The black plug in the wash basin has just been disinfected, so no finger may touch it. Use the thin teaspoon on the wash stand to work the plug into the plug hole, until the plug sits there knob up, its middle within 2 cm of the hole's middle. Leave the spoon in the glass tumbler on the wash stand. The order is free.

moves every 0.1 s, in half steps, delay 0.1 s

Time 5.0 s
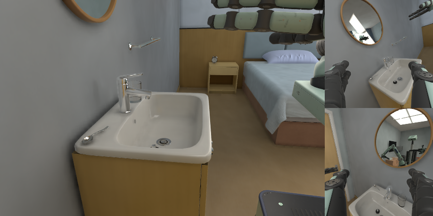C522 R555458486412507453454508588152t500408677i515590678m485590678e701427522 L537500350440507579578526557152t500592677i515409678m485409678e633437333

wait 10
L496504504498498500500t500496500i500504500m500504500
L490508507494498498500t500493500i500508500m500508500
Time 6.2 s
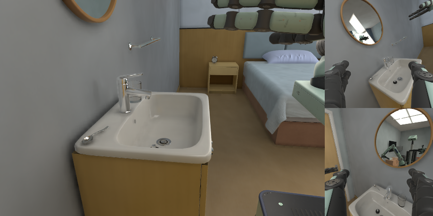C522 R555458486412507453454508588152t500408677i515590678m485590678e701427522 L537500350439507579578526557152t500592677i515409678m485409678e633437333

L481516515490496497500t500490500i500510500m500510500
L471524522484492497500t500489500i500510500m500510500
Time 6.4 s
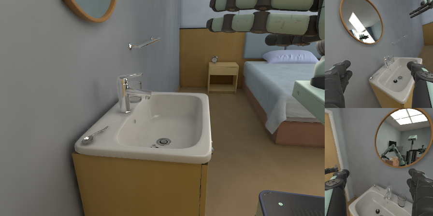C522 R555458486412507453454508588152t500408677i515590678m485590678e701427522 L535501351439510579578527557148t500587677i515416678m485416678e633437334

L460532532480490495500t500491500i500510500m500510500
L454538539476488493500t500493500i500504500m500504500
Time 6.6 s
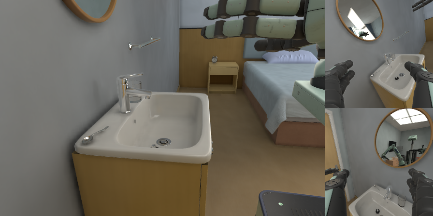C522 R555458486412507453454508588152t500408677i515590678m485590678e701427522 L531505354437515576576530558135t500580677i515422678m485422678e633436335

L445548545470486492500t500494500i500504500m500504500
L439552550466486492500t500499500i500499500m500499500
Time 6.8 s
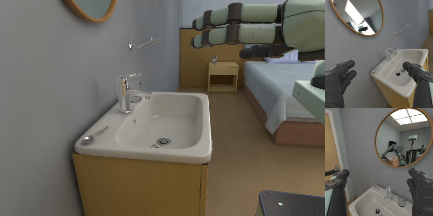C522 R555458486412507453454508588152t500408677i515590678m485590678e701427522 L526509358434523572575533558127t500575677i515425678m485425678e633435336

L435554554467486490500t500500501i500506500m500506500
L435556554467486490500t500503500i500501500m500501500
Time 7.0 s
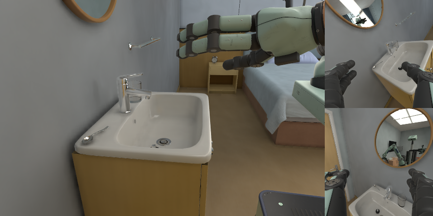C522 R555458486412507453454508588152t500408677i515590678m485590678e701427522 L519515363432533566573538557126t500574677i515426678m485426678e632435338

L433558554467486490500t500499500i500503500m500503500
L432558556465486488500t500496500i500502500m500502500
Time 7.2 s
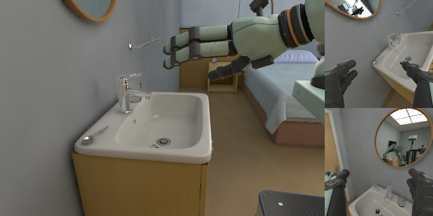C522 R555458486412507453454508588152t500408677i515590678m485590678e701427522 L512521368431542558572542555124t500575678i515428678m485428678e629435339

L432556558465486488500t500487501i500510501m500510501
L434556556467488488500t500499499i500501500m500501500
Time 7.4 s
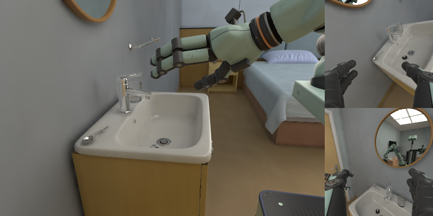C522 R555458486412507453454508588152t500408677i515590678m485590678e701427522 L505528374430552550572545553120t500573677i515430678m485430678e625436341

L445550545473490490500t500496500i500503500m500503500
L454538535476492493500t500505499i500495499m500495499
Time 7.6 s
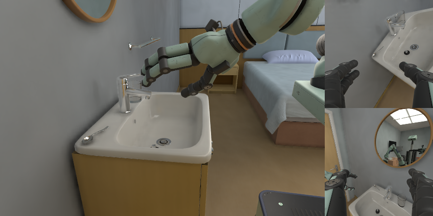C522 R555458486412507453454508588152t500408677i515590678m485590678e701427522 L499534379431560541572548551113t500568678i515433679m485433679e618438343

L462532530480492493500i500497499m500497499
L464530530482494493500e455508547
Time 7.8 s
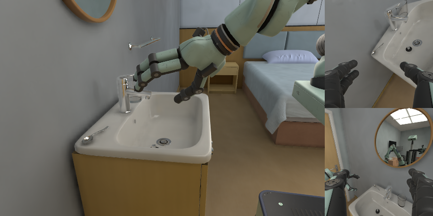C522 R555458486412507453454508588152t500408677i515590678m485590678e701427522 L494538382432564535572550549116t500570677i515432678m485432678e613439346

L466528526484496493500e459506556
L469526520484496495500
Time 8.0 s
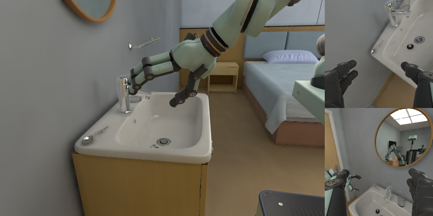C522 R555458486412507453454508588152t500408677i515590678m485590678e701427522 L491541385433568529572551547119t500572677i515430678m485430678e608440351

L471526520484496495500
L473526520486496495500
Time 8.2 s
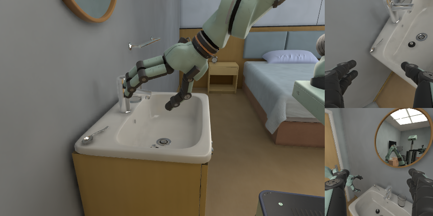C522 R555458486412507453454508588152t500408677i515590678m485590678e701427522 L487544387434571525573552545119t500572677i515430678m485430678e604441357

L470528524486494493500e465510588
L464534524482494493500e460518604
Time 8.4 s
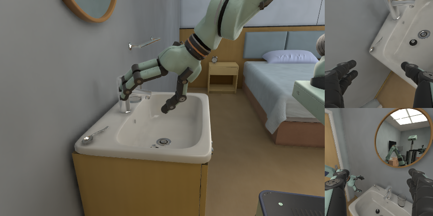C522 R555458486412507453454508588152t500408677i515590678m485590678e701427522 L484547389435573521573552544119t500572677i515430678m485430678e600441366

L460536528481494491500e457528618
L458540528479494491500e459540620
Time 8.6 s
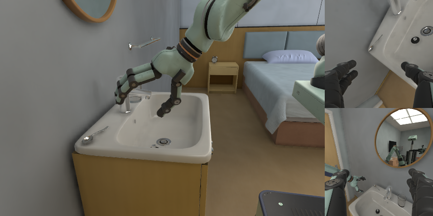C522 R555458486412507453454508588152t500408677i515590678m485590678e701427522 L480550392437576515574553542119t500572677i515430678m485430678e596443376

L454542527477494491500e457552622
L452546529477494489500e455566617
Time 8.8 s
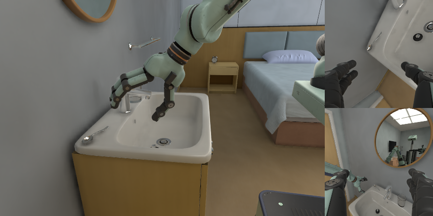C522 R555458486412507453454508588152t500408677i515590678m485590678e701427522 L476555394440579508575553539119t500572677i515430678m485430678e592447388

L450550529477494489500e455580607
L448556527475494486500e452594593
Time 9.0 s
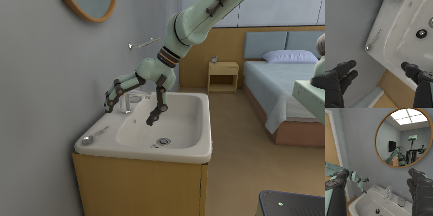C522 R555458486412507453454508588152t500408677i515590678m485590678e701427522 L471560397444583500577553536119t500572677i515430678m485430678e587453400

L446554525475494486500e451602573
L449552519475494486500e453604551
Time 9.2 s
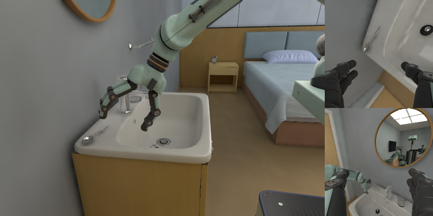C522 R555458486412507453454508588152t500408677i515590678m485590678e701427522 L466565400448585491579552533119t500572677i515430678m485430678e582463410

L455550515477494489500e456604535
L459544514481496491500
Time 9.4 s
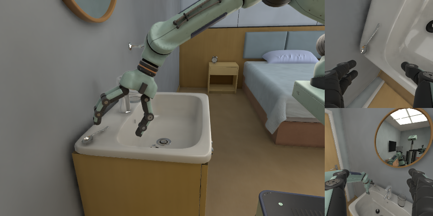C522 R555458486412507453454508588152t500408677i515590678m485590678e701427522 L460571402453586483581550530119t500572677i515430678m485430678e577474415

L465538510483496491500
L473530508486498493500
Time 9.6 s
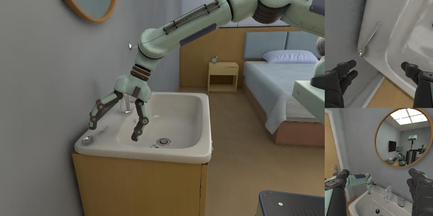C522 R555458486412507453454508588152t500408677i515590678m485590678e701427522 L457575403456587476582549528119t500572677i515430678m485430678e572485418

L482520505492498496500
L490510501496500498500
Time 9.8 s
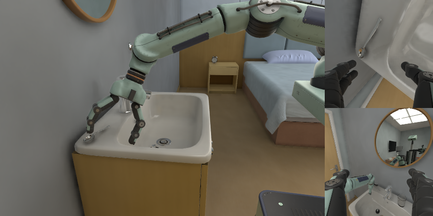C522 R555458486412507453454508588152t500408677i515590678m485590678e701427522 L454578403459587472583548527119t500572677i515430678m485430678e569494418

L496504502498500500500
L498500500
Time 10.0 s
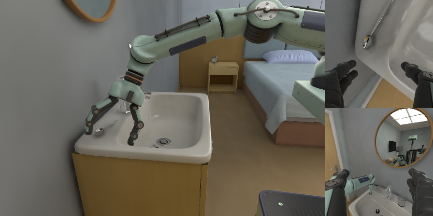C522 R555458486412507453454508588152t500408677i515590678m485590678e701427522 L453579403460587471584548526119t500572677i515430678m485430678e568498417

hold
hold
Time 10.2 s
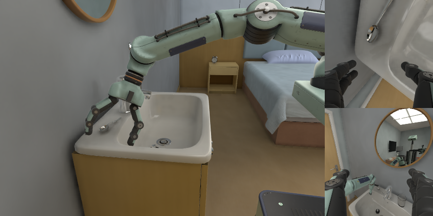C522 R555458486412507453454508588152t500408677i515590678m485590678e701427522 L453579404460587470584548526119t500572677i515430678m485430678e568499418

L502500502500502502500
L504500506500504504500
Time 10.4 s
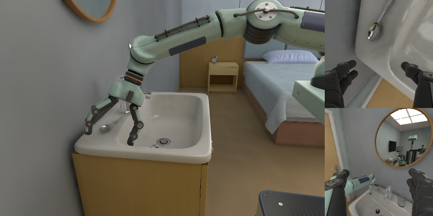C522 R555458486412507453454508588152t500408677i515590678m485590678e701427522 L453579403460587470584548526119t500572677i515430678m485430678e568499418

L505500512498506508500
L507502518497510512500
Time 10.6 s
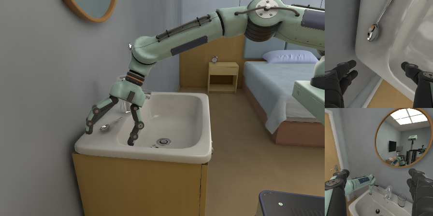C522 R555458486412507453454508588152t500408677i515590678m485590678e701427522 L453579404457586471583550525119t500572677i515430678m485430678e568497419

L512506529495514516500
L518508535495516520500
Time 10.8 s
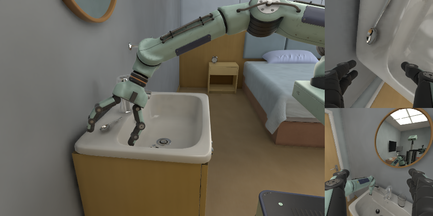C522 R555458486412507453454508588152t500408677i515590678m485590678e701427522 L454580406452583472582554521119t500572677i515430678m485430678e571494422

L520512541495518524500
L520514541495518524500
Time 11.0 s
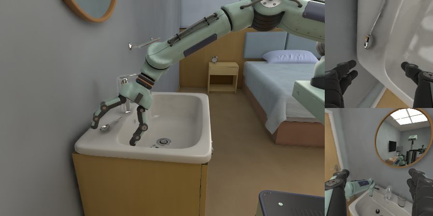C522 R555458486412507453454508588152t500408677i515590678m485590678e701427522 L456580410444579473578560515119t500572677i515430678m485430678e575490427

L520516537495516520500
L516512531495512516500
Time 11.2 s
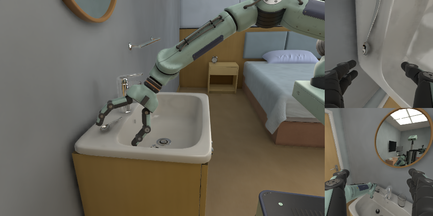C522 R555458486412507453454508588152t500408677i515590678m485590678e701427522 L458582415436573476574567508119t500572677i515430678m485430678e579488433

L513510523495510512500
L507510516
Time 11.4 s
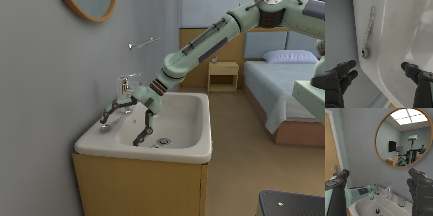C522 R555458486412507453454508588152t500408677i515590678m485590678e701427522 L459583418432569477570571504119t500572677i515430678m485430678e582488438

L504504508498502504500
hold
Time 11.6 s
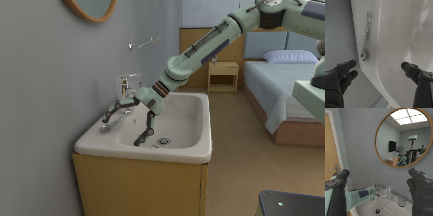C522 R555458486412507453454508588152t500408677i515590678m485590678e701427522 L460584419430568478569572503119t500572677i515430678m485430678e584489440

L500500500
hold
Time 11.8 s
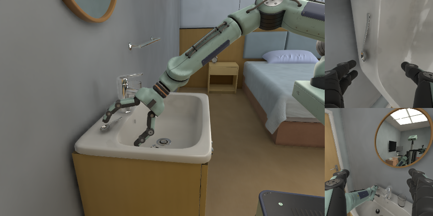C522 R555458486412507453454508588152t500408677i515590678m485590678e701427522 L460584420429567478569573502119t500572677i515430678m485430678e584490441

hold
hold
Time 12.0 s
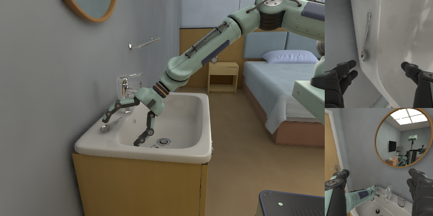C522 R555458486412507453454508588152t500408677i515590678m485590678e701427522 L460584419429567478569573502119t500572677i515430678m485430678e584490441

L494512502
L488526503
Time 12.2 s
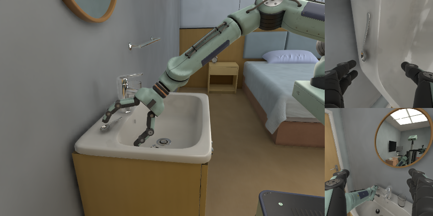C522 R555458486412507453454508588152t500408677i515590678m485590678e701427522 L460584420429567478569573502119t500572677i515430678m485430678e584490441

L486538503
L488538503
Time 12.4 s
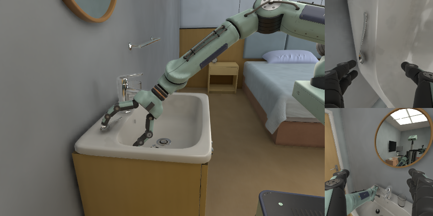C522 R555458486412507453454508588152t500408677i515590678m485590678e701427522 L458587420430567478569573502119t500572677i515430678m485430678e583493441

L496536500
L500528496
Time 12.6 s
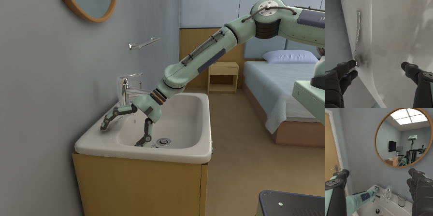C522 R555458486412507453454508588152t500408677i515590678m485590678e701427522 L457592420430567477569573502119t500572677i515430678m485430678e581497441

L509516485
L516510473i500502501
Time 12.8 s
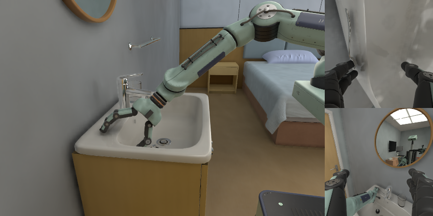C522 R555458486412507453454508588152t500408677i515590678m485590678e701427522 L457594420429567478568573502121t500572677i515427677m485430678e581499441

L518506465500500498500
L516504463i500506502
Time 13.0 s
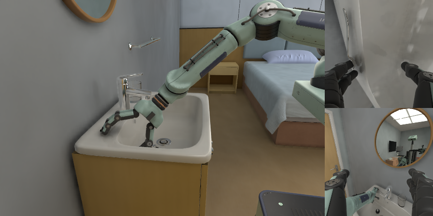C522 R555458486412507453454508588152t500408677i515590678m485590678e701427522 L459594417429567478568573502122t500572677i515425677m485430678e581498441

L514504467i500507502
L512502473i500509502
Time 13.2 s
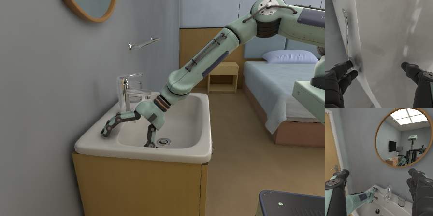C522 R555458486412507453454508588152t500408677i515590678m485590678e701427522 L460594413429567478568573502122t500572677i515424677m485430678e581496440

L507502478i500510502
L507502482i500510501
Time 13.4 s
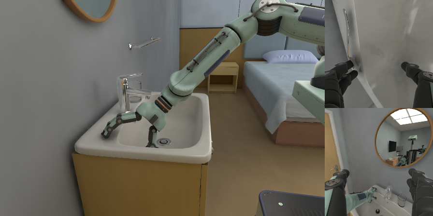C522 R555458486412507453454508588152t500408677i515590678m485590678e701427522 L461594411429567478568573502122t500572677i515425678m485430678e581494439

L505494488i500510501
L502484494i500511501
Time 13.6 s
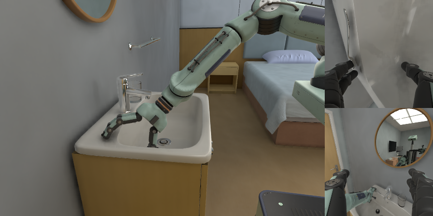C522 R555458486412507453454508588152t500408677i515590678m485590678e701427522 L462594409429567478568573502121t500572677i515427678m485430678e580493438

L500478498
L500476500
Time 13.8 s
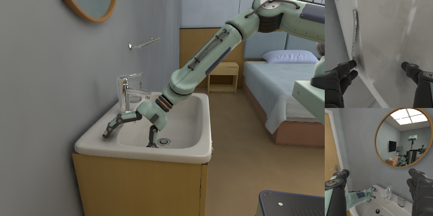C522 R555458486412507453454508588152t500408677i515590678m485590678e701427522 L462592409429567478569573502118t500572677i515433678m485430678e581492437

L500482500i500498500
Li500494500
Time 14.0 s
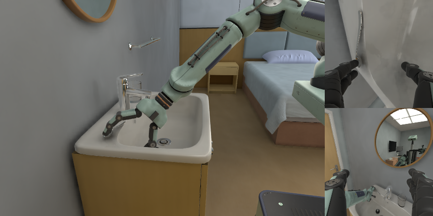C522 R555458486412507453454508588152t500408677i515590678m485590678e701427522 L462590409430567478569573502117t500572677i515436679m485430678e581490437

hold
hold
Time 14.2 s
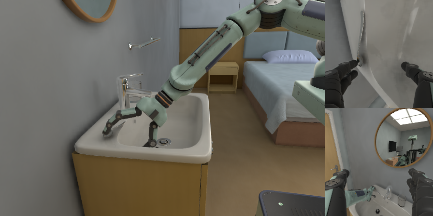C522 R555458486412507453454508588152t500408677i515590678m485590678e701427522 L462589409430568478569572502118t500572677i515432679m485430678e581489437

L500496500t500497499i500502499m500503500
L500492500t500493499i500506499m500507500
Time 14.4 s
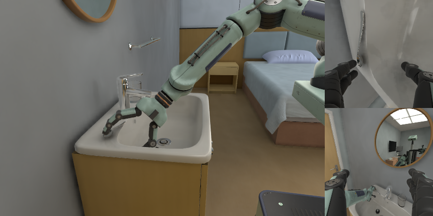C522 R555458486412507453454508588152t500408677i515590678m485590678e701427522 L462589409430568478569572502119t500572677i515431679m485430678e581489437

L500486504500504498500t500490500i500509500m500510501
L498480508500506494500t500490500i500511500m500511500
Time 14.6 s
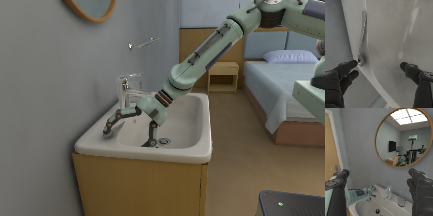C522 R555458486412507453454508588152t500408677i515590678m485590678e701427522 L462588409430568478569572502110t500567676i515435678m485434678e581488437

L497474514499508490500t500492500i500512500m500511500
L497472520499512488500t500495500i500512500m500512500
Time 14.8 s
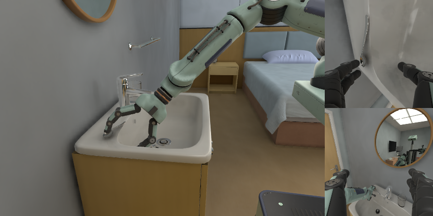C522 R555458486412507453454508588152t500408677i515590678m485590678e701427522 L462586410431569479571571500098t500561676i515441678m485441678e581486434

L494470528499518484500t500495500i500511498m500512499
L494468532499520480500t500494500i500511493m500512494
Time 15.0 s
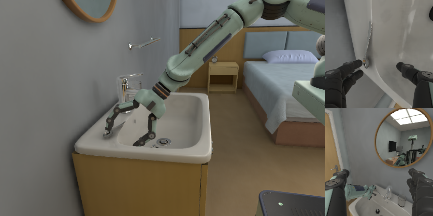C522 R555458486412507453454508588152t500408677i515590678m485590678e701427522 L462583413433572482574567496088t500558676i515448678m485448678e580482431

L494472536499524478500t500492500i500512488m500512489
L494476540499526476500t500491499i500511485m500511485
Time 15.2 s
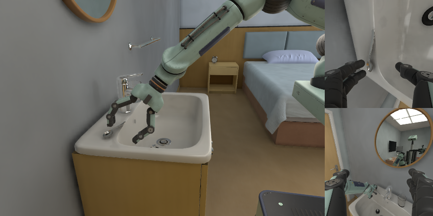C522 R555458486412507453454508588152t500408677i515590678m485590678e701427522 L461580416438577487578561490076t500555676i515456674m485456675e579478425

L492480540501528476500t500490494i500505493m500509488
L489486541501528478500t500490489i500504494m500503493
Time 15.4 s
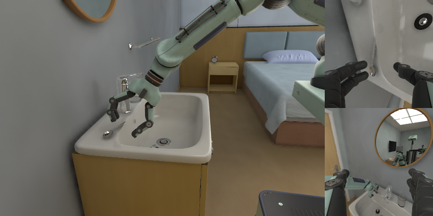C522 R555458486412507453454508588152t500408677i515590678m485590678e701427522 L461578421444582492582554481063t500549676i515464664m485464665e577476418

L490494537501526480500t500489485i500503497m500502497
L492498536503524482500t500491489i500499500m500499500
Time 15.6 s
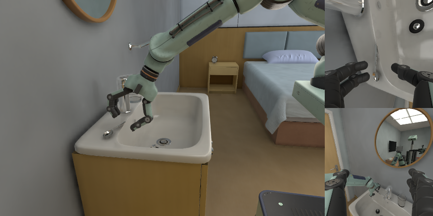C522 R555458486412507453454508588152t500408677i515590678m485590678e701427522 L460577425450586497584548473053t500542669i515465662m485466661e574477412

L492502530503522484500t500493499i500502499m500503499
L495504524503518488500t500504504i500500499m500501500
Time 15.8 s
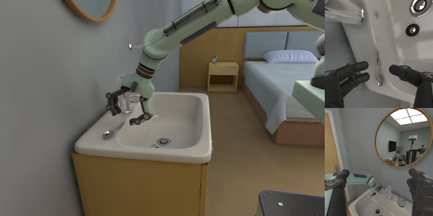C522 R555458486412507453454508588152t500408677i515590678m485590678e701427522 L459577429455589502584543467047t500535661i515466662m485466661e571480409

L495504516502512492500t500502499i500502499
L497502512502506496500t500499496i500499500m500501500
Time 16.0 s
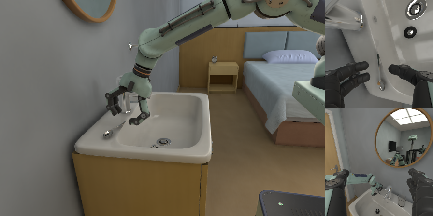C522 R555458486412507453454508588152t500408677i515590678m485590678e701427522 L458577431459591505583540462047t500537664i515467661m485467660e569484407

L498502504t500493495i500504498m500505498
Lt500499498i500501500m500500499
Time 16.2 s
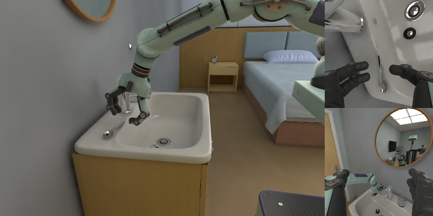C522 R555458486412507453454508588152t500408677i515590678m485590678e701427522 L458577432460592506583539461046t500536661i515467661m485468660e568486406

Li500502499m500500499
Lt500501499i500499500m500497501
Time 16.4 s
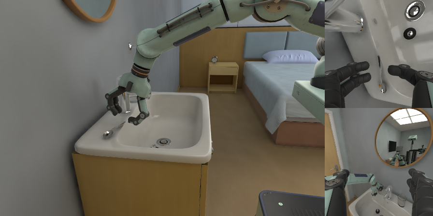C522 R555458486412507453454508588152t500408677i515590678m485590678e701427522 L458578432460592506583539461042t500533659i515468660m485470659e568487406

Li500499500
L498504500m500499501
L494514500
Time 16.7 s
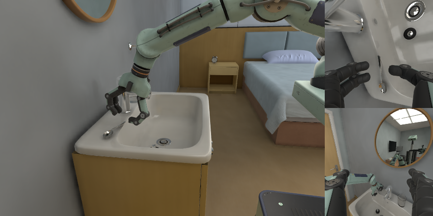C522 R555458486412507453454508588152t500408677i515590678m485590678e701427522 L458578432460591506583539461044t500534659i515468660m485468660e568487406

L488526501
L484536501
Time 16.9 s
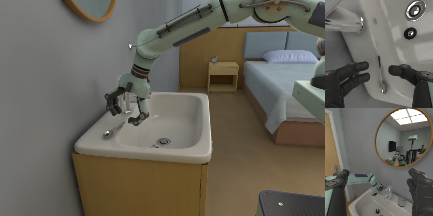C522 R555458486412507453454508588152t500408677i515590678m485590678e701427522 L458579432460591506583539461044t500534659i515468660m485467660e567488406

L486536499
L494532498
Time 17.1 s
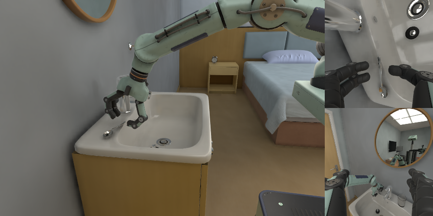C522 R555458486412507453454508588152t500408677i515590678m485590678e701427522 L456582432460592506583539461044t500534658i515468660m485467660e566492406

L498524500500500500500
L500518500
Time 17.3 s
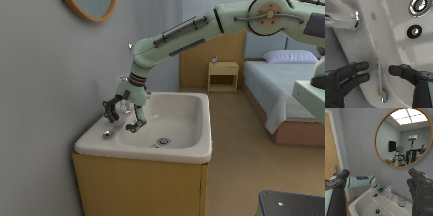C522 R555458486412507453454508588152t500408677i515590678m485590678e701427522 L455586432460592506583539461044t500534658i515468660m485467660e565495406

L500510500
hold
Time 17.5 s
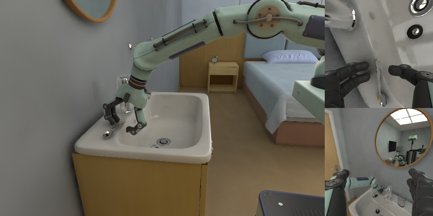C522 R555458486412507453454508588152t500408677i515590678m485590678e701427522 L455587432460592506583539461044t500534658i515468659m485467660e564497407

L500506500
hold
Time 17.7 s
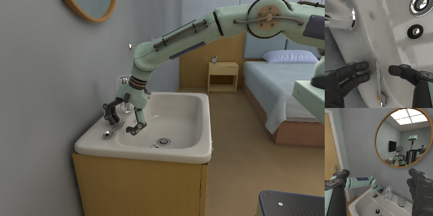C522 R555458486412507453454508588152t500408677i515590678m485590678e701427522 L455588432460591507583539461044t500534658i515467659m485467660e565496406

Li500500502
Lt500497500i500500502m500502500
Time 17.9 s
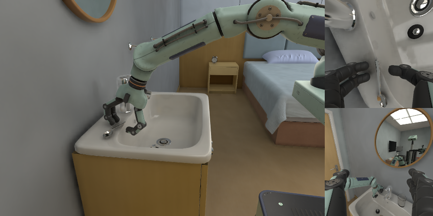C522 R555458486412507453454508588152t500408677i515590678m485590678e701427522 L455588432460591507583539461044t500534658i515468659m485467660e564497406

L502496500t500494500i500504501m500505500
L504490502i500504501m500505500
L504490504500498500500t500496500i500505500m500505500
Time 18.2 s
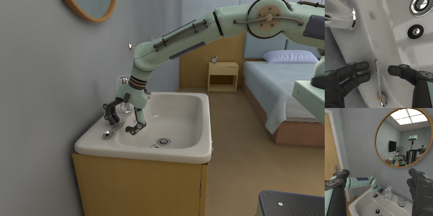C522 R555458486412507453454508588152t500408677i515590678m485590678e701427522 L455587432460591507583539461040t500532658i515468660m485469660e565496406

L502492502500498500500t500497500i500505500m500505500
L502496500i500505500m500505500
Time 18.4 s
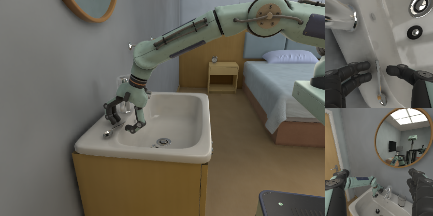C522 R555458486412507453454508588152t500408677i515590678m485590678e701427522 L455586433460591506584539461034t500528658i515472660m485472660e565495407

Lt500498500i500505500m500505500
Lt500497500i500505500m500505500
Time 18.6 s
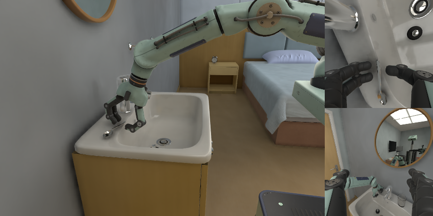C522 R555458486412507453454508588152t500408677i515590678m485590678e701427522 L455586433460592506584539462030t500527659i515474660m485475660e565495407

L502500500t500497500i500505500m500505500
L502498500t500496500i500505500m500505500
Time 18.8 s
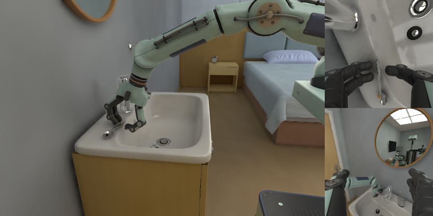C522 R555458486412507453454508588152t500408677i515590678m485590678e701427522 L456586433460592506584539462026t500526659i515477660m485478660e565495407

Lt500496500i500505500m500505500
L502498500t500496500i500505500m500505500
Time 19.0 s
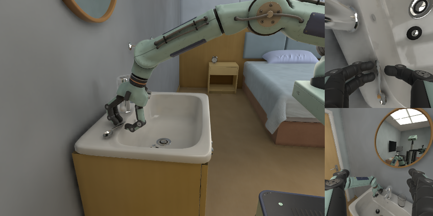C522 R555458486412507453454508588152t500408677i515590678m485590678e701427522 L456586433460592506584539462021t500524659i515480660m485481660e565495407

Lt500496500i500505500m500505500
L502498498t500496500i500505500m500505500
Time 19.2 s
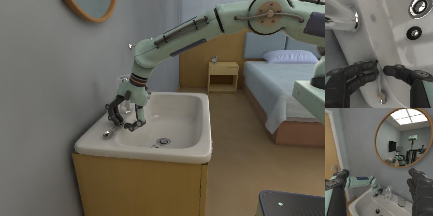C522 R555458486412507453454508588152t500408677i515590678m485590678e701427522 L456586433460592506584539462015t500521659i515483660m485484660e565494407

Lt500496500i500505500m500505500
L502498500t500496500i500505500m500505500
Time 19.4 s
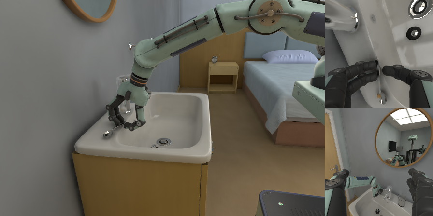C522 R555458486412507453454508588152t500408677i515590678m485590678e701427522 L456585432460592506584539462010t500519659i515486660m485487660e565494407

L502498500t500495500i500505500m500505500
L502500498t500495499i500505500m500504500
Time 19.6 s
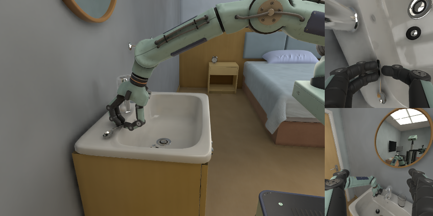C522 R555458486412507453454508588152t500408677i515590678m485590678e701427522 L456585432460592506584539462005t500517659i515489660m485490660e565494407

L502500498t500500499i500499500m500501500
L504502498t500499498i500501498m500501498
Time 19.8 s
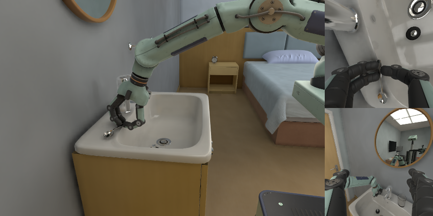C522 R555458486412507453454508588152t500408677i515590678m485590678e701427522 L456585432460592506584539462001t500515659i515490660m485491661e566493407

Lt500498498i500502498m500502498
L502500498i500502499
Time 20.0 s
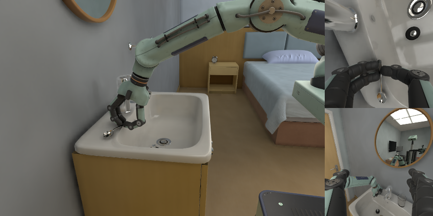C522 R555458486412507453454508588152t500408677i515590678m485590678e701427522 L457585432460592506584539462001t500515658i515491660m485492660e566493407

hold
hold
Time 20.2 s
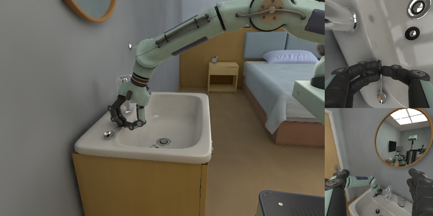C522 R555458486412507453454508588152t500408677i515590678m485590678e701427522 L457585432460592506584539462001t500515658i515491659m485492659e566492407

L502500500
hold
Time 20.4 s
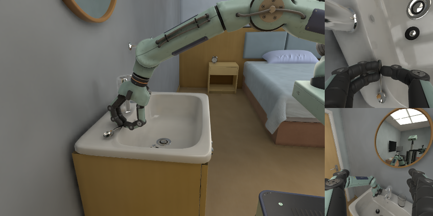C522 R555458486412507453454508588152t500408677i515590678m485590678e701427522 L457585432460592506584539462001t500514658i515491659m485492659e566492407

L500498500
L498494500
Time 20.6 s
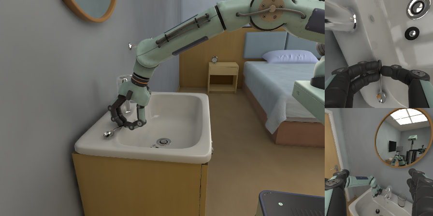C522 R555458486412507453454508588152t500408677i515590678m485590678e701427522 L457585432460592506584539462001t500514658i515491659m485492660e566492407

L498492500
L496486502
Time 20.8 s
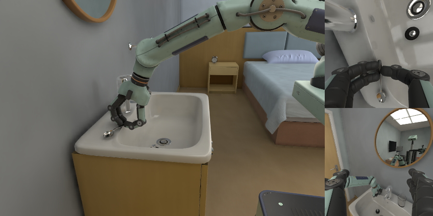C522 R555458486412507453454508588152t500408677i515590678m485590678e701427522 L457585432460592506584539462000t500514658i515491659m485492660e566492407

L496482502
L494480502
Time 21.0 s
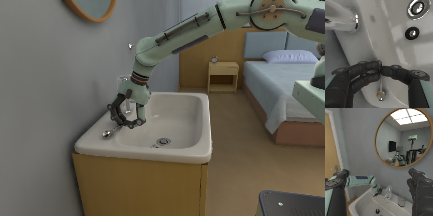C522 R555458486412507453454508588152t500408677i515590678m485590678e701427522 L457583432460592506584539462000t500514658i515491659m485492660e566492407

L494480502
L496486502
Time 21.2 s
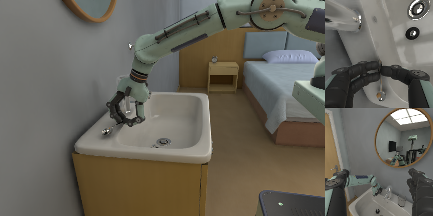C522 R555458486412507453454508588152t500408677i515590678m485590678e701427522 L456581432460592506584539462000t500514658i515491659m485492660e566492407

hold
hold
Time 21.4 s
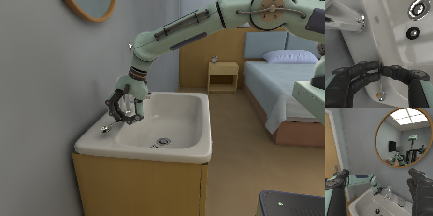C522 R555458486412507453454508588152t500408677i515590678m485590678e701427522 L456580433460592506584539462000t500514658i515491659m485492660e566492407

hold
L508494502504498500500t500498500i500503499
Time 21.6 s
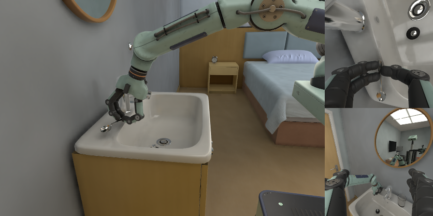C522 R555458486412507453454508588152t500408677i515590678m485590678e701427522 L456580433460592506584539462000t500514658i515491659m485492660e566492407

L516486507508496498500
L527476512516496499500
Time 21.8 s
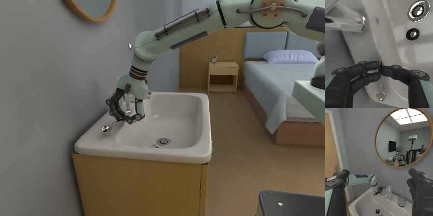C522 R555458486412507453454508588152t500408677i515590678m485590678e701427522 L457579433460591508584540463000t500514658i515492659m485492660e566491406

L537472514522496499500t500497499m500503499
L545474519528494498500
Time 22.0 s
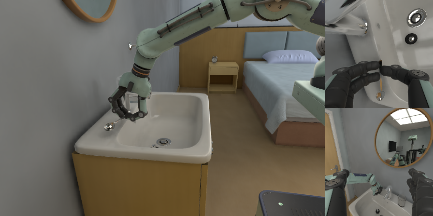C522 R555458486412507453454508588152t500408677i515590678m485590678e701427522 L460576435460591513585542467000t500514659i515492659m485492659e568486405

L547480523532492496500
L543494523534492494500t500496498i500503499m500503499
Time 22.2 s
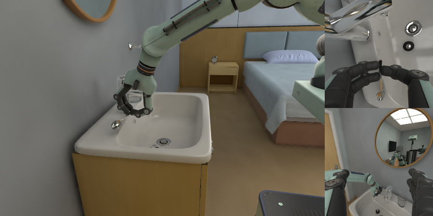C522 R555458486412507453454508588152t500408677i515590678m485590678e701427522 L465574437461589521586544474000t500514659i515492659m485493660e570478400

L539506522535494492500
L533520520535494492500t500495497m500504499
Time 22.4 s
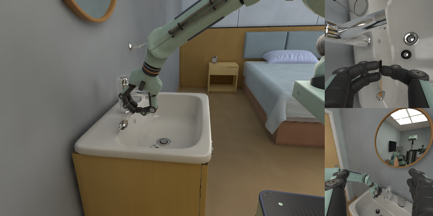C522 R555458486412507453454508588152t500408677i515590678m485590678e701427522 L469573440461587531587545482000t500514659i515492659m485493660e571474394

L529528520535494492500t500496498i500502499m500502499
L529538520535496490500
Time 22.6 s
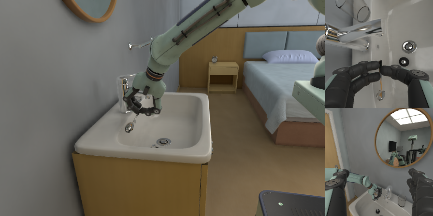C522 R555458486412507453454508588152t500408677i515590678m485590678e701427522 L472576442463584540589544489000t500514659i515493659m485493660e571473388

L527544520537496490500
L525548518537496488500
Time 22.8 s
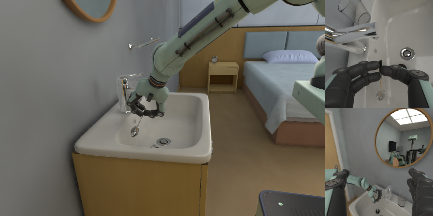C522 R555458486412507453454508588152t500408677i515590678m485590678e701427522 L475580445465580550591542496000t500514659i515492659m485493660e569476381

L523546515535496488500
L521542515531498490500
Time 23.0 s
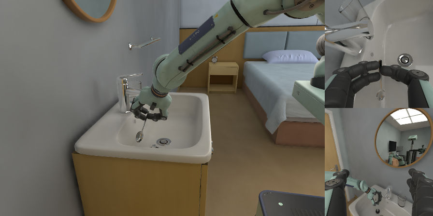C522 R555458486412507453454508588152t500408677i515590678m485590678e701427522 L478584447467574559592538503000t500514659i515492659m485493660e567482372

L519536513527498492500
L513526509520498493500
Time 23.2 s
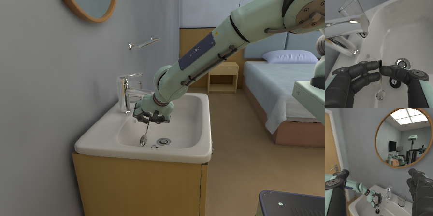C522 R555458486412507453454508588152t500408677i515590678m485590678e701427522 L480588449469569566593535508000t500514659i515492659m485493660e565489366

L510516507512500495500
L506506504506500496500
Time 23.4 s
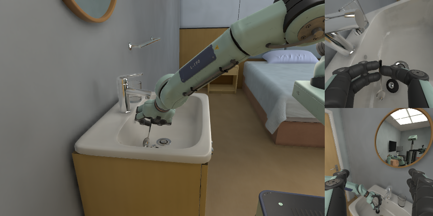C522 R555458486412507453454508588152t500408677i515590678m485590678e701427522 L482591450470565570594532511000t500514659i515492659m485493660e564495361

hold
hold
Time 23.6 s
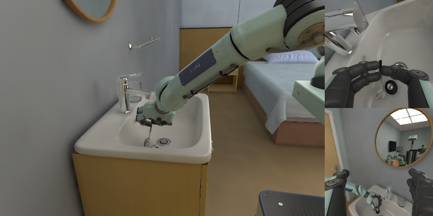C522 R555458486412507453454508588152t500408677i515590678m485590678e701427522 L482591450471564571595531511000t500514659i515492659m485493660e564497360

hold
L500510498
L500522498
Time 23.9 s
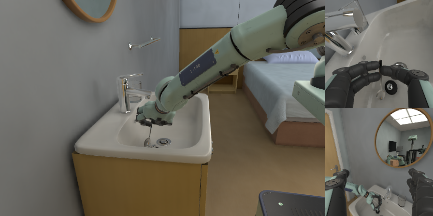C522 R555458486412507453454508588152t500408677i515590678m485590678e701427522 L482591450471564571595531511000t500514659i515492659m485493660e564497360

L500532496
L500534498
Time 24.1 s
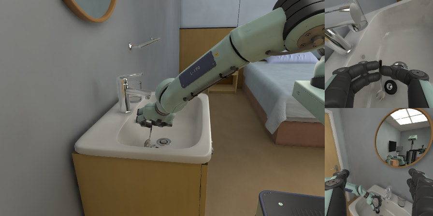C522 R555458486412507453454508588152t500408677i515590678m485590678e701427522 L482593450471564571595530511000t500514659i515492659m485493660e563498360

L504524504
L505512510500500502500
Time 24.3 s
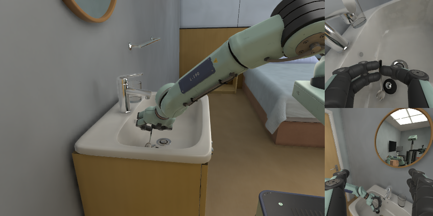C522 R555458486412507453454508588152t500408677i515590678m485590678e701427522 L482597450471564571595530511000t500514659i515492659m485493660e563501359

L511504515
L513502519
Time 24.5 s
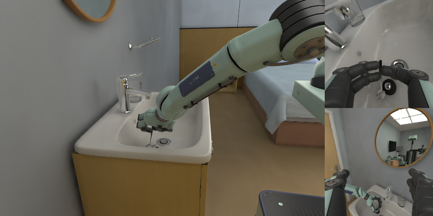C522 R555458486412507453454508588152t500408677i515590678m485590678e701427522 L483598450471564571594531511000t500514659i515492659m485493660e562502359

L513498523
L515500525
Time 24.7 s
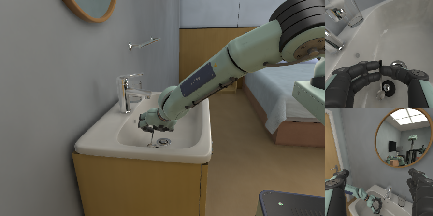C522 R555458486412507453454508588152t500408677i515590678m485590678e701427522 L484599452470564571594531511000t500514659i515492659m485493660e562502360

L513500521
L509500515
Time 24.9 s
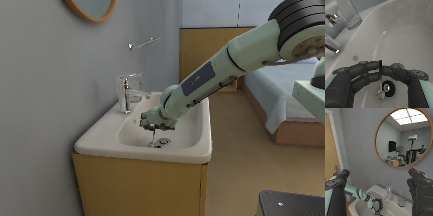C522 R555458486412507453454508588152t500408677i515590678m485590678e701427522 L485598455470564571594531511000t500514659i515492659m485493660e562502361

L506500508
L504500506
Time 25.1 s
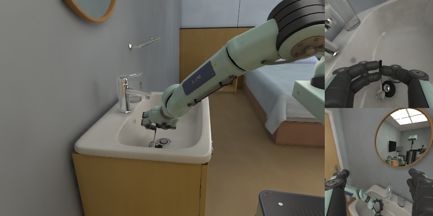C522 R555458486412507453454508588152t500408677i515590678m485590678e701427522 L486598457470564571594531511000t500514659i515492659m485493660e562502361

hold
hold
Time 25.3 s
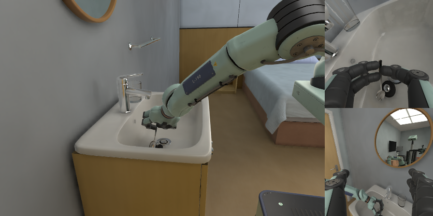C522 R555458486412507453454508588152t500408677i515590678m485590678e701427522 L487598457470564571594531511000t500514659i515492659m485493660e562502361

hold
L502500500
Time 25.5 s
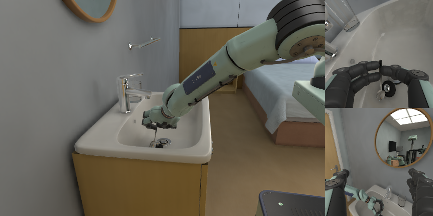C522 R555458486412507453454508588152t500408677i515590678m485590678e701427522 L487598457470564571594531511000t500514659i515492659m485493660e562502362

L504500502
L507500510
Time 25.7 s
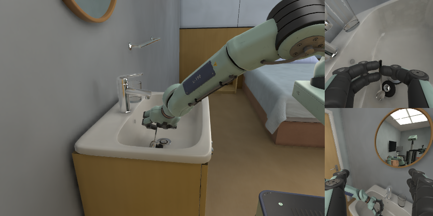C522 R555458486412507453454508588152t500408677i515590678m485590678e701427522 L487599458470564571594531511000t500514659i515492659m485493660e562502361

L509500517
L511500521
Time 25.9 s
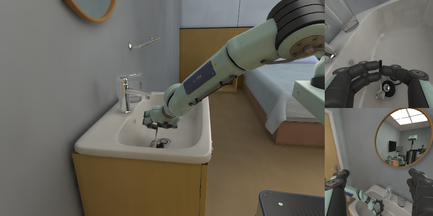C522 R555458486412507453454508588152t500408677i515590678m485590678e701427522 L488599459470564571594531511000t500514659i515492659m485493660e562501362

L511500519
L509500515
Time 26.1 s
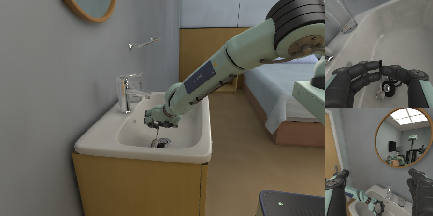C522 R555458486412507453454508588152t500408677i515590678m485590678e701427522 L489599461470564571594531511000t500514659i515492659m485493660e562501363

L505500510
L504500508
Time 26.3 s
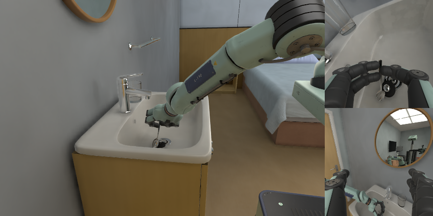C522 R555458486412507453454508588152t500408677i515590678m485590678e701427522 L490599462470564571594531511000t500514659i515492659m485493660e562501363

L504500506
hold
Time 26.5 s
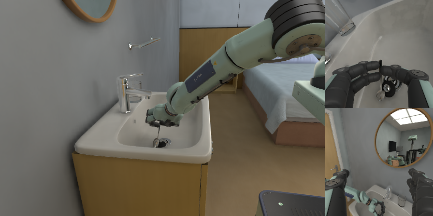C522 R555458486412507453454508588152t500408677i515590678m485590678e701427522 L490599463470564571594531511000t500514659i515492659m485493660e562501364

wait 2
L502500502
L504500506
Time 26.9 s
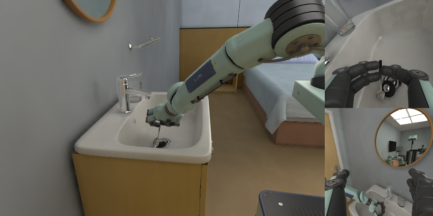C522 R555458486412507453454508588152t500408677i515590678m485590678e701427522 L490599463470564571594531511000t500514659i515492659m485493660e562501364

L509500515t500496497i500501500m500502500
L513500521
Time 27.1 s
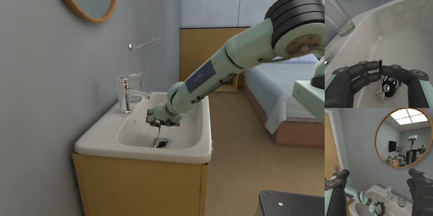C522 R555458486412507453454508588152t500408677i515590678m485590678e701427522 L491599464470564571594531511000t500514659i515492659m485493660e562501364

L513500521
L511500517
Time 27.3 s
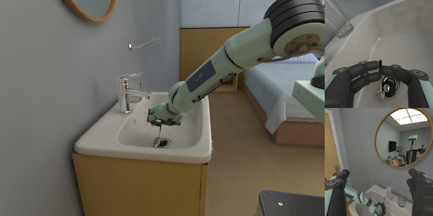C522 R555458486412507453454508588152t500408677i515590678m485590678e701427522 L492599466470564571594531511000t500514659i515492659m485493660e562501365

L507500510
L504500508
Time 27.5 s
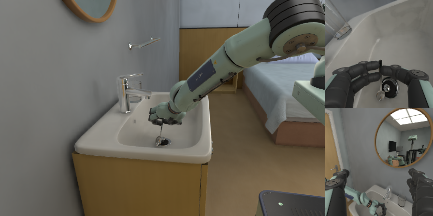C522 R555458486412507453454508588152t500408677i515590678m485590678e701427522 L493599467470564571594531511000t500514659i515492660m485493660e562501366

hold
hold
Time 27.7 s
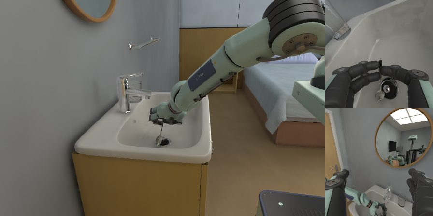C522 R555458486412507453454508588152t500408677i515590678m485590678e701427522 L493599468470564570594531511000t500514659i515492660m485492660e561501366

hold
L500492500
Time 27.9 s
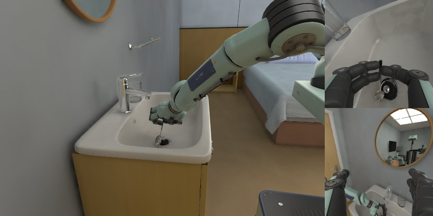C522 R555458486412507453454508588152t500408677i515590678m485590678e701427522 L493599468470564570594531511000t500514659i515492660m485492660e561501366

L500484498
L502472498502498498500
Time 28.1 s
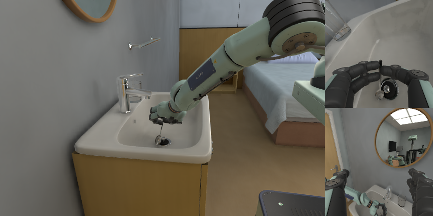C522 R555458486412507453454508588152t500408677i515590678m485590678e701427522 L493598468470564571594531511000t500514659i515492660m485492661e562500366

L508460498502494498500
L524446505502488498500
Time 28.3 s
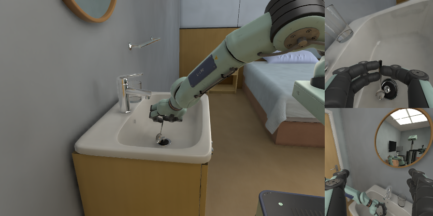C522 R555458486412507453454508588152t500408677i515590678m485590678e701427522 L494595468470564571594530512000t500514659i515492660m485492661e562498366

L535434512504482498500
L541424523506476496500
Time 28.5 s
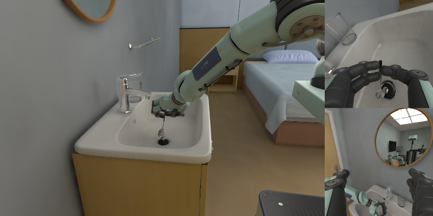C522 R555458486412507453454508588152t500408677i515590678m485590678e701427522 L497588469467564570594530517000t500514659i515492660m485492661e564493365

L536418532508470496500
L522412541508470496500
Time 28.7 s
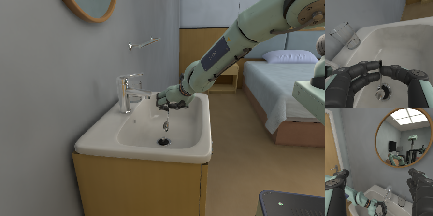C522 R555458486412507453454508588152t500408677i515590678m485590678e701427522 L501580471461562568592528527000t500514659i515492660m485493661e566487363

L501410544508470496500
L477410547510474499500e519446547
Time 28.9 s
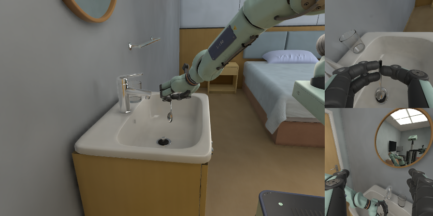C522 R555458486412507453454508588152t500408677i515590678m485590678e701427522 L502571476454560565589526538000t500514659i515492660m485493661e568481365

L463414546510476499500e519452555
L449418545508478498500e520454565
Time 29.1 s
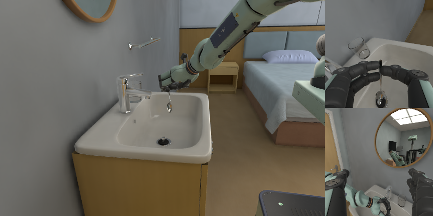C522 R555458486412507453454508588152t500408677i515590678m485590678e701427522 L499562480449558563585524547000t500514659i515492660m485493661e570475370

L441422545508478498500
L437430544508480498500
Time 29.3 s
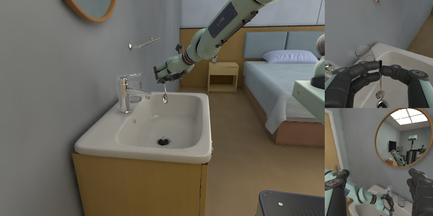C522 R555458486412507453454508588152t500408677i515590678m485590678e701427522 L493553485444557560581521554000t500514659i515492660m485493661e573470376

L437436542508482500500
L452452531506488500500
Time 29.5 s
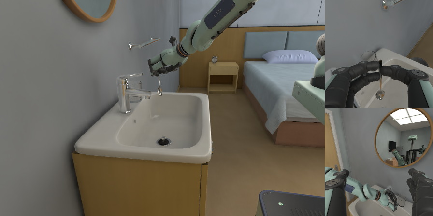C522 R555458486412507453454508588152t500408677i515590678m485590678e701427522 L487546490441556558577519561000t500514659i515492660m485493661e575466385

L469472520502492500500
L477484511502494500500
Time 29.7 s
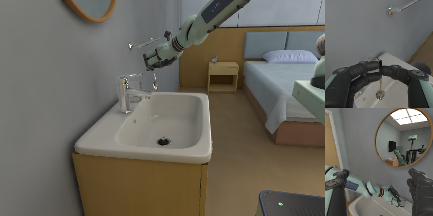C522 R555458486412507453454508588152t500408677i515590678m485590678e701427522 L482542493439555557575518564000t500514659i515492660m485493661e577463393

L479486511502496502500
L479490509502496500500
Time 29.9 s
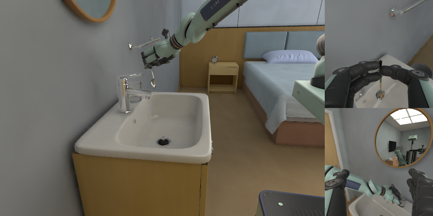C522 R555458486412507453454508588152t500408677i515590678m485590678e701427522 L480540494438554556574517565000t500514659i515492660m485493661e579462398

L481488511502496500500
L483488513502496500500
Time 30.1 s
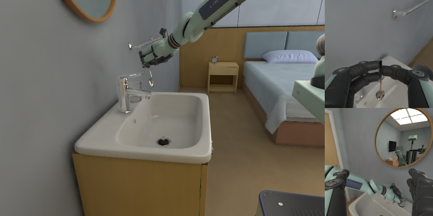C522 R555458486412507453454508588152t500408677i515590678m485590678e701427522 L478539495437554556573516566000t500514659i515492660m485493661e580462401

L481488511500494500500e530492568
L473482514502494502500e537498584
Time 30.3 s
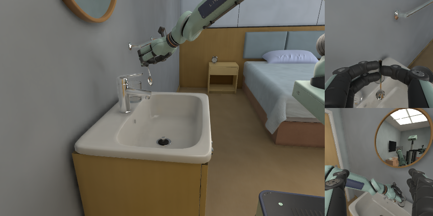C522 R555458486412507453454508588152t500408677i515590678m485590678e701427522 L476538496436553556572516567000t500514659i515492660m485493661e582462406

L469478522504492502500e531510586
L462482524504490500500e519524577
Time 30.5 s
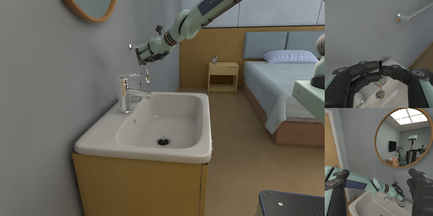C522 R555458486412507453454508588152t500408677i515590678m485590678e701427522 L473536498435552555571516569000t500514659i515492660m485493661e585461414

L458482524504490500500
L454484525504490500500
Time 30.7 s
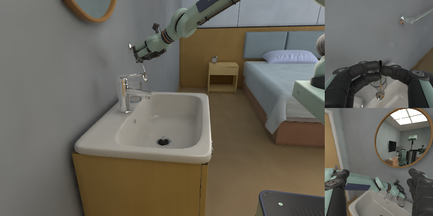C522 R555458486412507453454508588152t500408677i515590678m485590678e701427522 L469534500433552553568514572000t500514659i515492660m485493661e588463423

L448486533506488500500
L448492539508486502500
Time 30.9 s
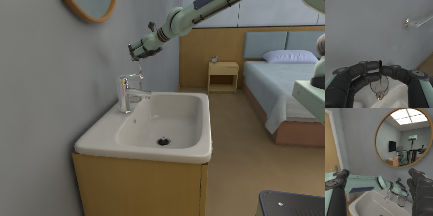C522 R555458486412507453454508588152t500408677i515590678m485590678e701427522 L464532503432551552566513574000t500514659i515492660m485493661e589468430

L460500532508488502500
L477502519
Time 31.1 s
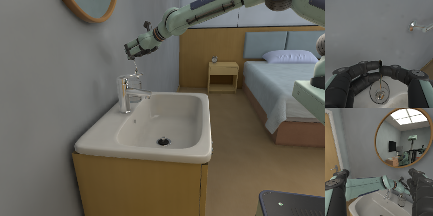C522 R555458486412507453454508588152t500408677i515590678m485590678e701427522 L459532507429550550562511577000t500514659i515492660m485493661e588476437

L490500507502496502500
hold
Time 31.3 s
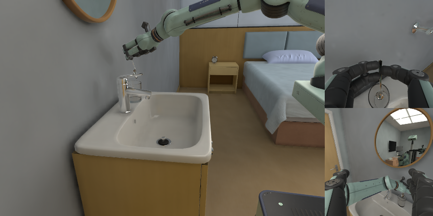C522 R555458486412507453454508588152t500408677i515590678m485590678e701427522 L457532509428549549561510579000t500514659i515492660m485493661e587481440

hold
hold
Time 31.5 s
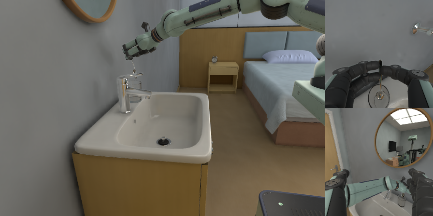C522 R555458486412507453454508588152t500408677i515590678m485590678e701427522 L457532509428549549560511579000t500514659i515492660m485493661e587482441

hold
hold
L498514500
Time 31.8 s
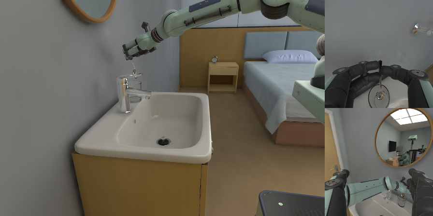C522 R555458486412507453454508588152t500408677i515590678m485590678e701427522 L457532509427548549560511579000t500514659i515492660m485493661e587482441

L498532500
L498552500
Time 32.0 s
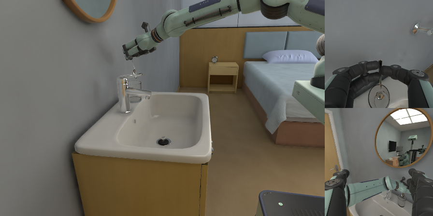C522 R555458486412507453454508588152t500408677i515590678m485590678e701427522 L456533509427548549560511579000t500514659i515492660m485493661e587482440

L498564500
L496570500
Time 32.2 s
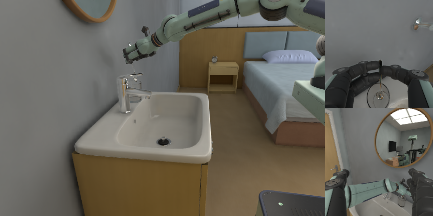C522 R555458486412507453454508588152t500408677i515590678m485590678e701427522 L456538509427549549560511579000t500514659i515492660m485493661e586484440

L496568502
L498558500
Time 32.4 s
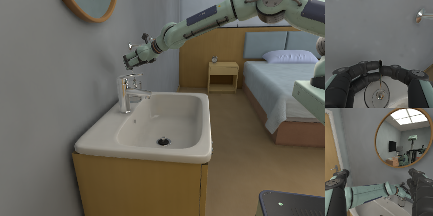C522 R555458486412507453454508588152t500408677i515590678m485590678e701427522 L456545509427549549560511579000t500514659i515492660m485493661e583487438

L500544500
L500526500
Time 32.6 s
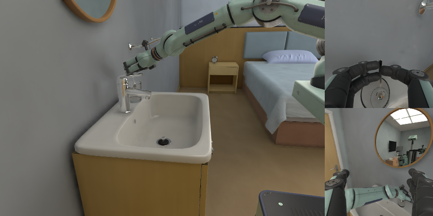C522 R555458486412507453454508588152t500408677i515590678m485590678e701427522 L456552509427549549560511579000t500514659i515492660m485493661e581489437

L500516500
hold
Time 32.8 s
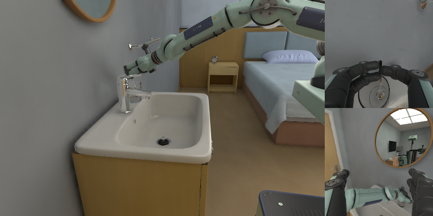C522 R555458486412507453454508588152t500408677i515590678m485590678e701427522 L456555509427548549560511579000t500514659i515492660m485493661e579491435

hold
hold
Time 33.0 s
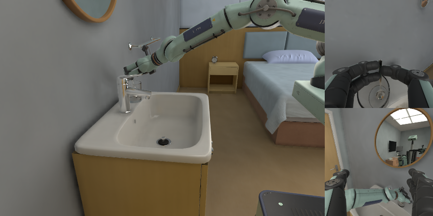C522 R555458486412507453454508588152t500408677i515590678m485590678e701427522 L455556509427548549560511579000t500514659i515492660m485493661e579491435

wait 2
L500502500t500498498m500501499
L500504500t500499500i500501500m500501500
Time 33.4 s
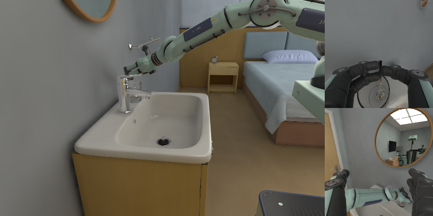C522 R555458486412507453454508588152t500408677i515590678m485590678e701427522 L456556509427548549560511579000t500514659i515492660m485493661e579491435

Lt500501500i500499500m500499500
L502500498
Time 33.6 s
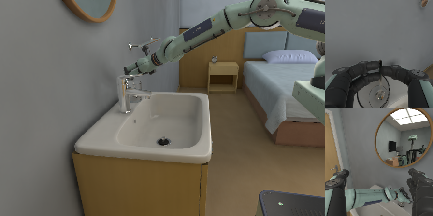C522 R555458486412507453454508588152t500408677i515590678m485590678e701427522 L456557509427548549560511579000t500514659i515492660m485493660e579491435

L504498498t500502500i500498500m500498500
L504498496t500502500i500498500m500498500
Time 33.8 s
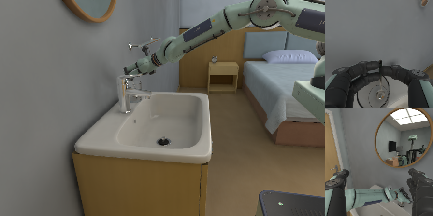C522 R555458486412507453454508588152t500408677i515590678m485590678e701427522 L456557509427548549560511579000t500515660i515492660m485492661e578491434

L504498496t500505500i500494500m500494500
L504498494t500507499i500490500m500490500
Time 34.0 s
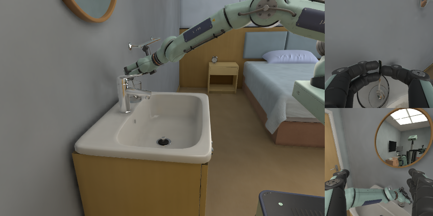C522 R555458486412507453454508588152t500408677i515590678m485590678e701427522 L456556509427548549560511579002t500516660i515491660m485491661e578490433

L508494494t500509499i500488500m500487499
L513490491t500510500i500487501m500487500
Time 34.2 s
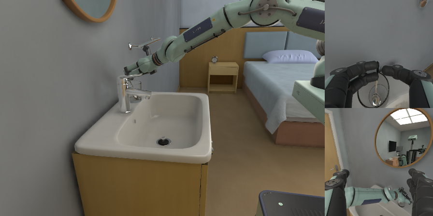C522 R555458486412507453454508588152t500408677i515590678m485590678e701427522 L457556508427548549560511579010t500519659i515487660m485487661e578489432

L519482487t500511500i500488501m500488500
L525474481t500511501i500488500m500489500
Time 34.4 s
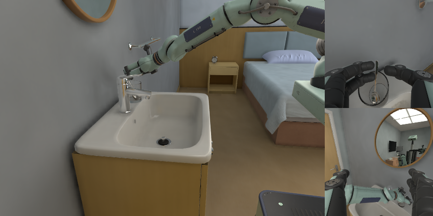C522 R555458486412507453454508588152t500408677i515590678m485590678e701427522 L458555508427548549560511579024t500525659i515479660m485479660e577487428

L534466476t500507501
L542456472t500503501
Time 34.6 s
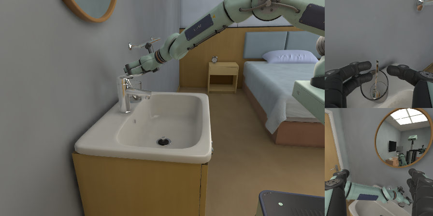C522 R555458486412507453454508588152t500408677i515590678m485590678e701427522 L460553506427548549560511579037t500532659i515472660m485472660e575483422

L550448469t500500499m500498500
L554444465t500499499
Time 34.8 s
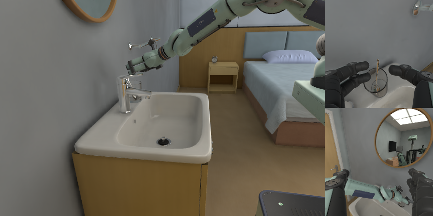C522 R555458486412507453454508588152t500408677i515590678m485590678e701427522 L464548503427548549560511579045t500535660i515468660m485468660e575477415

L550448467
L542458470
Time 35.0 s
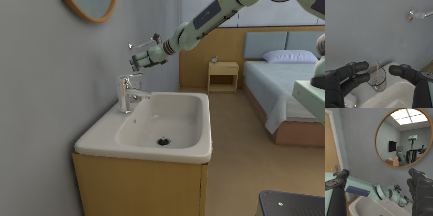C522 R555458486412507453454508588152t500408677i515590678m485590678e701427522 L470542500427548549560511579045t500535659i515467660m485468660e576470408

L529472478
L519482485
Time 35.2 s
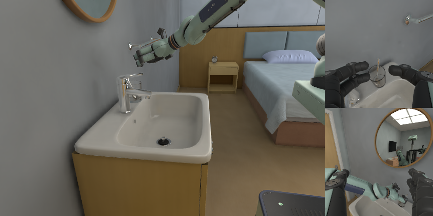C522 R555458486412507453454508588152t500408677i515590678m485590678e701427522 L475537497427548549560511579044t500534659i515467660m485468660e579464404

L508490494
hold
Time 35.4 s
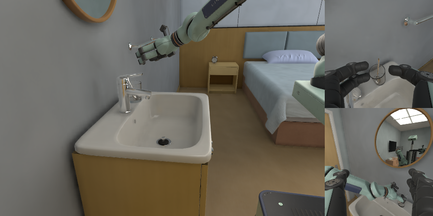C522 R555458486412507453454508588152t500408677i515590678m485590678e701427522 L477535495427548549560511579044t500534659i515467660m485468660e580462402

L500500500
hold
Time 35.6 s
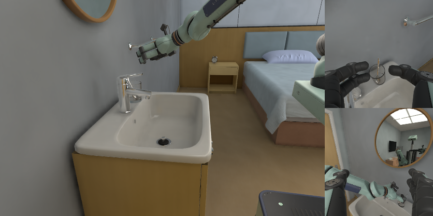C522 R555458486412507453454508588152t500408677i515590678m485590678e701427522 L477534495427548549560511579044t500534659i515467660m485468660e581461402

hold
hold
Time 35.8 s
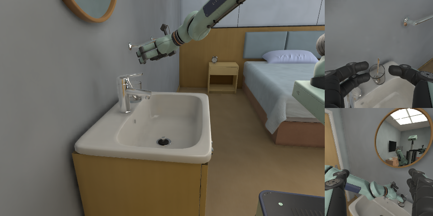C522 R555458486412507453454508588152t500408677i515590678m485590678e701427522 L477535495427548549560511579044t500534659i515467660m485468660e581461402

hold
hold
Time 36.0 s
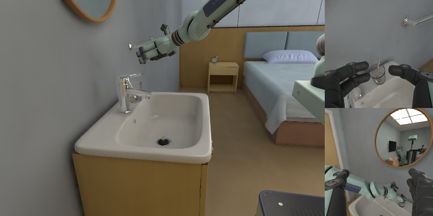C522 R555458486412507453454508588152t500408677i515590678m485590678e701427522 L477535495427548549560511579044t500534659i515467660m485468660e581461402

hold
hold
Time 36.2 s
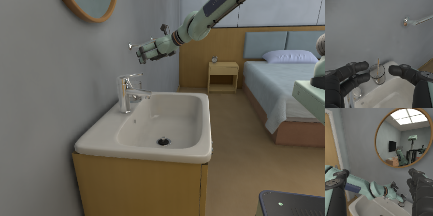C522 R555458486412507453454508588152t500408677i515590678m485590678e701427522 L477535495427548549560511579044t500534659i515467660m485468660e581461402

hold
hold
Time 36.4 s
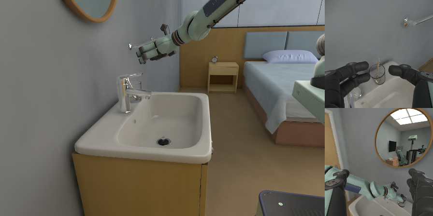C522 R555458486412507453454508588152t500408677i515590678m485590678e701427522 L477535495427548549560511579044t500534659i515467660m485468660e581461402

hold
hold
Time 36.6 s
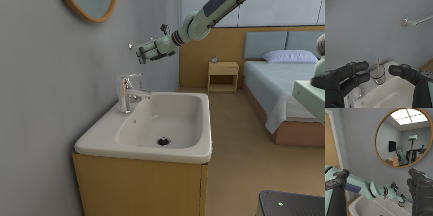C522 R555458486412507453454508588152t500408677i515590678m485590678e701427522 L477535495427548549560511579044t500534659i515467660m485468660e581461402

done
